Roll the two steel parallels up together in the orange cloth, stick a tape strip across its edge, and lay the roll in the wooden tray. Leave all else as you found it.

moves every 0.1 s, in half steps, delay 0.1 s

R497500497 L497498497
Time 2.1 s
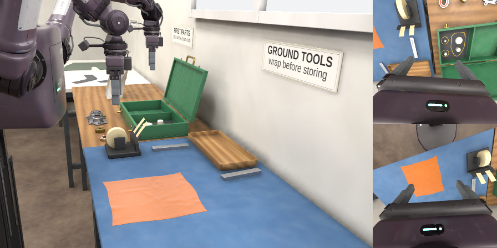C518 R450565499500600500485500599110e429471426 L465558608500600500486500599110e389482609

B501496502
B503485507
B505471514
B507459521
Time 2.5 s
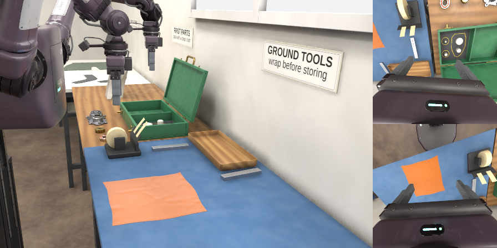C518 R451565498500600499484501599110e430471423 L464559607500600499484501599110e389482606

L502494485 B509450525
R500498492 B511443528
B512441529
B511443529
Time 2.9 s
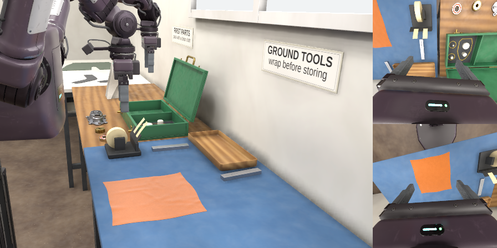C518 R459565480500600500476500597110e443471407 L463558590500600500476500597110e388482587

B510450526
B508459521
B505471515
B502484508
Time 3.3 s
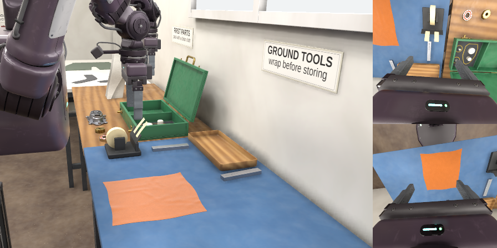C518 R468565466500600500469500595110e458471392 L464558576499600500469500595110e389482567

hold
hold
hold
hold
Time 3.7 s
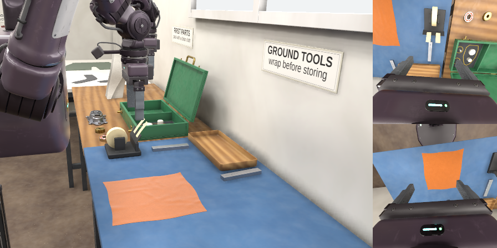C518 R468565466500600500468500595110e460471390 L463558576500600500468500595110e389482563

R502500493
hold
hold
hold
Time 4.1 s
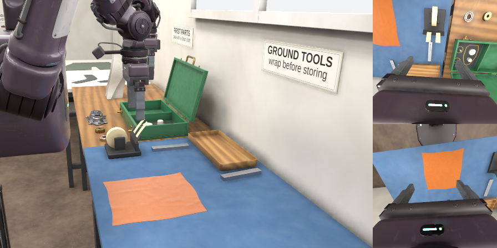C518 R469565465500600500468500595110e460471389 L464558575500600500469500595110e389482563

hold
hold
R511508487499516498496e524514498 L501522496493504487489
R522518475499534496490e535520493 L503550495483508474472e441552543
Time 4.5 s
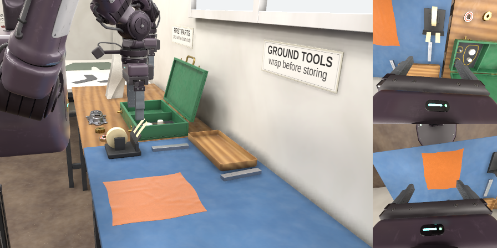C518 R469565466500600500470500595110e460471390 L464559576501600499469501595110e389482563

R531526469499548496500e530520490 L503572497473510462500e416590559
R537528467499556496483e538528488 L505580497469510454460e408632568
R533526468497550497500e537528490 L506574492472510458464e425634551
R530522471497542495500 L510562489476510465500e448592522
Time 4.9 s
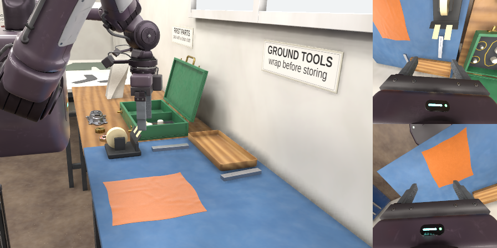C518 R476571459502600498506502600093e468476387 L465575575529593478480529594078e372502575

R530520471498540494493 L510554489479510468476e459542501
R533522467499546496500 L511558489476510463500e471520493
R537528461498554494494 L518568489470510456500e482528501
R540530463497558495500 L522572496486504479500e513546517
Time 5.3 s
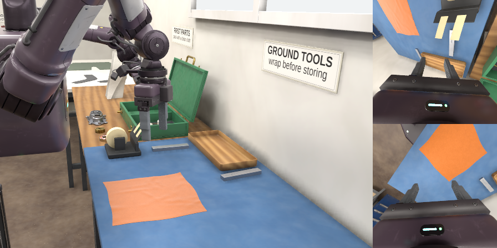C518 R483576453504600496540502592080e472480384 L469588573550576458499549587047e362515577

R539530467497558495500 L524568504512494515500
R535526468498552494493 L526558505526490535500
R528522474499542496500 L521544503524490535500
R522518480499534496500 L513532503520490530500e577638517
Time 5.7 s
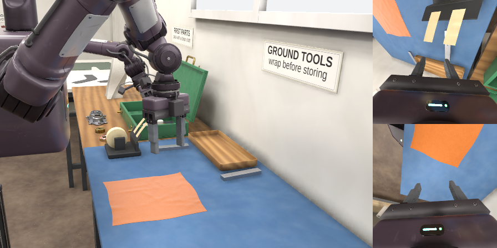C518 R492582446505600492574502568073e476484383 L475602574543583465492542590047e369530583

R518516483499530496500 L513528501520492528500e585598507
R517516485499528496493 L514526496517496526500e584546505
R515514488499526498500 L515522496516496523500e574506505
R514512490499524498500 L516518500515496519500e564478506
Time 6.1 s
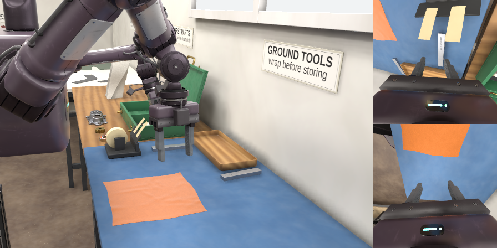C518 R496586443505599489587501549066e478486382 L479609574527594478481527594047e385550585

R512512491499522498500 L515516500513496519500e563470504
R512512491499520498500 L513516501513494519500e560466501
R513514493498522499494 L515518500513494517500e564464498
R516518492498536499500 L517534502516494521500e576476490
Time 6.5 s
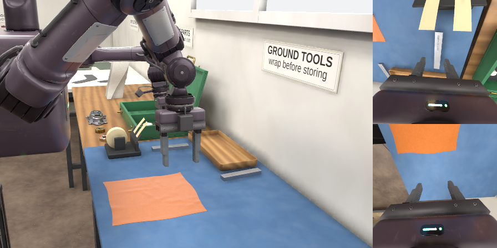C518 R499589442504599488594500533060e480488383 L483613574514598489474514596047e398544586

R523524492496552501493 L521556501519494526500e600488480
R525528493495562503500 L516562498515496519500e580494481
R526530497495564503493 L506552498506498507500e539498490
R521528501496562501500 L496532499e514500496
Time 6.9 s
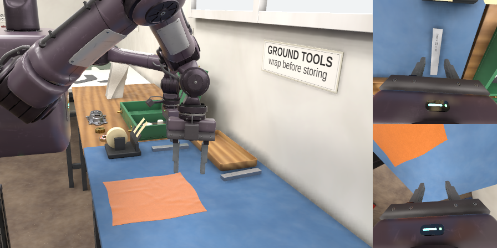C518 R505595441496599484600502493047e485492387 L487625575500600500470500595047e415540583

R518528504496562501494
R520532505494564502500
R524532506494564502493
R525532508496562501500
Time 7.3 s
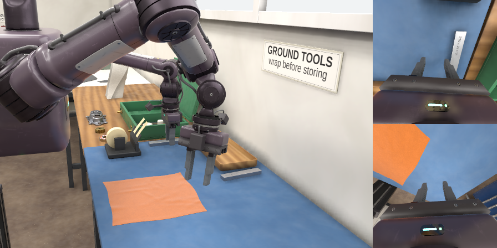C518 R510602442487598484585502447034e491499391 L486628575500600500470500595047e415540583

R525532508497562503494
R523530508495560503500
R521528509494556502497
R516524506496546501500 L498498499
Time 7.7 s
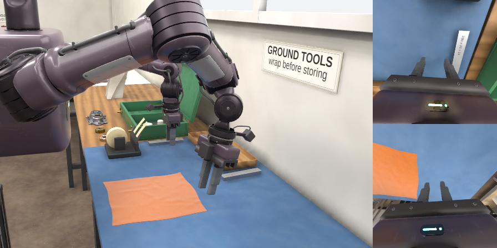C518 R515609444478597488552501414024e495507393 L486628575500600500470500595047e415540583

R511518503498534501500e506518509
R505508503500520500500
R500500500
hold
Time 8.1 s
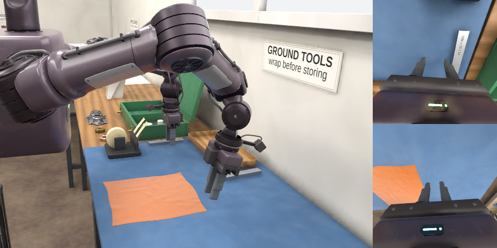C518 R518612445475596492531500405024e497511394 L486628575500600500470500595047e415540583

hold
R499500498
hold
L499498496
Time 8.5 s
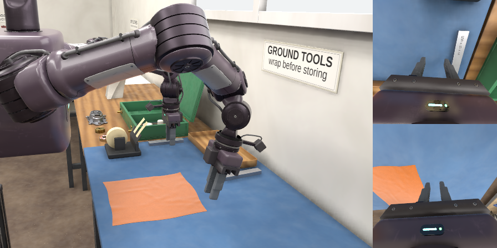C518 R518612445475597492532500405024e497512394 L486628575500600500470500595047e415540583

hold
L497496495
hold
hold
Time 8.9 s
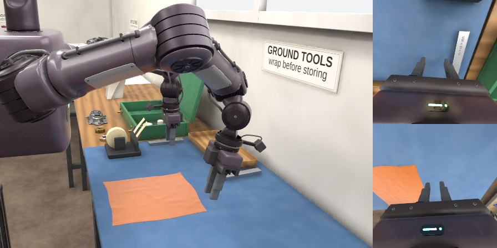C518 R518612445475597492532500405024e497512394 L486627574500600500470500595047e415540583

hold
L490500525502496499500e502488501
L481502555502494499500e493476504
L476502566500494500500e488480503
L475508562500494500500e491494504
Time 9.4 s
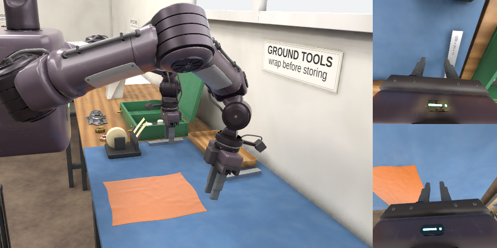C518 R518612445475597492532500405024e497511394 L484628580500600500467500595047e414537583

L484520541
L493530514
R499500496 L498522499
L499506496
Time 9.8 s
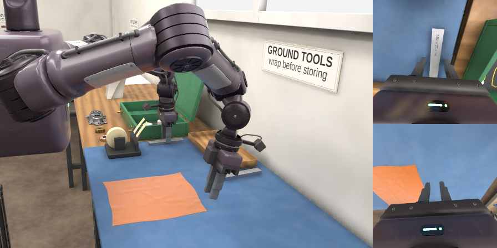C518 R518612446475597492532500405024e497511394 L481632590500600500465500594047e412538584

hold
L498498499500500500460
L498498499500500500460
L499498496500500500460
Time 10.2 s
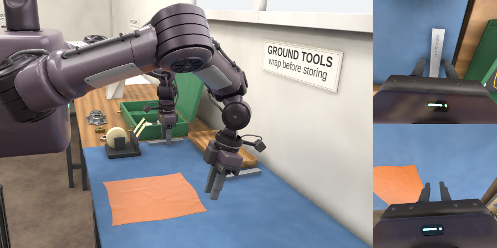C518 R518612445475597492532500405024e497511394 L481634590500600500465500594047e412538584

hold
L499496496500500500460
hold
hold
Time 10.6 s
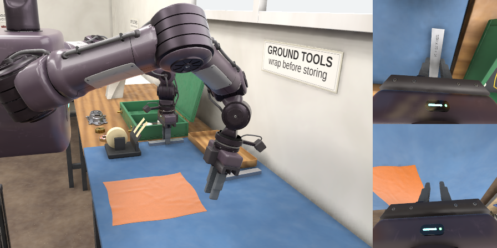C518 R518612445475597492532500405024e497511394 L481634590500600500465500594024e412538584

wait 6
L497494497
hold
hold
hold
L499462498
L499426498e499466498
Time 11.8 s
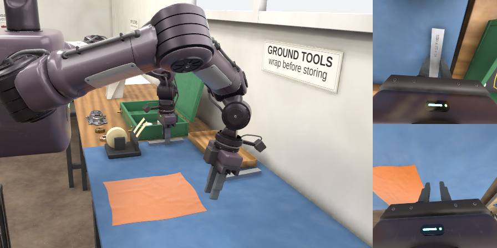C518 R518612446475597492532500405024e497511394 L481633590500600500465500594024e412538584

L499396496e496444499
L497378495e500428494
L498370492e501416487
L502376483502504499500e504420482
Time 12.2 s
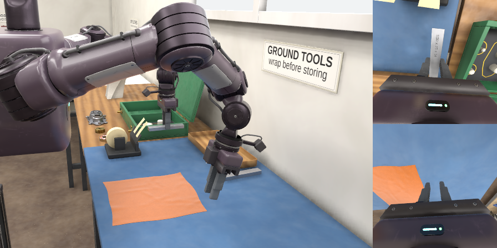C518 R518612446475597492532500405024e497511394 L481614590500600500465500594024e409527584

L507410447502522499500e511436480
L510450406501542502500e522454480
L514478382501554502500e532470481
L517490376500556500500e540480481
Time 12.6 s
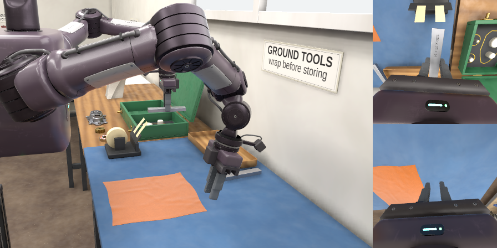C518 R518612445475597492532500405024e497512394 L482595579500600501481499598024e409513581

L516496374500556500500e546480478
L516496372498556501500e554478471
L516496372498556501500e560466459
L516496372500556500500e563464450
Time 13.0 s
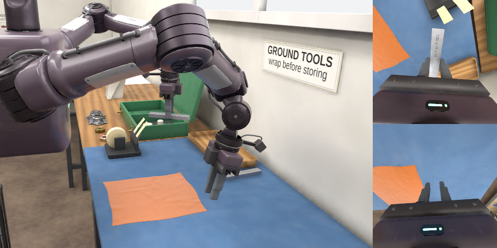C518 R518612445475597492532500405024e497511394 L486594552500600501524499597024e418508576

L516496374500556500500e567474447
L516496374500558500500e570482442
L516496374499556498500e568484436
L516496374498556499500e568486428
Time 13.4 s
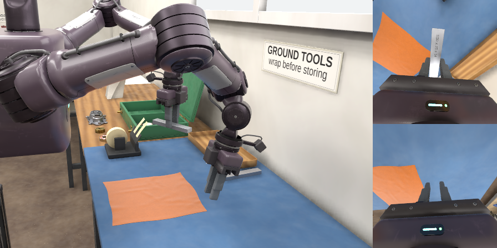C518 R518612445475597492532500405024e497511394 L490594524500600501563499578024e432502565

L514496374498556501500e566488422
L514500380500554500500e561494418
L512520404500544500500e554512432
L507540432500530500500e546530455
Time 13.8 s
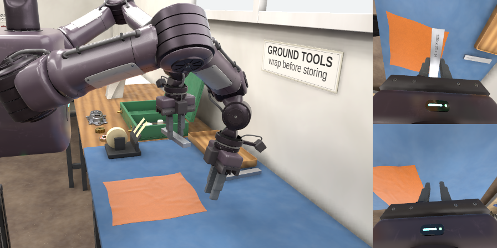C518 R518612445475597492532500405024e497511394 L494595497500600501589500545024e445499548

L502560468498514499500e536540478
L500572494498504499500e527542491
L497576505e525546493
L497576503e523546494
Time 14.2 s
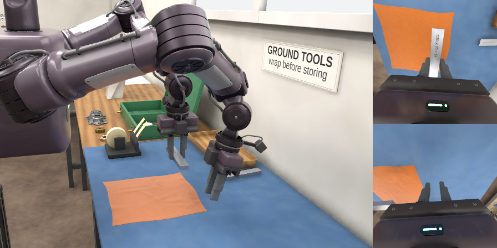C518 R518612445475597492532500405024e497511394 L495608487500600500595500532024e454506541

L496576501e522546490
L496574501e521546486
L499566502e516542492
L497556503500500500516e514536490
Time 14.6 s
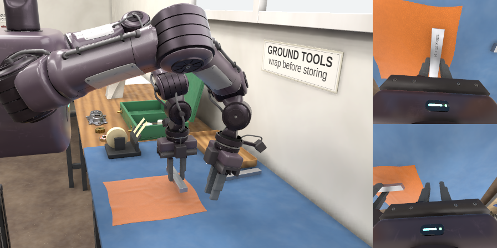C518 R518612445475597492532500405024e497511394 L495625488500600500595500532024e458516540

L497530503
hold
hold
hold
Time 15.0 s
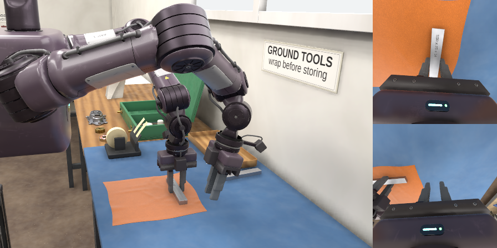C518 R518612445475597492532500405024e497511394 L495633488500600500595500532024e460521538

hold
hold
L498500501
L498494501
L497468505
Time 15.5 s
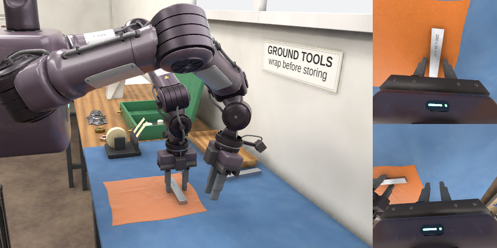C518 R518612445475597492532500405024e497511394 L495633488500600500595500532040e460521538

L498444509498506501497
L498456517492528502500
L499480527487552506500
L500494533482562509500e485486521
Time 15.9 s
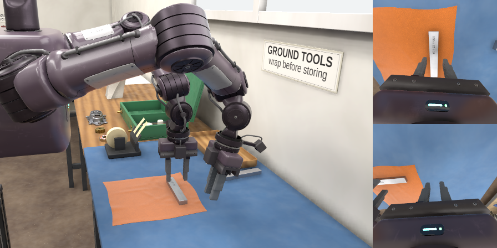C518 R518612445475597492532500405024e497511394 L495625490498600497598502518040e457516542

L500500537482564509495
L500500539482566509500e492504517
R497500503 L498500538482566509497e498518515
R491510521499500502500 L498500540484566508500e503524510
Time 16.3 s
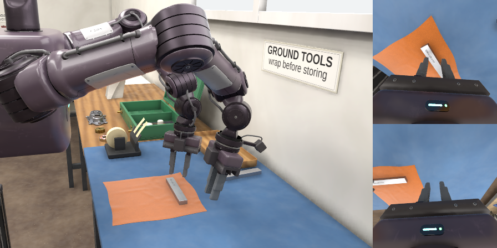C518 R518612445475597492532500405024e497511394 L496624498486598487594509468029e454514547

R485524543496498507500 L498500540483566507497e507526502
R480538563495498512500 L499500542482564509500e512522491
R479544576495498514500 L499502544482564509500e518524481
R479542570495498514500 L500502537484562508500e521526476
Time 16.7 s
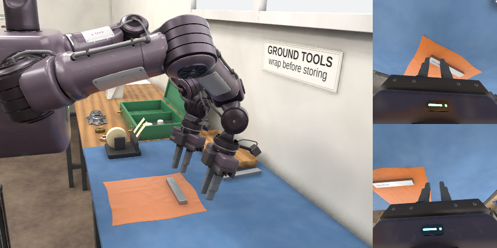C518 R515619456469594489533500405024e499516405 L496625508472595484567507426026e455518548

R481536555497498511500 L498504532486556508497e524520465
R486534533496498509500 L497510521489540507500e523520463
R491534513496500509500 L497518513492524508500e521528470
R497534503498500509500 L496530507494510510500e522540465
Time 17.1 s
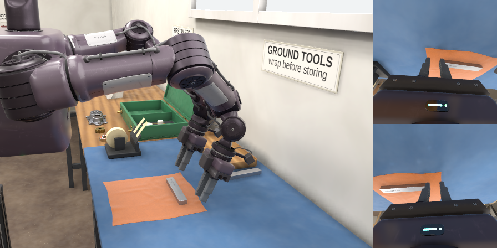C518 R512627466460591485534499406024e499524422 L496627514461591486537501407023e459522543

R500530500498500507500 L499536502496502509500
R498518501499500504500 L498524499
hold
hold
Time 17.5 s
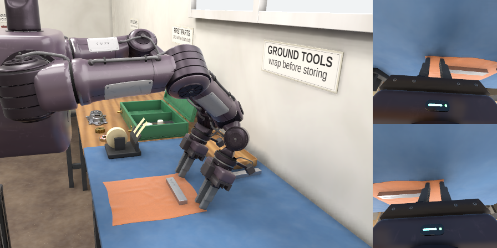C518 R513633467456588484534500406024e498530429 L496633514456588484534500406023e462529538

hold
R497498497
hold
L498500501
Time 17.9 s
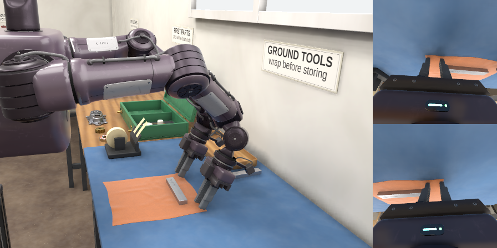C518 R512633467456589484534500406024e498530429 L496632514456589484534500406023e462529538

L497502503
hold
hold
hold
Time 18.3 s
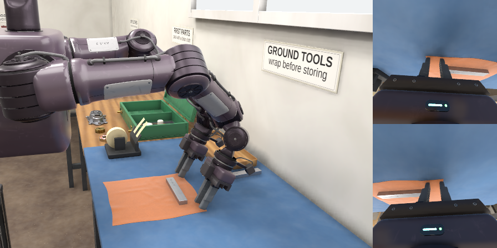C518 R512633467456589484534500406024e498530428 L496633515456589484534500406023e462529538

R498500499
R498504499 L496502499
R496508499
R495506497
R496506499500500500492 L498502499500500500492
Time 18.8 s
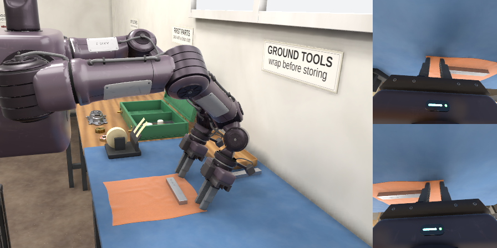C518 R513633467456589484534500406024e498531429 L496633515456589484534500406023e462529538

L499502498
R494504502500500500490 L499502496500500500490
L499504496
R496506501500500500493 L497504497501500502493
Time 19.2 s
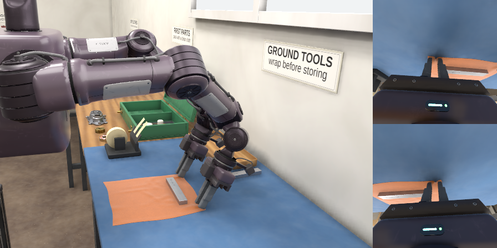C518 R512633467456589484534500406014e498531429 L497633514456589484534500406014e462530537

R494504502 L497504497
R496504501498500501495 L497504497
R496504501 L497504497500500500495
R496504501499500498500 L497504497
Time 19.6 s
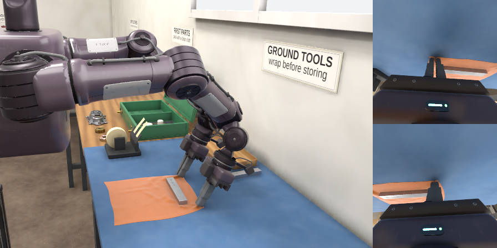C518 R512633468456588484534500406000e498531430 L497633514456588484534500406001e462530536

L497504497
R496504499
hold
hold
hold
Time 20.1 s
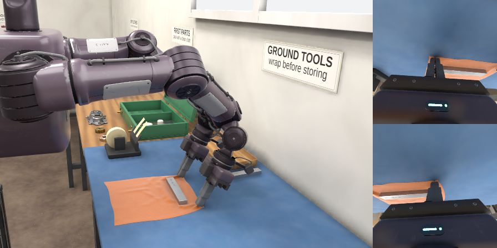C518 R512633468456589484533500406000e497531430 L497633513456588484534500406001e462530536

R497490497500500500511
R497484495500498500524
R496488491
R493496489
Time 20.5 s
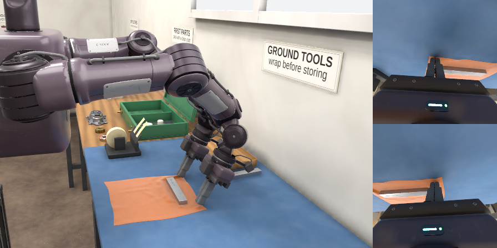C518 R512631468456589484534500406007e498530430 L497633513455588484534500406001e462530536

R496504491
R496510493
R497508497
R498502499
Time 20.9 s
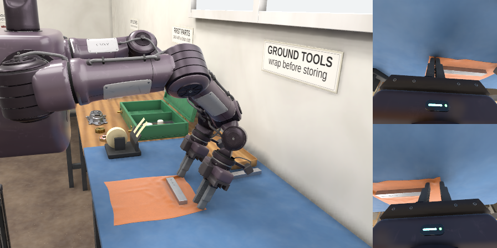C518 R511633466456588484534500406024e498530428 L497633513456588484534500406001e462530536

hold
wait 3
R496498499
R495498497
hold
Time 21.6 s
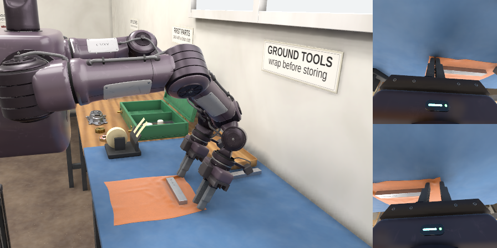C518 R511633466456588484534500406024e498530428 L497633513456588484534500406001e462530536

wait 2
R498502499
R498506499
R496508499
R496508499
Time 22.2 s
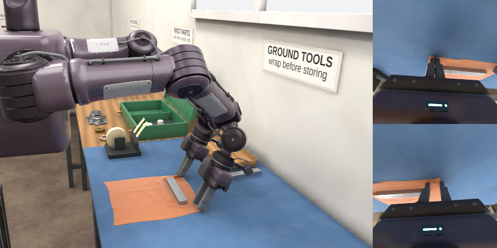C518 R511633466456588484534500406024e498530428 L497633513456588484534500406001e462530536

R496506499500500500492
R496506501
R495504503500500500490
R495504503
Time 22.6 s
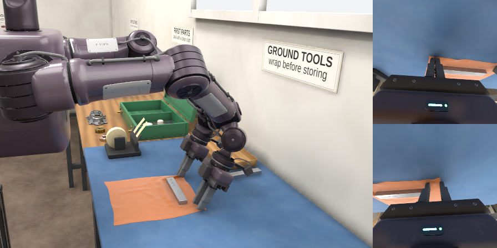C518 R511633466456588484534500406024e498531428 L497633513456588484534500406001e462530536

R495504503500500500491
R496504501500500500493
R496504501500500500495
R496504501
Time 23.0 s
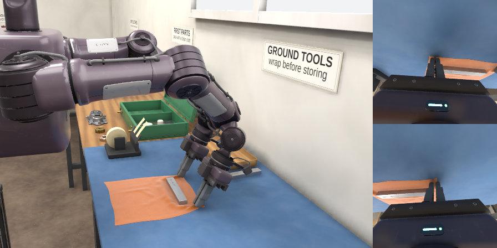C518 R511633467456588484534500406005e498531429 L497633513456588484534500406001e462530536

hold
hold
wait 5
R493502496507502488500 L489498499506502482500
R491498496516504475500 L487492497509504464500
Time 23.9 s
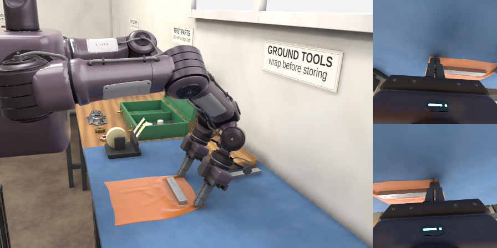C518 R510633468456588484534500406002e498531429 L497633513456588484534500406001e462530536

R489494497519506470500 L486486495512502458500
R489490497518506468500 L486482495512502458500
R491488496518504468500 L486484495509502456500
R491490496518502468500 L486488495509500456500
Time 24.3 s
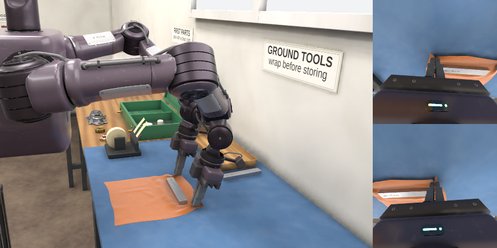C518 R509632467475597496531505405002e501527409 L495631513483598492532498405001e452523554

R491494496519502470500 L484490496510500458500e466480534
R491494496519500470500 L484492496512500458500e473484524
R491494496518498468500 L484492494512500458500
R488494495518500468500 L484494494512500458500
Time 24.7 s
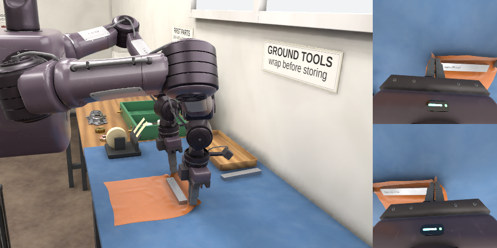C518 R507631467499599511532511406002e501524395 L492629512516599499530495405001e444519562

R488496495518500468500 L484498496512502458500e489528520
R489496497517498469500 L484502496512502458500e491544521
R489498499517498471500 L484506496512502458500e494558518
R491500498517498469500e493524467 L484508496512502458500e501554510
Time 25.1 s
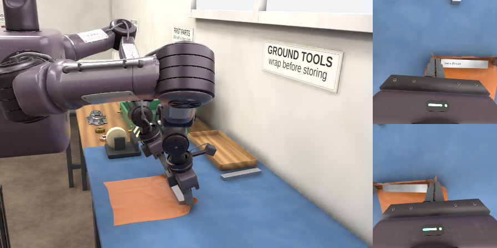C518 R505630466522595524536515408002e499525386 L488628510546589507527493404001e441524566

R491500496518498468500e493542458 L484508494509502463500
R491500498518496468500e490548453 L484510494508500469514
R491502498517496469500e485552452 L488508501506500482500
R491502498517498469500e482546455 L494504508e508482492
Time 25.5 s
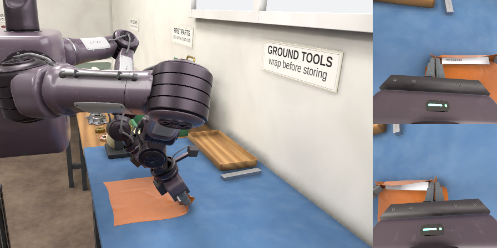C518 R503630466542583537542518411002e497532378 L485631510568572512525492403001e443532566

R491506496514498474500e486536471 L498500507e500488500
R492508494509498479500e496524491 L497500505e500494500
hold
hold
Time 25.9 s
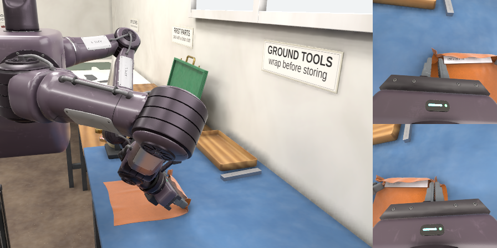C518 R501631465556570544547517413002e494540371 L484631511570570512524493403015e444530565

hold
R498500501
hold
hold
hold
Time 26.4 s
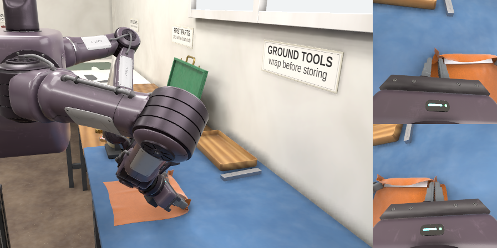C518 R502631465557569545547517414002e494541372 L484631511570570512524493403015e444530565

hold
R498500501
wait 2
L476478494
L460456490500500500503
L495450497498498507500e454544539
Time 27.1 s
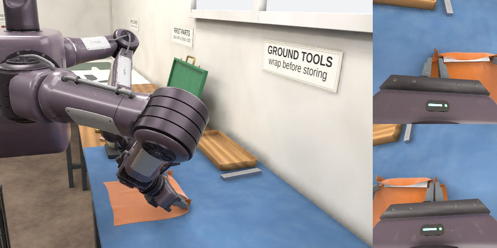C518 R502632465557569545547517414002e495541372 L481628510570570512524493403015e442531567

L545456507497496513508e479518516
L586474512497494521500
L607492513496492526504
L615496513495492526500
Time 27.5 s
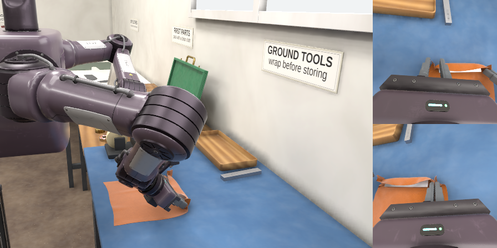C518 R501631465557569545547517414002e495541372 L493621512560579513528494404027e437536571

L615494513495492526504
L613494513492494525500e552490453
L609496514492494525505
L601496513494494522500
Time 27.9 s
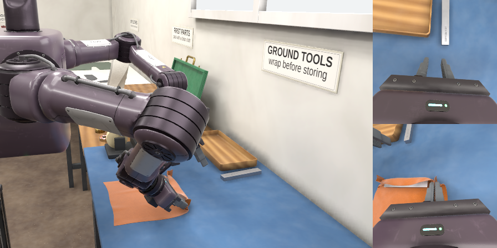C518 R502632465557569545547517414002e495541372 L519621514542590512535496406036e446533563

L594496510495494522500e559496418
L582498511497494519504e555492411
L563496510497496513500e543496420
L550498509499496511500
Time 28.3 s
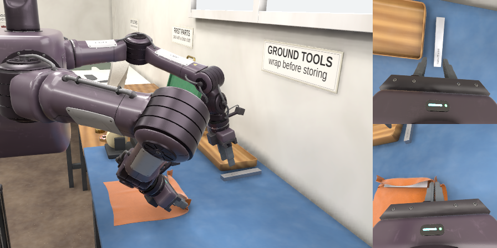C518 R502631465557569545547517414002e495541372 L539621516526596510539499408040e458532547

L546500510499496511500
L539508506498498509500
L522528505499498502500
L509536504
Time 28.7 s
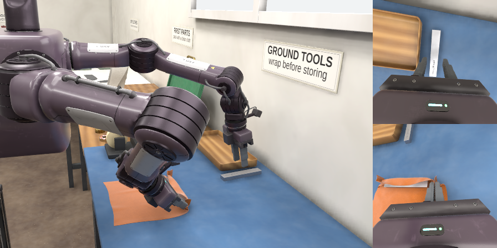C518 R502631465557569545547517414002e495541372 L549623517519598509541500409040e465535529

L499522504
hold
hold
L494498502500500500500
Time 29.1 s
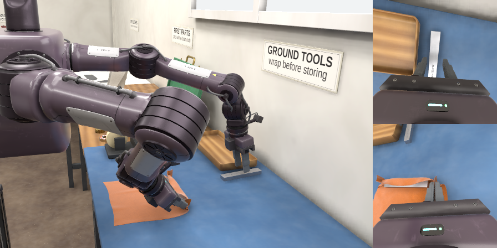C518 R502631465557569545547517414002e495541372 L550627518519598509541500409040e466539525

hold
hold
hold
hold
L492498502
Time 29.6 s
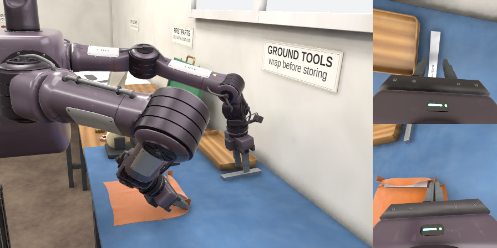C518 R502631465557569545547517414002e495541372 L550627518519598509541500409040e466539525

L490496503
hold
hold
L494500502
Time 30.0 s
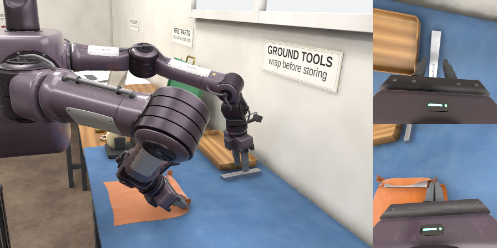C518 R502631465557569545547517414002e495541372 L550627518519598509541500409040e465539526

L494500502500500500497
L494508502
L495520503500500500495
L495526503
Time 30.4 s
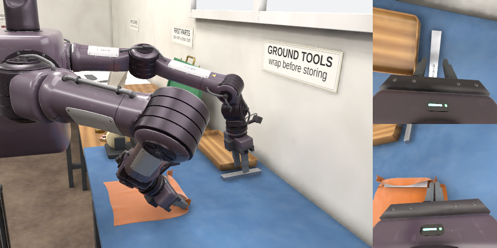C518 R502631465557569545547517414002e495540372 L550628518519598509541500409040e465539526

L493526504
L492518502
L494506502
hold
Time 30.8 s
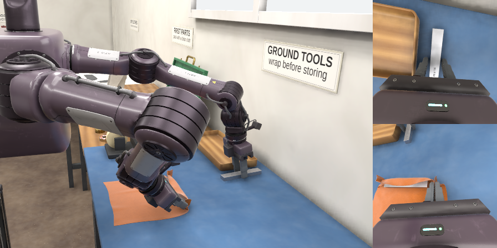C518 R502632465557569545547517414002e495541372 L549633519519598509541500409035e465543524

L494498502498500501464
hold
hold
hold
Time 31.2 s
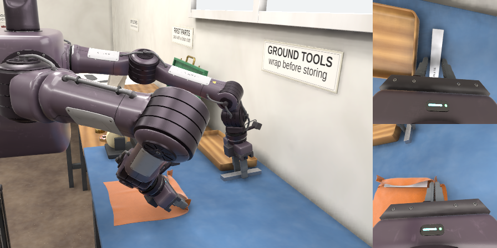C518 R502631465557569545547517414002e495541372 L550633519519598508541500409029e465543524

hold
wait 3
L494468500
L489440499500498500500
L480428493501484498500
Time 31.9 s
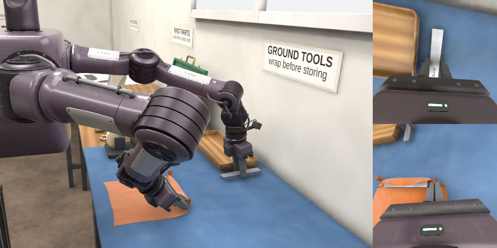C518 R502632465557569545547517414002e495541372 L549632518518598508541500409024e465542525

L460436482500468500500
L447458471500452500500e494472518
L439482466500442500500e497476505
L434496464500438500500e500476494
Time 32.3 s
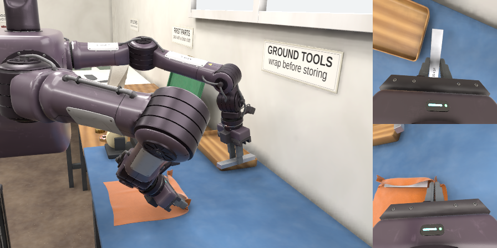C518 R502631465557569545547517414002e495541372 L543619515517598512560500420024e464533532

L434496462500436500500e501472487
L432498460500436500500e501470481
L432496462500436500500e501470479
L432496462500436500500e502476477
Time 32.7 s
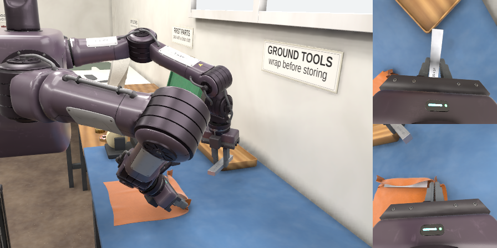C518 R502631465557569545547517414002e495540372 L529619506509598519590500457024e464527531

L433496460500436500500e502476475
L433498460498436501500e500472475
L436498461498438501500e500474475
L442508468500446500500e501488481
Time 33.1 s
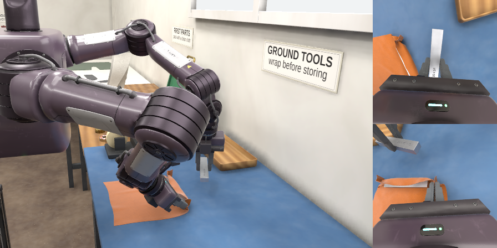C518 R502632465557569545547517414002e495541372 L514619497499598521600500505024e463520527

L452522474500458500500e505510488
L460534482500476500500e506524498
L463538487e505526503
L457524487e502514506
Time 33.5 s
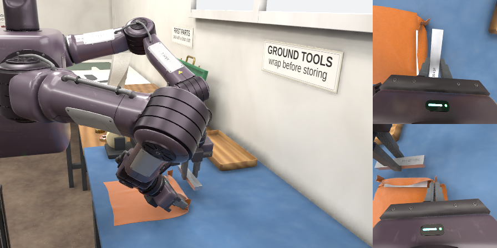C518 R502631465557569545547517414002e495541372 L504624491493598520594499535024e464521525

L453506486e498502509
L457500487
R498498499499500498514 L469504492500500500516
R501500496e496504493 L482504496
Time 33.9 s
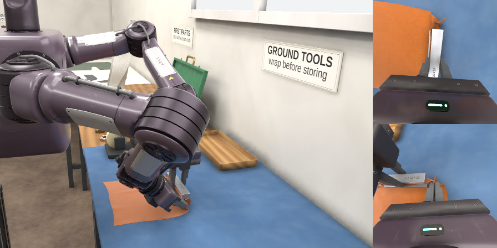C518 R502631465557569545547517414002e495541372 L495628488493598520593499536024e464523527

R502502493e492508486 L494500500
R500502494
R498500499500502500500 L498494501
R490498503495504505500 L496480501
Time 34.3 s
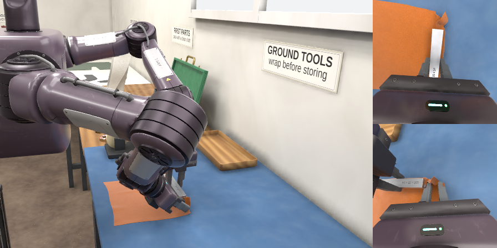C518 R502632464558568545547517414016e494541370 L493629488493598520593499536031e464523527

R486496502488506509500e490530484 L495468503e494474500
R487492497484508510500 L495462503e492460494
R488492493484508510500 L488468501498504501500e491466498
R488492493484508510500 L480484501496512501500e492480508
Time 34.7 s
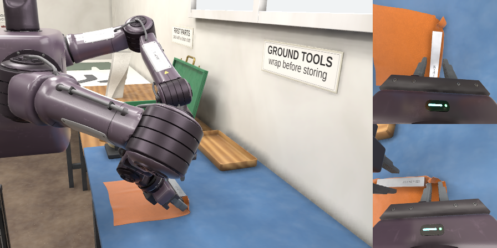C518 R500631464555574538543513411016e492547369 L493623488493598520593499536040e463517527

R488494495484510510500 L474496505496518501497
R489494497482510511500e527522569 L475498507494520502500
R487492497482508509500e530498581 L474498505495520503500
R482490496482508511503e529472579 L470498504495522503500
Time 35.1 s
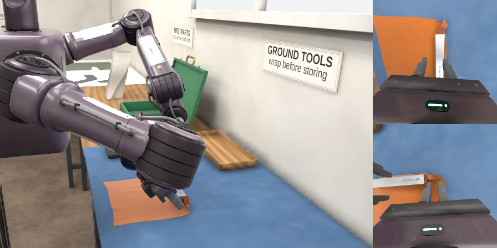C518 R498630462551582526536507407016e495555378 L488621488494598518597501524040e460514531

R446494483482510525500e528454565 L452504507492536502500
R405496469482510542505e519440547 L430508508488552503495
R381498463482510550500e512442530 L418510509485560506500
R374500463485508552507e507442517 L418510511485560506500
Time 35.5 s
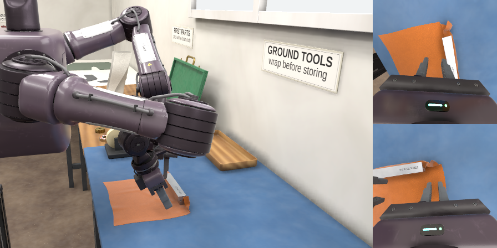C518 R487628459535593512529502404016e501546392 L478623490496599513600505496032e458511537

R381500463484508550500 L418512511485560506500
R389500465486506547500e501452510 L418512509485560506495
R410506474491506536500e501458512 L418512509486560508500
R438512483495504520500 L418510509486560508497
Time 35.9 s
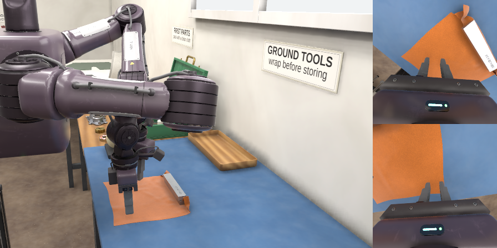C518 R462629451500600500523500403023e502536395 L460625492495600503587506451027e452510547

R462522489498502501500 L420510509485558506500
R486530495502500485500 L425510507486554504500e480514534
R496522499505498486500 L440512508492544502500e490530532
L458516505497532497500e498542523
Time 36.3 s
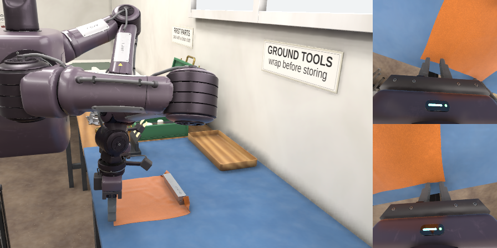C518 R454633449498600499520500402023e502537401 L443628494491599496558502418024e448512554

R500498500499500498500 L478526502503516489500e513550503
R499498498 L490534501509504481500e527556487
L496522499509500485500e523536486
Le509514494
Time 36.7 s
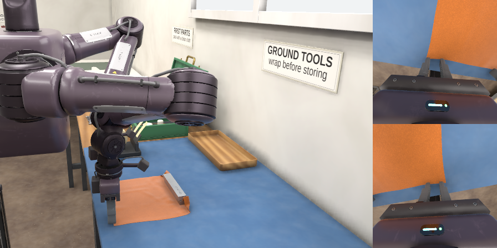C518 R454634449501600500521500402023e502538402 L438633495498600499545500411024e451522556

hold
hold
hold
R498500501
L501500498
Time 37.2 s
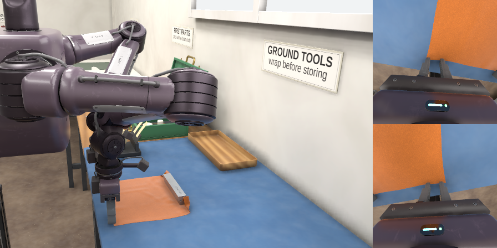C518 R454634449501600500521500402023e502538402 L438634495500600500545500411024e452524555

L503500497
hold
L499498498500500500497
hold
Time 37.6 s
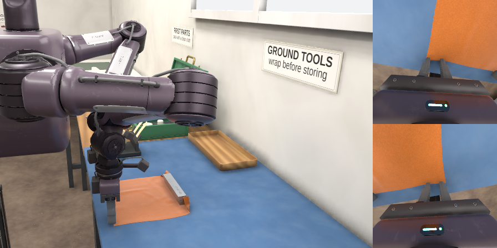C518 R454634449501600500521500402023e502538402 L438634495500600500545500411024e452524554

hold
hold
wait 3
R500498500
R502498501
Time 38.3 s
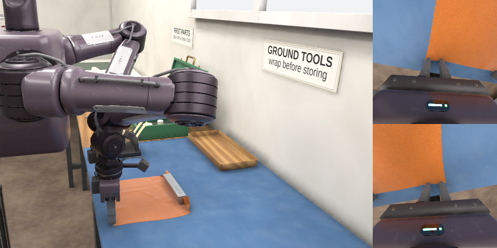C518 R454634449501600500521500402023e502538402 L438634495500600500545500411021e452524554

R502500501 L498500499499500498503
R500500500
L498500501500500500500
hold
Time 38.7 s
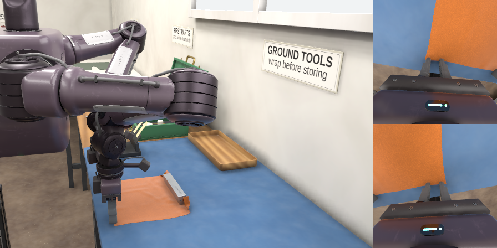C518 R455634449501600500521500402023e502538402 L438634495501600500545500411021e452524554

hold
L498498499500500500497
hold
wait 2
R498502501 L498502501
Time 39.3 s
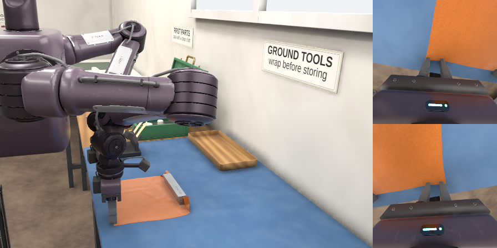C518 R455634449501600500521500402023e502538402 L438634495500600500545500411022e452524555

R498504501 L498506501
R498504499 L498506499
R498504499500500500493 L498508499500500500495
R498504501 L499506498
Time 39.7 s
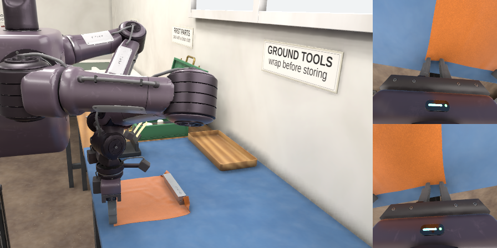C518 R455634449501600500521500402023e502538402 L438634495500600500545500411021e452524555

R497504505500500500490 L501506496500500500492
R497502505 L502506493
R497502505500500500493 L500504494500500500497
R497502505500500500493 L502504493
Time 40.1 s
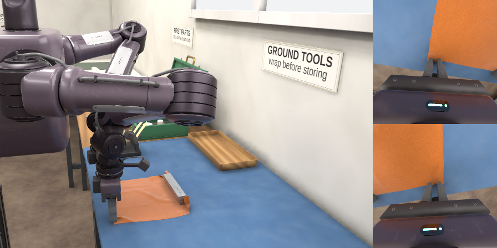C518 R454634450501600500521500402013e502538403 L438634494501600500545500411009e453524554

R497504503 L500504494500500500495
R495504505500500500495 L500504494
R495504505 L500504494
R497504503
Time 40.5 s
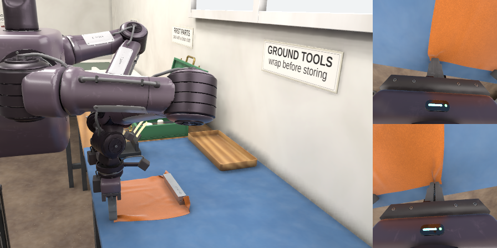C518 R454634451501600500521500402002e502538404 L439634493501600501545500411000e454524552

hold
R498502501
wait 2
L498492501500500500510
L499484502500500500517
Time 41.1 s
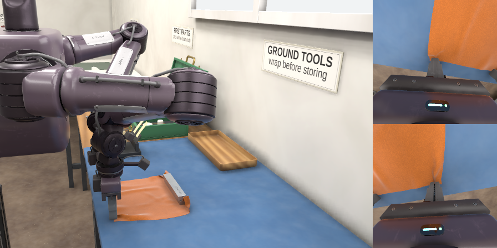C518 R454634452501600500521500402002e502538405 L439634493501600501545500411000e454525552

L499488504
L500496506500500500524
L498500509
L498502509
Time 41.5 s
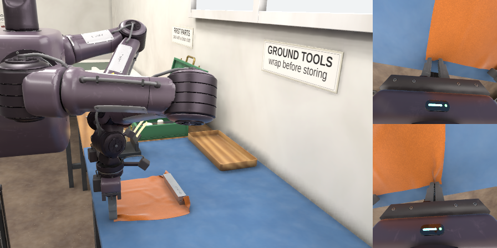C518 R454634452501600500521500402002e502538405 L439632494501600501545500411023e452523553

L500508506
L499512502
hold
hold
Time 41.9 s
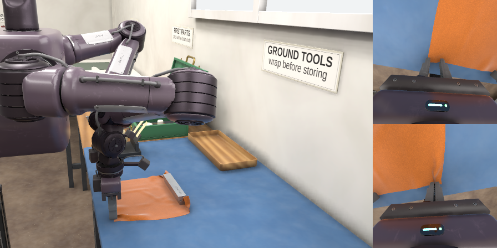C518 R454634452501600500521500402002e502538405 L440634495501600501545500411024e452524555

hold
L498502499
L498504499
L498506501
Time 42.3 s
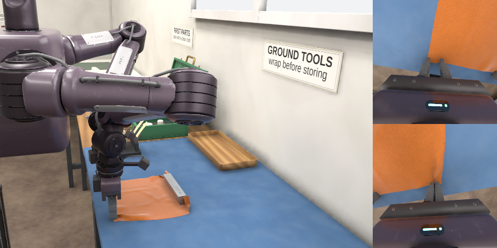C518 R454634452501600500521500402002e502538405 L439634495501600501545500411024e452524555

hold
L499506498500500500492
hold
L501504496500500500490
hold
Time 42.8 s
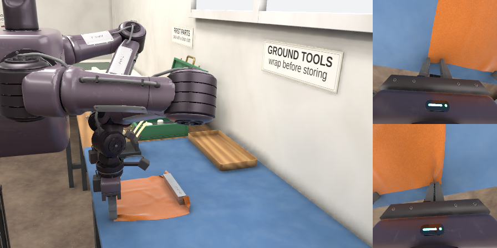C518 R454634452501600500521500402002e502538405 L439634495501600501545500410023e452524555

L501504496501500502492
L500504494
hold
L499504496500498500495
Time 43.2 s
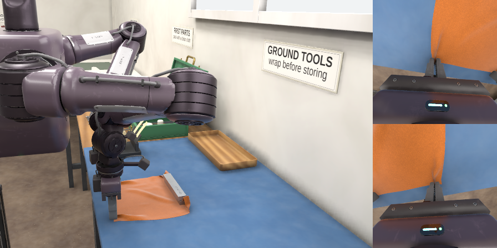C518 R454634452501600500521500402002e502538405 L440634494500600501544501410004e452524554

L499504496
L499504498
hold
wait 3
R507476504499496511500 L508480500495506505500
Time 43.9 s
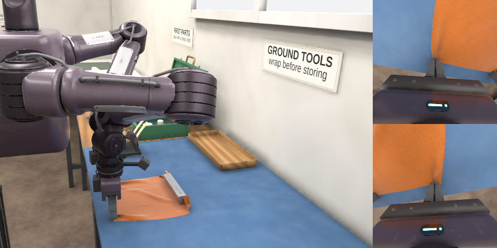C518 R454634452501600500521500402002e502538405 L440634494500600501545501411001e453525554

R519448509499492519500 L521454503489510513500
R531428515498488525500 L530434504484514519500
R540420518499488529500e486438448 L537424507483516521500
R556422524501492527500e485432460 L553424513484512519500
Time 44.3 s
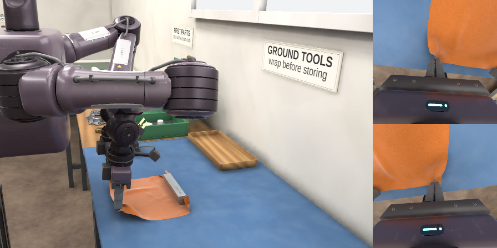C518 R458625453489599499526502404002e501532395 L445626494491599494539498408001e445518561

R574432528502496522500e488454476 L567434519486508516500
R584446529501498518500e493468496 L579446527489502513500
R593456531502500514500e493458519 L591454530490500511500
R596466533501502512500e497462534 L593464531490498511500
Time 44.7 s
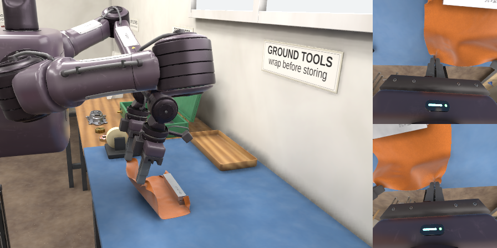C518 R474610459472596499529508405002e499520389 L459611498478596484534492406001e437511566

R598474534501502512500e502480545 L594474533492498508500
R600490533502502508500e503490559 L598486534493498504500
R602504533e504500569 L598502534
R600518533502502499500e505512579 L596516533498500501500
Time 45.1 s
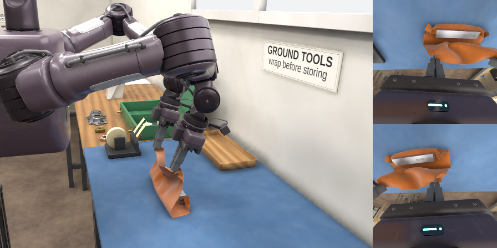C518 R496604467463593501527512405002e499515398 L481605506472593477536488407001e441509561

R594530533 L593526531
R580538528 L581534526
R563542520501500498500 L564538522
R550546516 L548544518e539548459
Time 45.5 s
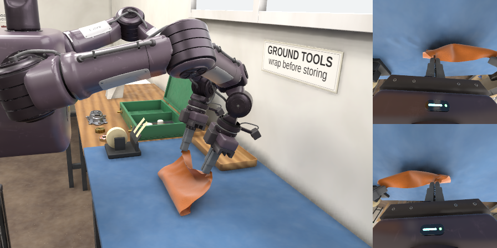C518 R517610474462593502526513404002e499518416 L502610512471593476536487407001e453513549

R541550514 L539546514
R534550512 L534546512499500498500
R529542509500500500514 L530540511499500498514e527554462
R518526499 L515526510
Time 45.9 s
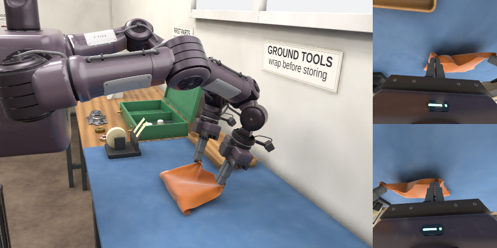C518 R528621477462593502527513404002e498527429 L512620516472593476535487407001e460523540

R506510492 L501512510
R499502490
hold
hold
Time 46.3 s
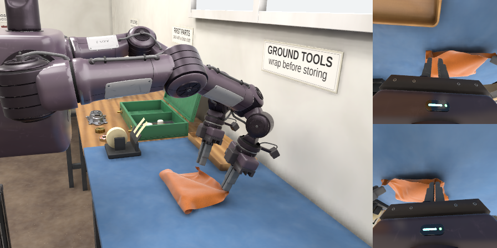C518 R531624477462593502527513405010e497531433 L514624518472593476535486408015e461527538

L496500501
hold
hold
hold
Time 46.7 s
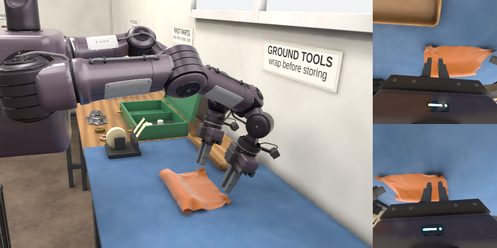C518 R531625477462593502527513404016e497531433 L514624518472593476535486407015e461527539

hold
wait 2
R493498496 L493498498
R492498494
hold
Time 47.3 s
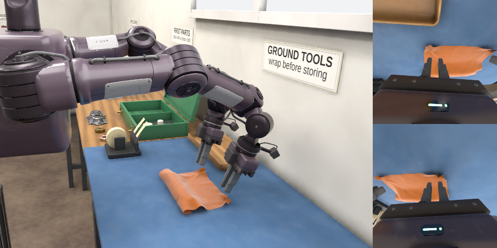C518 R531625477462593502527513404016e497531432 L514624518472593476535486407015e461527539

hold
hold
R494476500499504498500 L493476504501500498500
R490458503497512497508 L482458509503500495503
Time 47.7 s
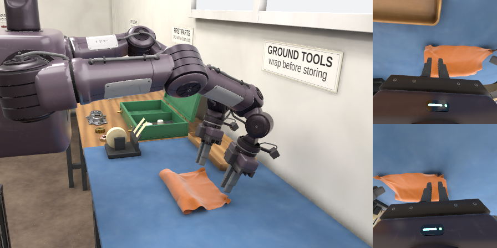C518 R531624477462593502526513404016e497531432 L514624518472593476535487407015e461527539

R474466505494530493500 L452468513508498492500e462480568
R455488510489548490515 L422492517513500486504e438496601
R448494514489558489500e516502434 L406500521515502479500
R445496519489560489507e510500446 L400500522515500477500
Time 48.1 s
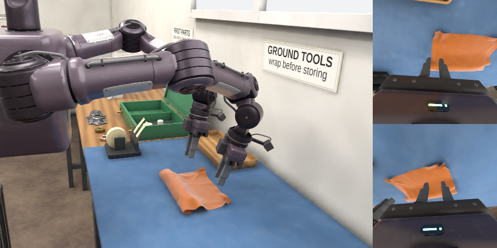C518 R525619479469595506500506400031e500527421 L502619522481597483534490407019e451522555

R445496519489562489500 L397500519515500479500
R444498517487564489507 L397502517515502479503
R446500514486564487500 L401502518516502481500
R448498514488562487507e500504500 L409502516516500481500
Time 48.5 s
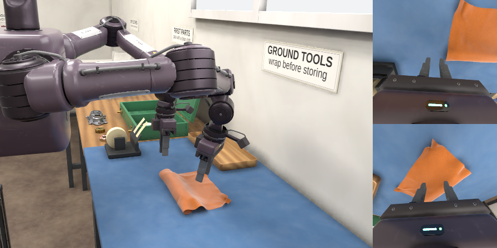C518 R513618483482598509455499411045e501528410 L480619527498600494533495406022e432520573

R446498514489562489500e497488513 L427502513513500486500
R446498514489562489506e494482533 L446500508508500490500
R448498514489560489500e490470542 L470500504505500495500
R451500511489558490500e488472549
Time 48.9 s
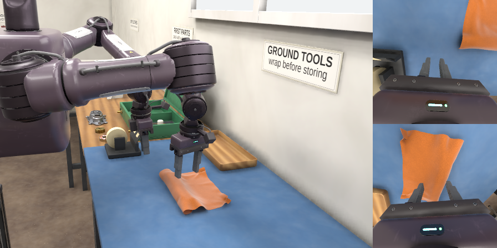C518 R501618487495600505419499441058e501526412 L466619530509600502533499406022e418521580

R466512505492542492500e492492539
R482528501495522497500e498512523
R491524498 L499498496
R498508499500502500500
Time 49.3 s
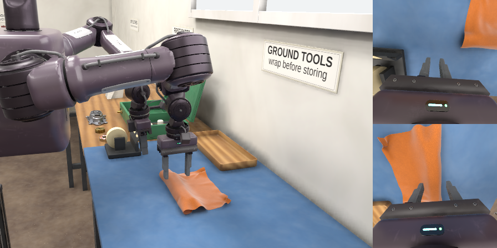C518 R495622489500600500407500464058e500524420 L465620530509600503533500405022e418521580

hold
R497498497
hold
hold
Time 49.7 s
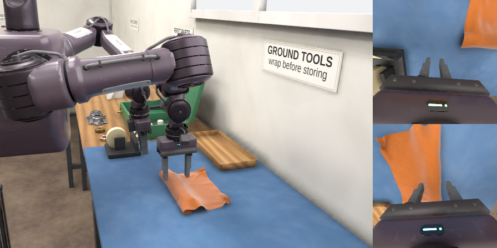C518 R495622489500600500407500464058e499524420 L465620530508600503533500405022e418521580

R501498498
R503498497 L501498498
hold
R499500498
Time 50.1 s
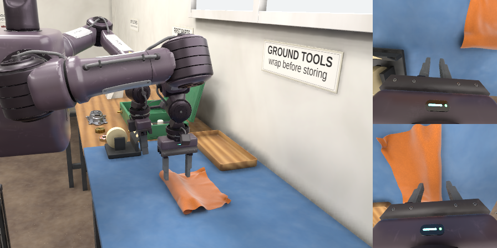C518 R496622489500600500407500465058e500524420 L466620530508600503533500405022e418521580

hold
hold
R499516498
R501532498
R501536496 L499500498
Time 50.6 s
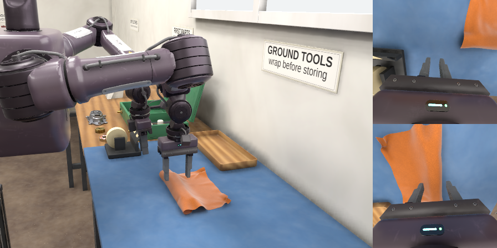C518 R496624489500600500407500465058e500525421 L466620530508600503533500405022e418521580

R499532498
R498532499
R497528497
R499516496
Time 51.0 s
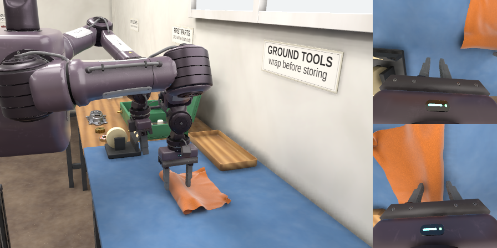C518 R496632489500600500407500464058e500530422 L466620530508600503533500405022e418521580

R499504498
hold
R499498498500500500460
R499498498500500500460
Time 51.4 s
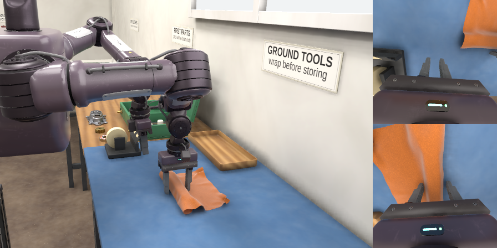C518 R496634489500600500407500464058e500531422 L466620530508600503533500405022e418521580

R499498498500500500460
hold
hold
R497498497500500500490
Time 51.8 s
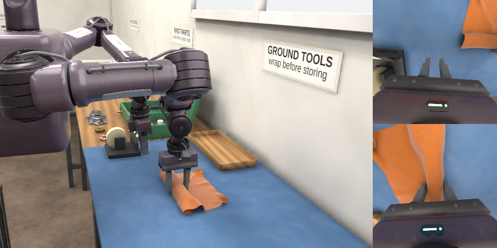C518 R496634489500600500407500464036e500531422 L466620530508600503533500405022e418521580

R499498496500500500490
R499498498500500500490
R499498498500500500490
R498498499502500499490
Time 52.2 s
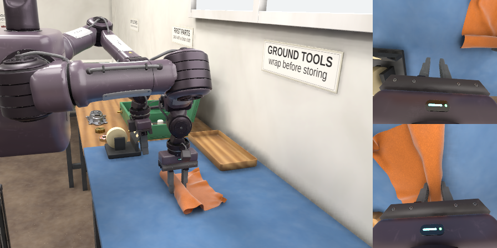C518 R496634489500600500407500465032e500531423 L466620530508600503533500405022e418521580

R497500497502500499490
R499500496500500500490
R499500498500500500490
R499500498500500500490
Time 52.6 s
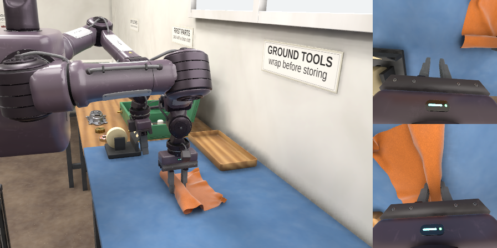C518 R496634489500600500407500464027e500531422 L466620530508600503533500405022e418521580

hold
hold
hold
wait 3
R495468497500502500500
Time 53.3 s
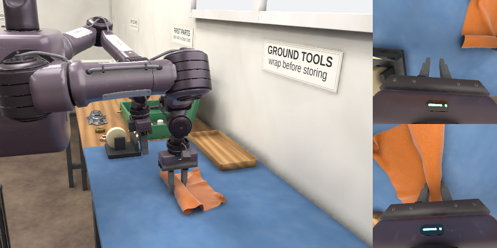C518 R496634489500600500407500464027e500531422 L466620530508600503533500405022e418521580

R488436495500504500500e499460488
R468410488499506504500e497448482
R441398479496504509500e492434484
R416406471495502514500e490436480
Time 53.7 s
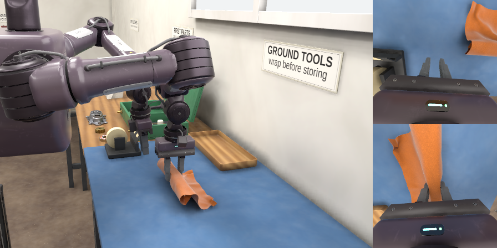C518 R491620487497600499405497468027e500525420 L466620530508600503533500405022e418521580

R400424465494500518500e487442483
R395440462493500520500e490462486
R403454464491500521500e497484488
R447496479495500514500e502508499
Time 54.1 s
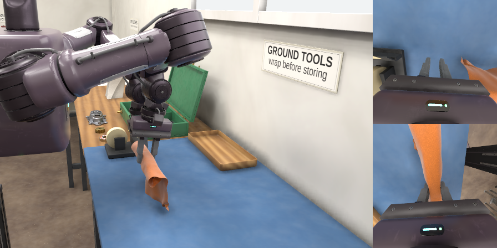C518 R470605480483598494407482468027e498513415 L466620530508600503533500405022e418521580

R497536497e505524511
R539552513501500498500e505526517
R561550519504500491500e501520520
R568548521505500488500e501518518
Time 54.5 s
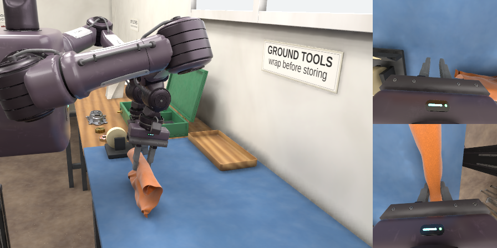C518 R471614480481598493407480469027e498516417 L466620530508600503533500405022e418521580

R565546520505500486500
R563544518506500484500
R561540519507500481500
R554536517506500484500
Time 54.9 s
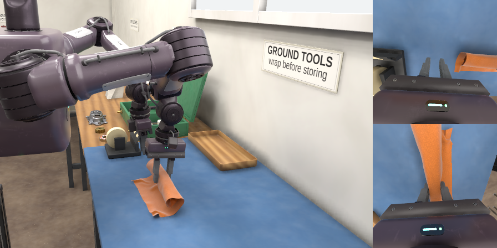C518 R486625485492600497406492468027e499521421 L466620530508600503533500405022e418521580

R547530514505500488500
R536524511504500493500
R524520506501500498520
R511512501
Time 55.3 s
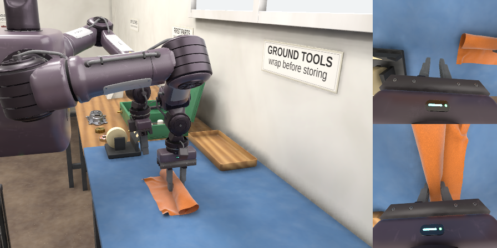C518 R496633488500600500405500468027e499525424 L466620530508600503533500405022e418521580

hold
hold
hold
hold
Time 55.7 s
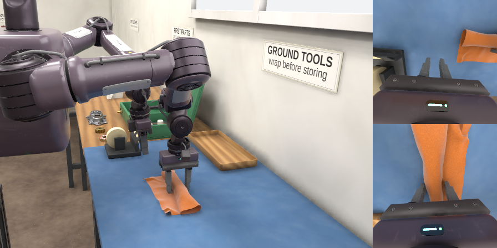C518 R497634489500600500405500468047e499526425 L466620530508600503533500405022e418521580

hold
hold
hold
R499464498
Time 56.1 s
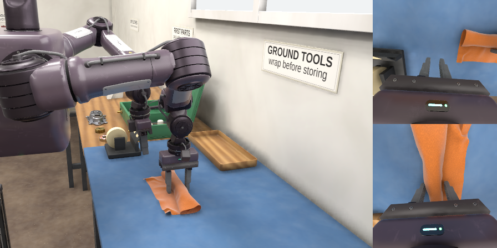C518 R496634489500600500405500468047e499526425 L466620530508600503533500405022e418521580

R498436494499498498497
R492442484498480492500
R485464473495458489493
R483484465492444486500
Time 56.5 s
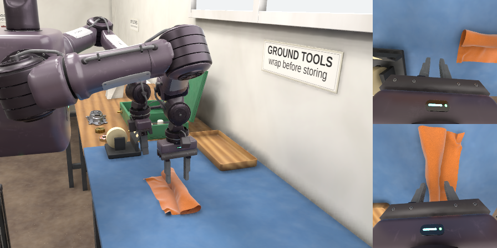C518 R495623487504600499409503458047e498520422 L466620530508600503533500405022e418521580

R482498463492438484489
R482506463491436482500e488470509
R481506461491436482497
R480504462491434482500
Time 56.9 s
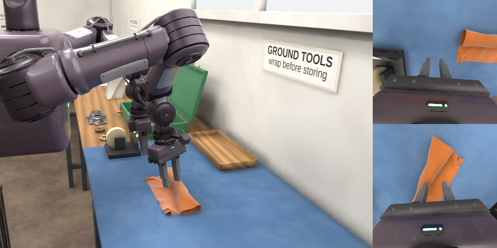C518 R492623479518598497440509421033e496513422 L466620530508600503533500405022e418521580

R478504464491434482496 L500498492501500498500
R480506464491436482500 L504506468503502489500
R481506466492436484496e489480507 L509514440507502480500
R481506466492438484500 L513518418511500470500
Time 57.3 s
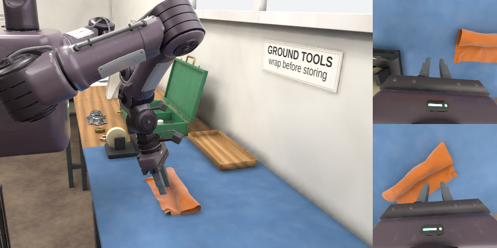C518 R487624472531595503487507401025e494509423 L467621526514599504532500405022e420522579

R481504468492442484500 L516520405514500465500e623510424
R483504476494454487500 L513516416511500470500e612510416
R487502483496466491500 L508510438506502478500e582514427
R491500490497482495500 L503506466e541512460
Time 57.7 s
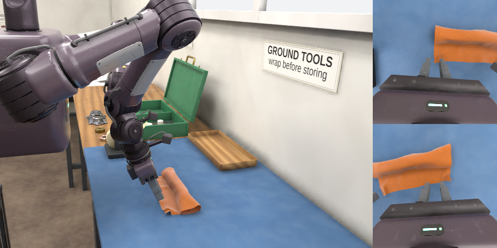C518 R484626466539592512527501404025e492505425 L470625508535593512532501405022e443523565

L499502490501500496500e511504489
hold
hold
L498498499
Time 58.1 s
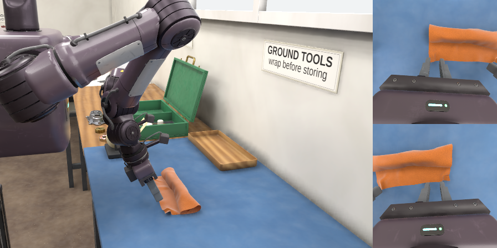C518 R483626465539591513531500405025e492505426 L470626505539591513531500405022e449525559

L497498497500500500500
R507508504503500497500 L503506497501500496500
R520520513506502490500 L516520498503500489500
R524528514505502486500 L518530497506500484500
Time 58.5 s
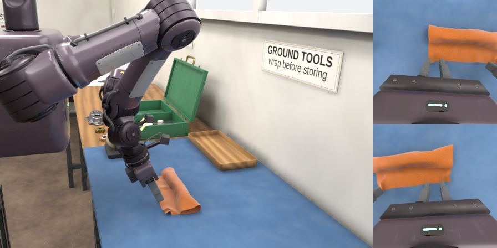C518 R485627466541590514531501405025e492506426 L471627505541590513531500405022e449525559

R515530510505502486500 L510532499505500486500
R505524505504502491500 L501522498502500491500
hold
R498500499499500498497
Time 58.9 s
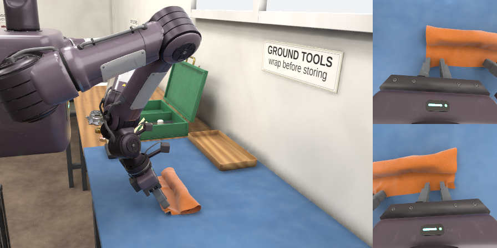C518 R488633469548586516530501405025e492512433 L473633505548586516531500405022e453531554

R497498497499500498508
hold
hold
hold
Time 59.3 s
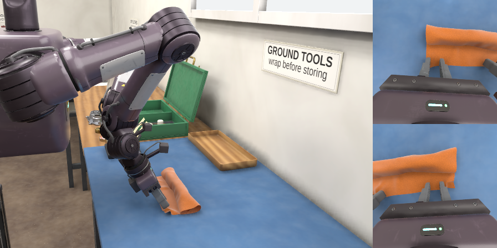C518 R488633468549586515530500405023e492513434 L473633505549586516531500405022e453531554

hold
hold
R498500499 L499502498502498499500
R500504500 L499506498
R499506498 L498508499
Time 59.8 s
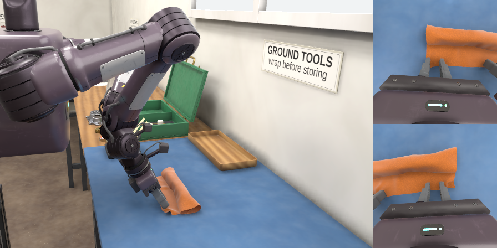C518 R488633468549586515530500405023e492513434 L473633505549586517532500405022e454531554

R498506499
R498504501500500500493 L498508499500500500494
L499506496
R497504503501500502490 L498506494499500502490
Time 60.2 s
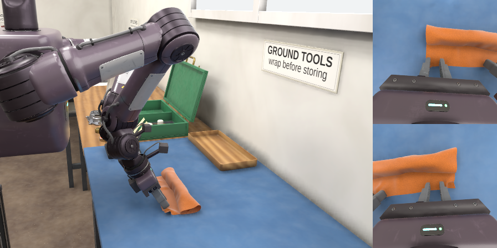C518 R488633469550585515530500405023e492513435 L473633505550585517532500405022e454532553

L498504494
R497504503501500502491 L498504494501500502490
R497504503 L498504494
R497504503500500500495 L498504494498500501495
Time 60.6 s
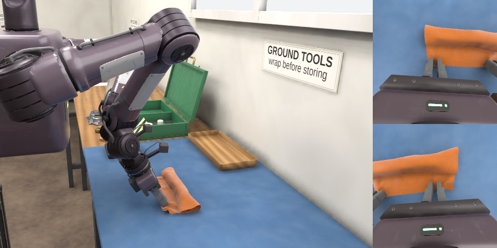C518 R488633469549586516530500405009e492514435 L474633504549586517532500405009e455532552

R495504503 L498504492498500501495
R496504501
hold
hold
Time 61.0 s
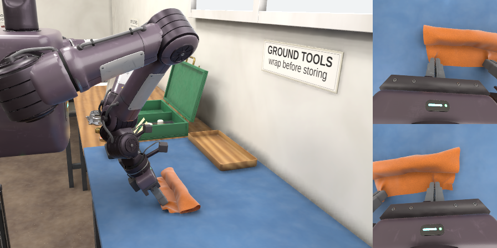C518 R488633470549586516530500404002e492514435 L474633503549585517532500405002e455532552

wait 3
R502496501499496519500e522488436 L504494499494502516500
R505488505499494535500e542488371 L511482501486502533500
R510480506503492543500e539506349 L515474500481502538500
R507478504503492543500e527524360 L512470499481502538500
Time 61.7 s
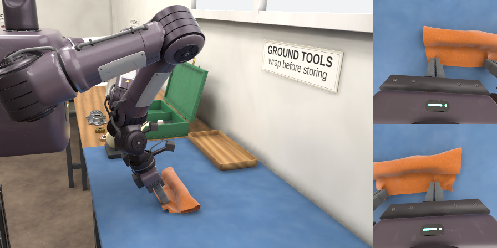C518 R488632471538591516531504405002e496512423 L475632504539591512532499405002e450529558

R509478504503494543500e514532391 L512472499481502538500
R511482503503496543500 L515476502481502538500
R514484505503498543500 L518482506481502538500
R514486507503500543500 L519484507481500538500
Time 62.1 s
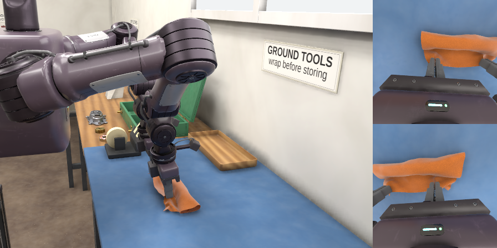C518 R491628472506598519532516407002e499517398 L479626504511599499531495405002e443525565

R514486507503500543500 L519486507481500538500
R514488507503500543500 L518488506483500538500
R516492506503502543500 L520492505483498538500
R516494504503504543500 L522496506483498538500
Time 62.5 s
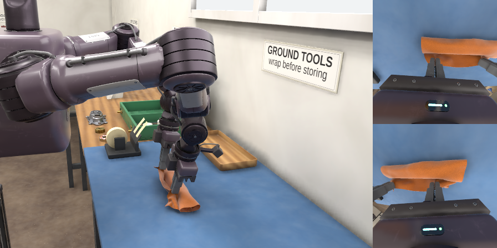C518 R495625473474594521525528407002e500521394 L483623506482597485533492406002e446526563

R518496506501506541500 L525500508483498538500e555502427
R519500507501506541500 L525504508483498536500e559500410
R516502506502508539500 L529508509487498528500e556508408
R514502505503508534500 L527512509491498519500e545518412
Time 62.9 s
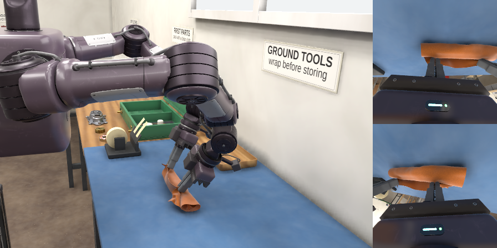C518 R499624475447581524511535407002e501527399 L489623508456585472537490408002e456527549

R507500502503504520500 L516506506
L502502501
R496500501
hold
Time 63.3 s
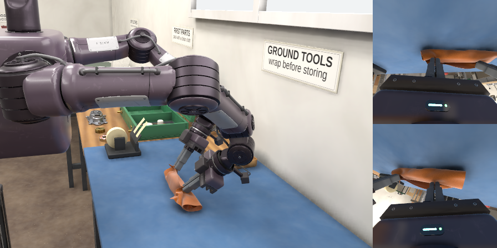C518 R502625475435570528502538408002e502532403 L494625509449580469539489408001e461528538

hold
hold
L496500501
L494500502
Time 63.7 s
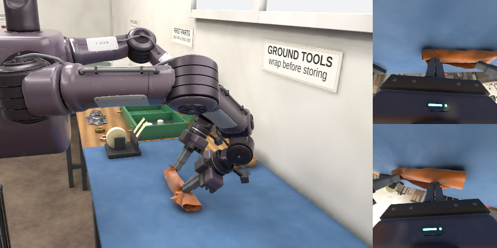C518 R502625475435571528502538408002e502532403 L494625509449580469539489408001e461529538

hold
hold
hold
L495500505500500500514
L492500510
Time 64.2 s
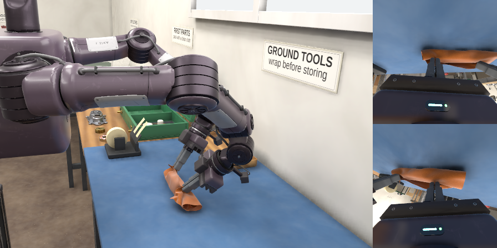C518 R502625475435571528502538408002e502532403 L493625509449580469539489408001e461529538

hold
L495494505
L501470510500498500500
L501448520499496498500
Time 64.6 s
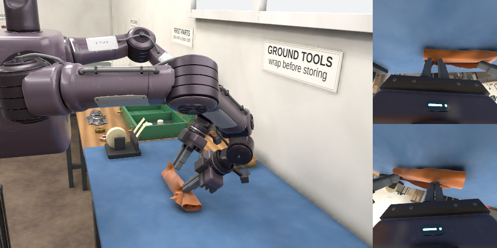C518 R502625475435571528502538408002e502532403 L493624511449580469539489409016e461528539

L483450536499488490500
L462462551499478482500e422468620
L452468562498474478500e398478629
L450466567498472476500
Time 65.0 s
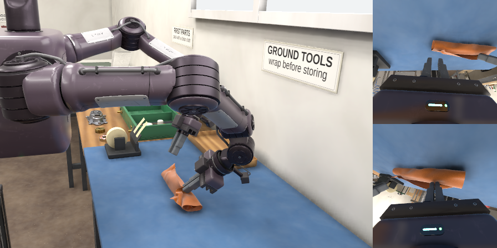C518 R502625475435571528502538408002e502532403 L489614520461584463548485414015e451521555

L447462572499470473500
L444458577499468471500
L439458582499466471500
R498500499 L438456585498464469500
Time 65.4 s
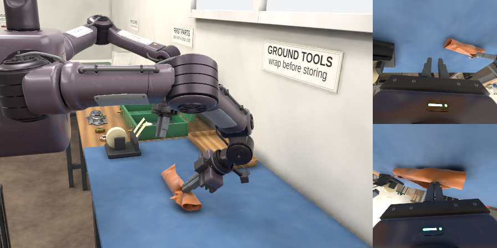C518 R502625476435571528502538408002e502532403 L477606537489589456562472427015e418520580

L438454587498464469500
L436454587499464471500
L440456584499466471500
L448458576500464475500
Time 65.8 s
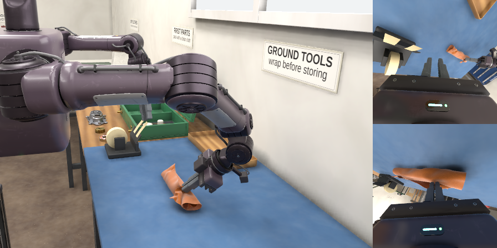C518 R501625476435571528502538408002e502532403 L464596556523587456571455446015e378533585

L457464565502460483503e411558460
L474478542506458507500e467504486
L490494517511460532500e524460514
L502500499508474529500e539458523
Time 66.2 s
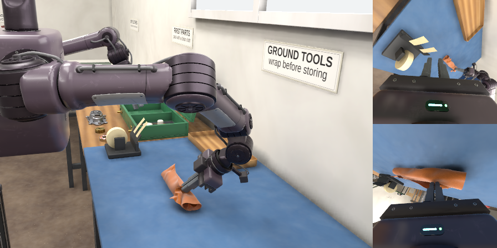C518 R501624476435571528502538408002e502532403 L456590569538587469582453468015e358545578

hold
Re501502502 Le505484503
hold
Le501486502
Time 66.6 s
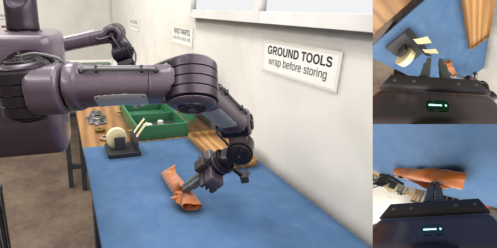C518 R501625476435571528502538408002e502532403 L457591569531591474589462474018e362539581

hold
Re499502504 Le502484501
hold
Le502486499
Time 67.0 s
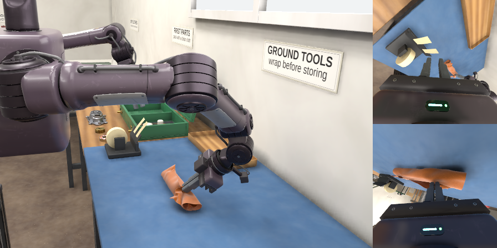C518 R501625476435571528502538408002e502532403 L457591569531591474589462474018e362536580

Le503482497
hold
Le502488499
Le500482500
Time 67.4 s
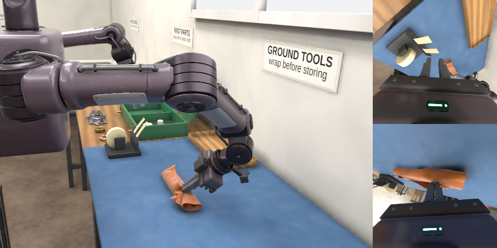C518 R501625476435571528502538408002e502531403 L457591569532591474589462474018e361533580

Le502482499
Le506482498
Le506480498
Le503476497
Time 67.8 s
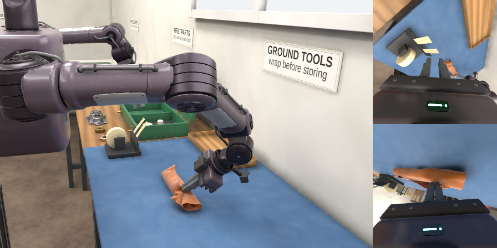C518 R501625476435571528502538408002e502531403 L457591569531591474589462473018e361529580

Le505476497
Le503470495
Le503470495
Le507468494
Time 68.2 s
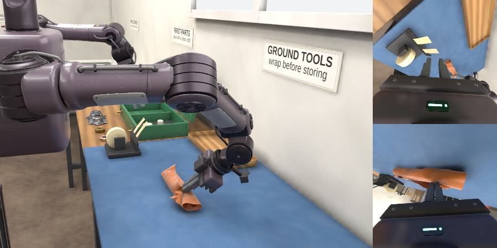C518 R501625476435571528502538408002e502531403 L457591569531591474589462473018e360522578

Le508462492
Le505454488
L499498498501496502503e511452489
L499500496504484515500e536470503
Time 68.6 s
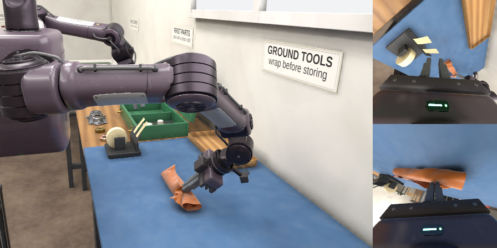C518 R501625476435571528502538408002e502531403 L457591569531591474589462474018e361513576

L500500494505474528500
L503500495507470533506e568494523
L503500495507468535500e578456506
L502500491507470533500
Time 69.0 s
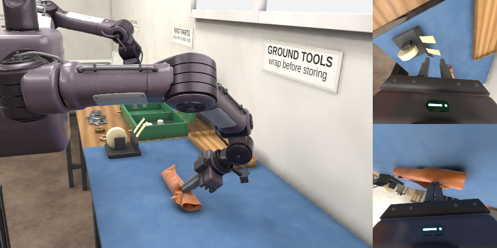C518 R501625476435571528502538408002e502531403 L457591568516597483598483491025e370508578

L503500487507468535500
L505500486509462543500
L507504488509462543504
L513512488508466537500
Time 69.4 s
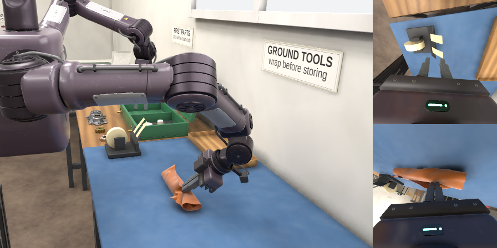C518 R501625476435571528502538408002e502531403 L458591566489599490598512518029e392495574

L517522493507476527500
L523532502503488512500
L520530505e540522504
L507514502e518516506
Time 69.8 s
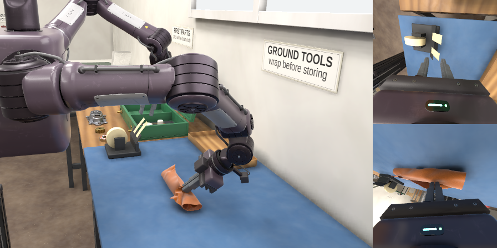C518 R502625476435571528502538408002e502531403 L463597566475596491591527533029e412493569

Le509506502
hold
hold
hold
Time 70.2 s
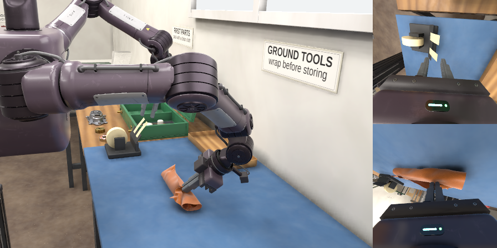C518 R501625476435571528502538408002e502531403 L464598566475596491591526532029e413495570

L499498498
L501496498
hold
hold
hold
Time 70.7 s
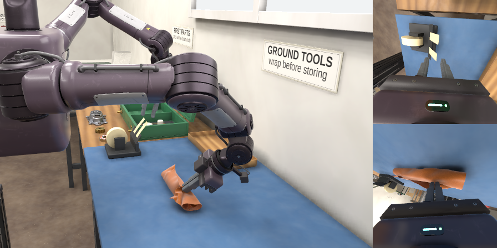C518 R501625476435571528502538408002e502531403 L464598566476597491591526532029e413495570

L495516495500502500500
L490534492500502500496
L490540492502502499500
L492536492
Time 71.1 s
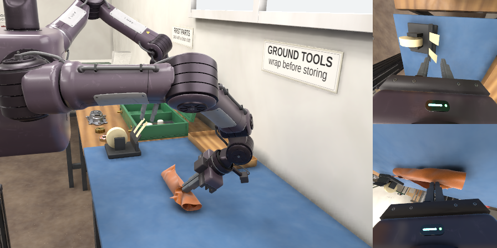C518 R501625476435571528502538408002e502531403 L463603565475596491591526531029e414496571

L494520493
hold
L498498499
L498498499500500500474
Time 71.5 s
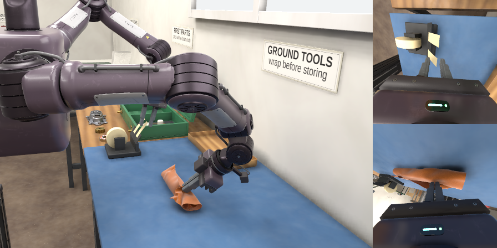C518 R501625476435571528502538408002e502531403 L462607565475597492591526531025e415498572

hold
hold
hold
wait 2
L485488491
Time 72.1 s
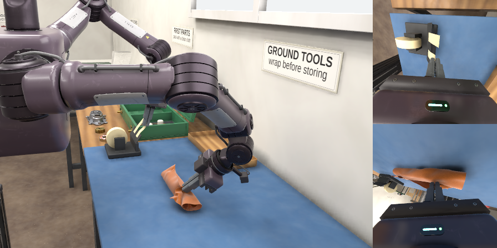C518 R501625476435571528502538408002e502531403 L462607565475597492591526531001e415498572

L470476487
L465470486
L467466486
L463456485
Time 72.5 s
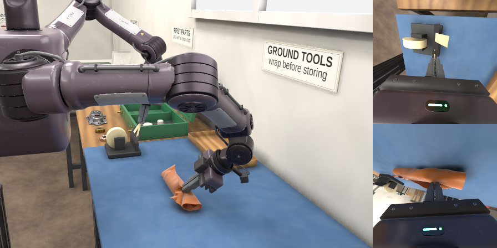C518 R501625476435571528502538408002e502531403 L457603563476597492592526531001e409497573

L460448482500500500500
L465446478495500489500e431484496
L473454476490500478500e408502504
L492478479485502467500e402540520
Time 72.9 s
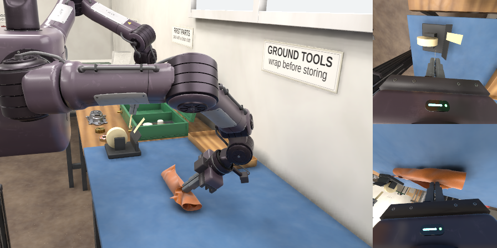C518 R501625476435571528502538408002e502531403 L450593560479597491592522531001e395493573

L515502486483502459500
L524512489483500459500
L520512490485500469500e441602526
L518510489489502474500e460578513
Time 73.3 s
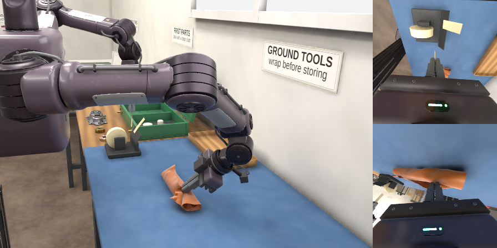C518 R501625476435571528502538408002e502531403 L452591556507597478596500529001e373509579

L517508487492502477500e465532499
L515508488492500477500e468500488
L517510485489500476500
L528514474488500472500
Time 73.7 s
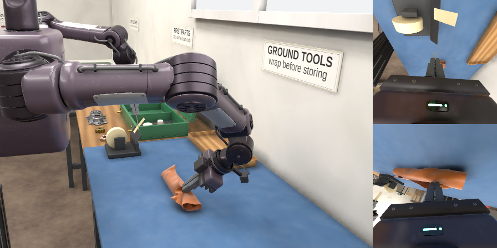C518 R501625476435571528502538408002e502531403 L456594554524592470595485528001e365518579

L537520461489500474500
L533518454496502491500
L526512452501502510500
L521508453505500517500
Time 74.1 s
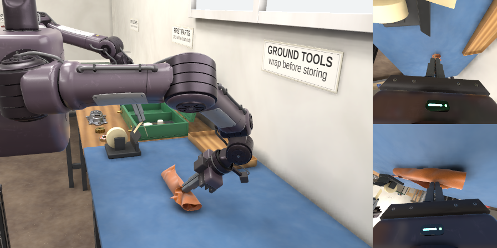C518 R501625476435571528502538408002e502531403 L463598547537586464592473529001e364520579

L517508456505498519500e596656526
L515506457505500517500e604622512
L512504460506502515500e588556506
L512502466506502513500e572502506
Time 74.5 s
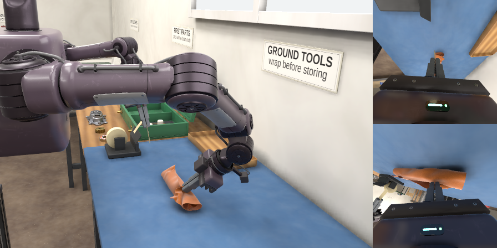C518 R501625476435571528502538408002e502531403 L467600538525590466595485529001e382547585

L512502468503502512500e561484504
L511504470503500512500e563478502
L510504468503500512500e564476500
L512502468503500512500e561480496
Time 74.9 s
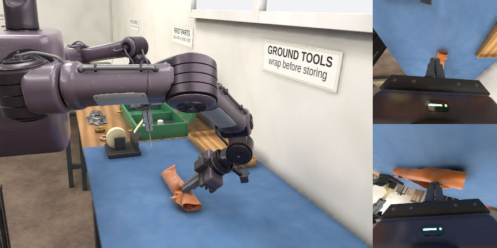C518 R501625476435571528502538408002e502531403 L470601531516594469596493527001e395545586

L516504459504500515500e576476490
L526508433507502525500e623458473
L537510412511502534500e662446447
L542512400513502540500e671442417
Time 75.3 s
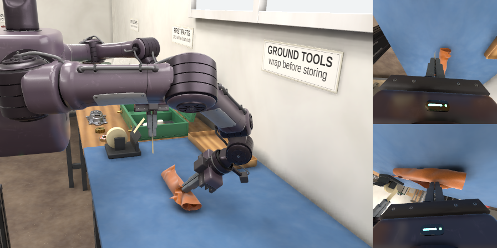C518 R501625476435571528502538407002e502531403 L474603521503596471596505527001e414539583

L543512396513502540500e659446390
L541510398510502539500e639448368
L538510401510502537500e618456351
L530506420508502529500e585464360
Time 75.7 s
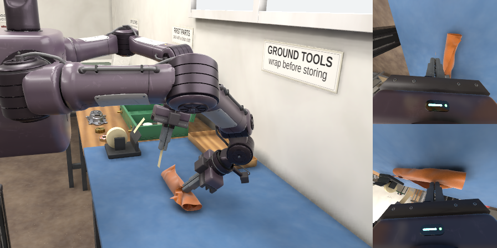C518 R502625476435571528502538408002e502531403 L484605499473594481591532527001e448526560

L521504441506502521500e554472382
L510502468e529488428
L502500491501500502500e510500475
Le502500493
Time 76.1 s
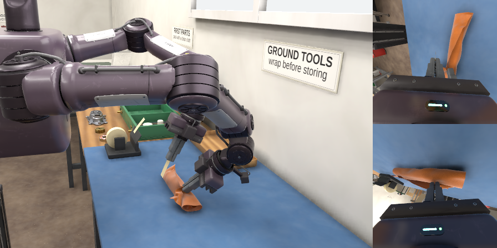C518 R502625475435571528502538408002e502531403 L490607486457589486585545528001e461520536

hold
hold
L502524501e507506486
L507548504e510504475
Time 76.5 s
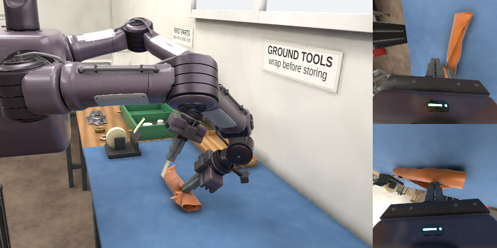C518 R502625475435571528502538408002e502531403 L490607486457589486585545528001e461520536

L510550508e511506470
L515540509e510514477
L519526509498500501500e510516477
L523514510
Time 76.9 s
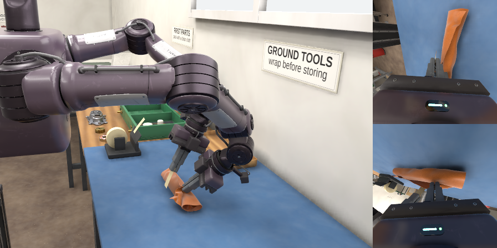C518 R502625475435571528502538408002e502531403 L493617487457589486584545528001e462522532

L523514508
L519518507
L514520507
L512524507
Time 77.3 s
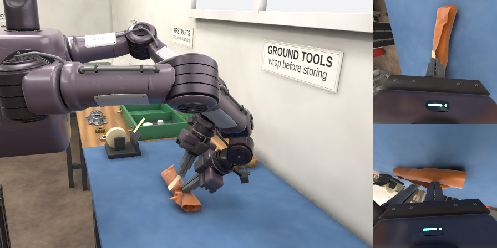C518 R502625475435571528502538408002e502531403 L498620489456589485584546528001e464524526

L510528506
L505526503499500498512
L501516504
hold
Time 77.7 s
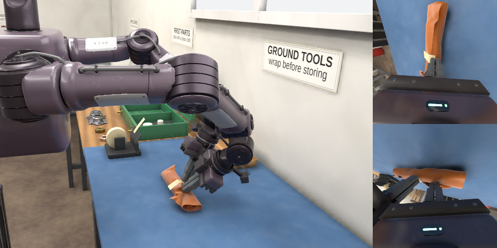C518 R502625475435571528502538408002e502531403 L501626490456589485584546528001e465529523

hold
hold
hold
L496500501502500499510
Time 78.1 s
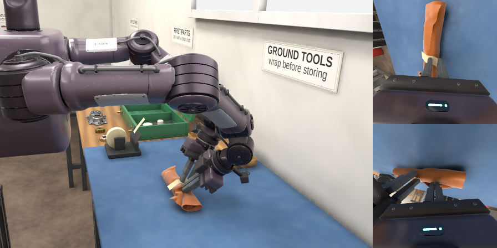C518 R502625475435571528502538408002e502531403 L501627490457589485585546528013e466529523

L499498502505500488500
L505496505508500475509
L508494506510500468500
L507494504510500468510
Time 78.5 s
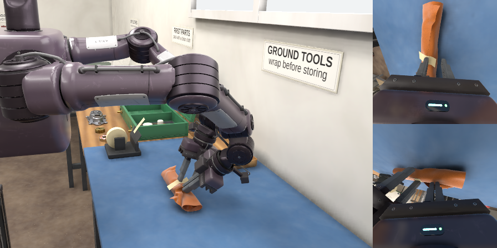C518 R502625475435571528502538408002e502531403 L502627491468594489589534530032e464527528

L507494502511500470500
L507494502509498471509
L505496503509500471500
L503498503508500475500
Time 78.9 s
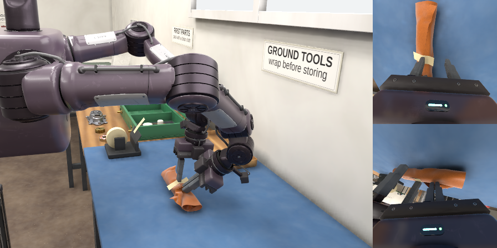C518 R502625475435571528502538408002e502531403 L504626491490599497594510532051e461523537

L500506500505500486500e498492501
L498512501
hold
hold
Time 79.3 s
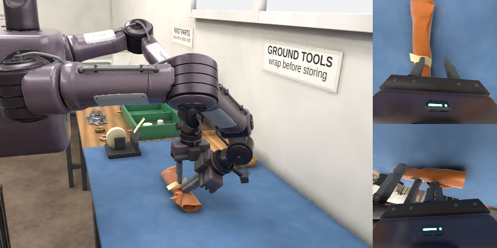C518 R501625475435571528502538408002e502531403 L505627491499600500595501532051e460521539

L498504501499500498500
hold
L496504501
hold
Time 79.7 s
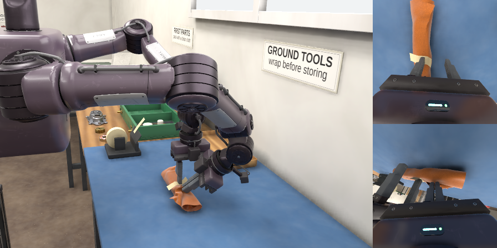C518 R501625475435571528502538408002e502531403 L505627491500600499595501532051e460521539

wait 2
R498496501500500500514 L489488499502500499503
R498492501 L480474495502500499507
L467476492
R498490499 L458492488500500500508
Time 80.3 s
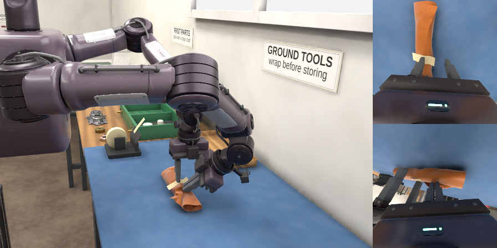C518 R502624475435571528502538408004e502531403 L503624491500600500595500532051e459520540

R504472493499500498500 L464510491
R511452478497502495507 L478522494
R508452446488506476500 L489530497
R502462413476512457508 L496534499
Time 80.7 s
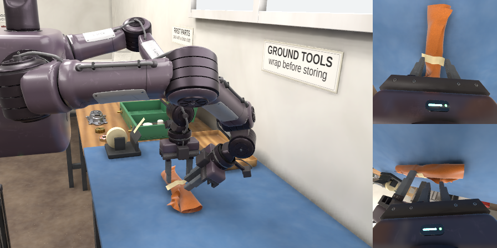C518 R503618473437572527502537407023e501527400 L496626489500600500595500532055e458521542

R495466394472514449500 L498534501501500498500
R494466390472514448506e459456407 L498530501501500498490
R495466394470512448500 L498518501500500500490
R497468402473512451503 L499506502500500500490
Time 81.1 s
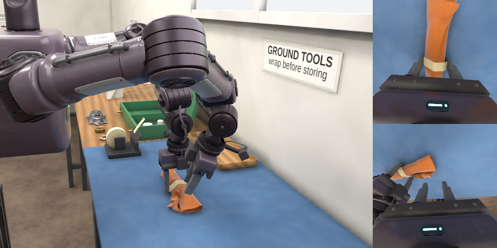C518 R503611452469594516502518402037e494514378 L496633489500600501595499532059e460525541

R498474422478510462500
R497480443483506474500
R498490469490502486500 L499498502500500500490
R498496492 L499498502500500500490
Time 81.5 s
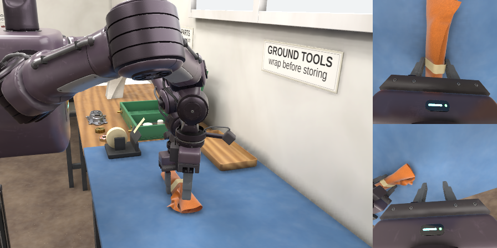C518 R503605434498600502498502400040e486509366 L496634489500600501595500532049e460526541

L498500501500500500490
L498500501500500500490
L496498501500500500490
L496498501
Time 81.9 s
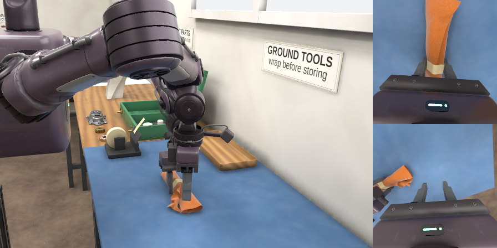C518 R503605433500600500498500400040e485509366 L496634489500600501595500532039e460526540

hold
L498500501500500500490
L498500501500500500490
L498500501499500498490
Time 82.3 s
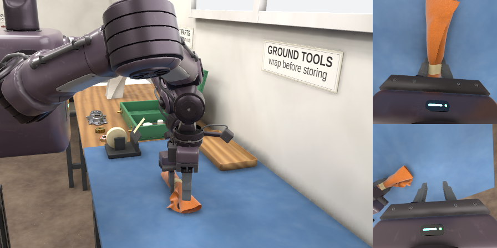C518 R503604433500600500498500400040e485509366 L496634489500600501595500532027e460526540

L498500501499500498490
L499500502498500501490
hold
hold
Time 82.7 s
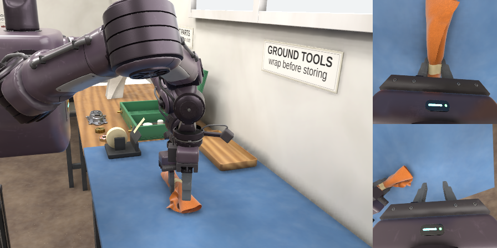C518 R503605433500600500498500400040e485509366 L496634489500600500595500532027e460526541

hold
hold
R497500503
R495500505
hold
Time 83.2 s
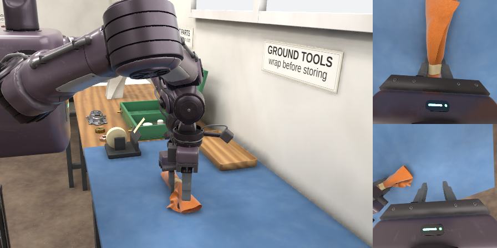C518 R503605433500600500498500400040e485509366 L496634489500600500595500532027e460526541

hold
hold
L498470501
L498438501e489460507
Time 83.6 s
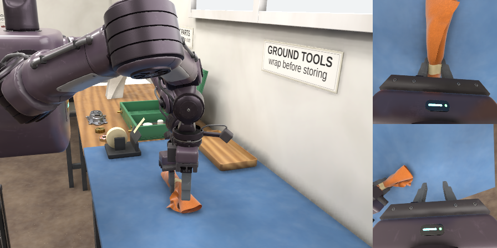C518 R503605433500600500498500400040e485509366 L496634489500600500595500532027e460526541

L501412502e485446506
L498406509e482448509
L512422538e478464520
L527450571e477478529
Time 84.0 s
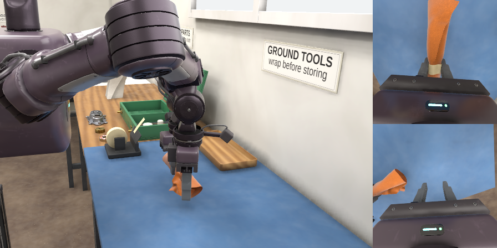C518 R503605433500600500498500400040e485509366 L497617490500600500595500532027e457516543

L537476594500498500500e477488531
L539490601e481496528
L539496599e485500523
L538494597501498498500e490502517
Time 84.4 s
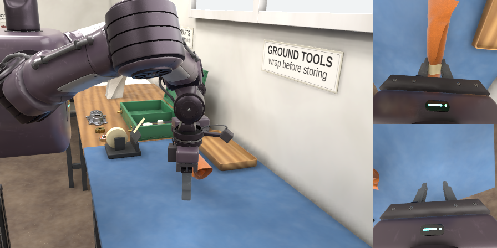C518 R503605434500600500498500400040e485509366 L506613511499600500595501532027e451513551

L538492597e493504512
L538492597e498508507
L538492597e505522505
L538494597e509526502
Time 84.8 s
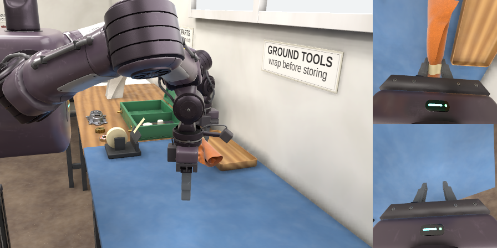C518 R503605433500600500498500400040e485509366 L515613532500600500594500533027e449514555

L536494598500498500500e516522490
L538492597e522530482
L537492594e530536471
L534494588502498499500e538538457
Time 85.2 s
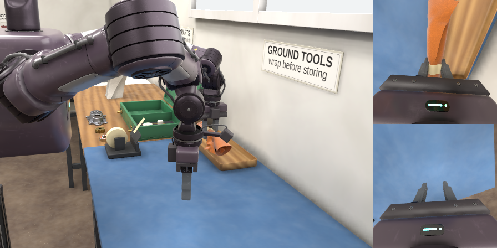C518 R503605434500600500498500400040e485509366 L524613554500600500594500534027e451520554

L528492573e539538452
L520492553e535536451
L509490527501500498500e522528467
Le510514483
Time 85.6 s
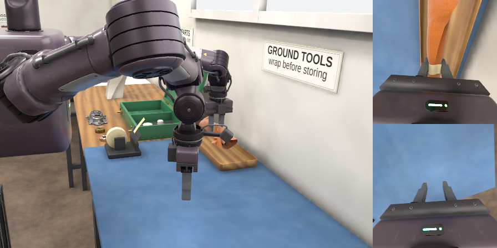C518 R503605434500600500498500400040e485509366 L531613569500600500594500534027e457527546

hold
hold
hold
R498498499
L491494496
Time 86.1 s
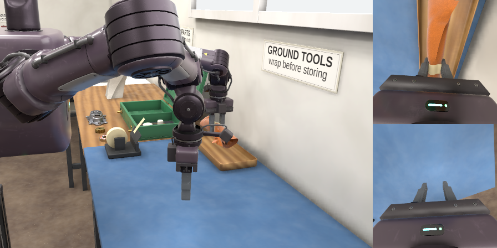C518 R502605434500600500498500400040e485509366 L531613569500600500594499534027e458528545

L489494497
L489494497
hold
L491492498
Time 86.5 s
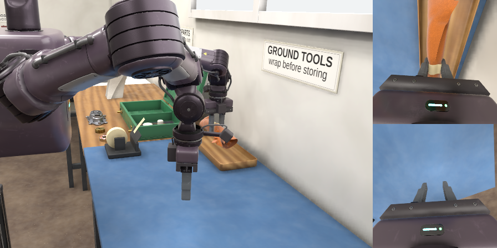C518 R502605434500600500498500400040e485509366 L531613569500600500594499534027e457527546

hold
hold
hold
hold
L504514501501500496500
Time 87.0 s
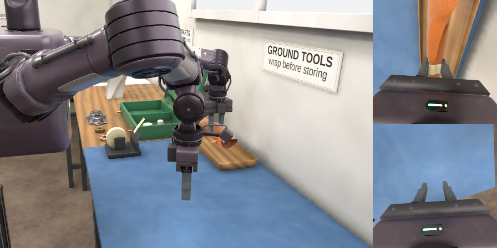C518 R503605434500600500498500400040e485509366 L530613569500600500594500535027e457527547

L516536506504500491500
L514550507504500493500e517558477
L510548506503500495500e515558471
L502542499e512546474
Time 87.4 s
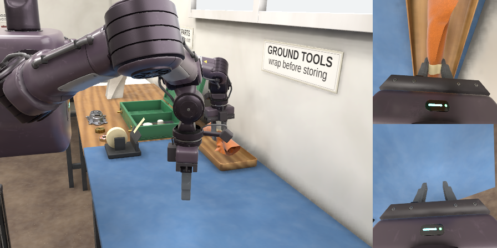C518 R503605434500600500498500400040e485509366 L534622570505600502594494535027e459533545

L495530497e507534480
L491522498e506530482
L491518498e504526482
L491508498e503518487
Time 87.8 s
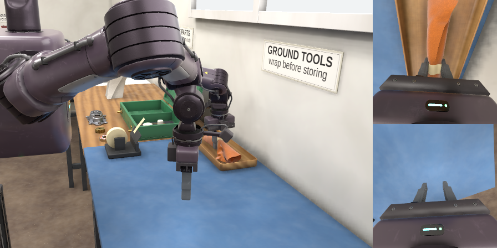C518 R502605434500600500498500400040e485509366 L535631570506600502594494534027e460541543

Le502508491
L493492496499500498500
L491492496
hold
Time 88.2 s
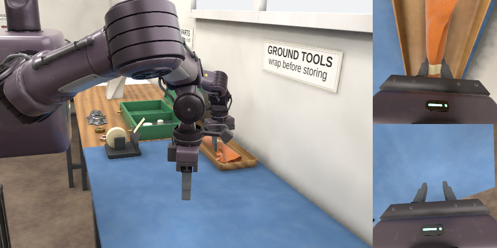C518 R503605434500600500498500400040e485509366 L535632570506600502594493534027e460542542

hold
hold
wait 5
L493500498500500500528
hold
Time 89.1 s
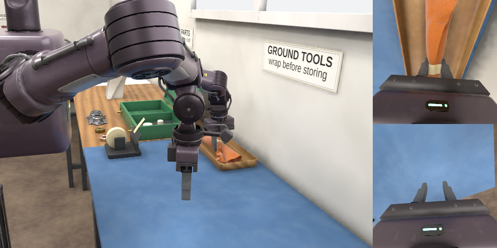C518 R503605434500600500498500400040e485509366 L535632570506600502594493534027e460542543

hold
hold
hold
hold
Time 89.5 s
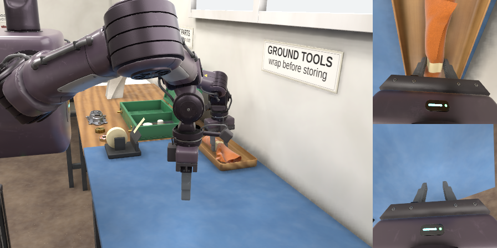C518 R502605433500600500498500400040e485509366 L535632570506600502594493534050e460542542

L491496498
L491468496
L487438497
L482420496
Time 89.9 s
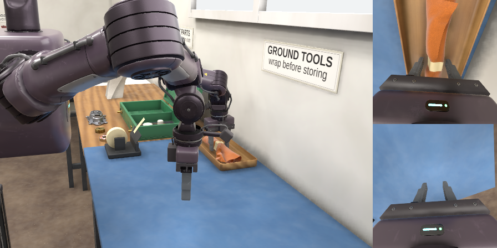C518 R503605433500600500498500400040e485509366 L535630570506600502594493534055e460540543

L473416493
L452418484
L436422478
L439436479
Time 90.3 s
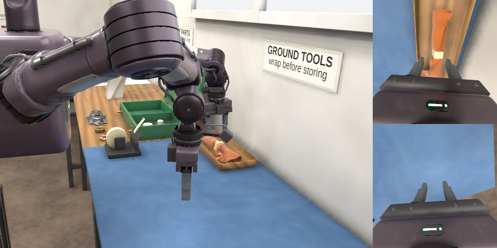C518 R503605433500600500498500400040e485509366 L530612568507600502594493534055e452525555

L452454484
L475478490
hold
L498500499
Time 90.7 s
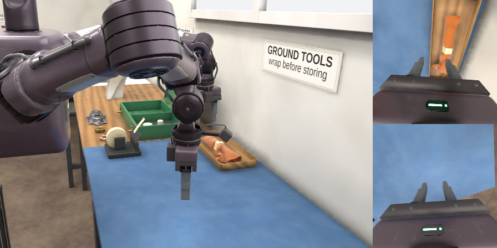C518 R502604434500600500498500400040e485509366 L520601565507600502594493534055e442517563

hold
hold
hold
hold
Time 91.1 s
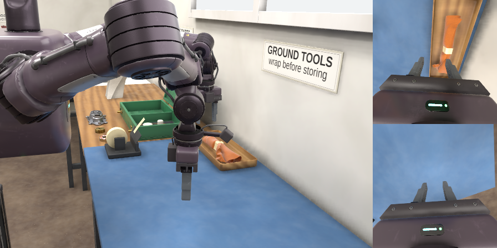C518 R502605433500600500498500400040e485509366 L520602565506600502594493534055e442517563

hold
hold
hold
hold
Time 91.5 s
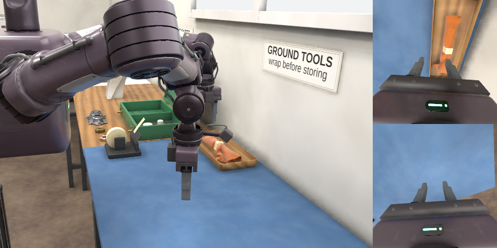C518 R502605433500600500498500400040e485509366 L520602565506600502594493534055e442517563

L498498499
hold
hold
hold
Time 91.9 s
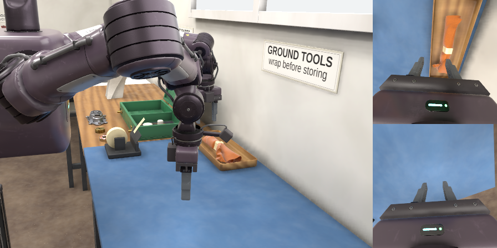C518 R502605433500600500498500400040e485509366 L520602565506600502594493534055e442517563

done
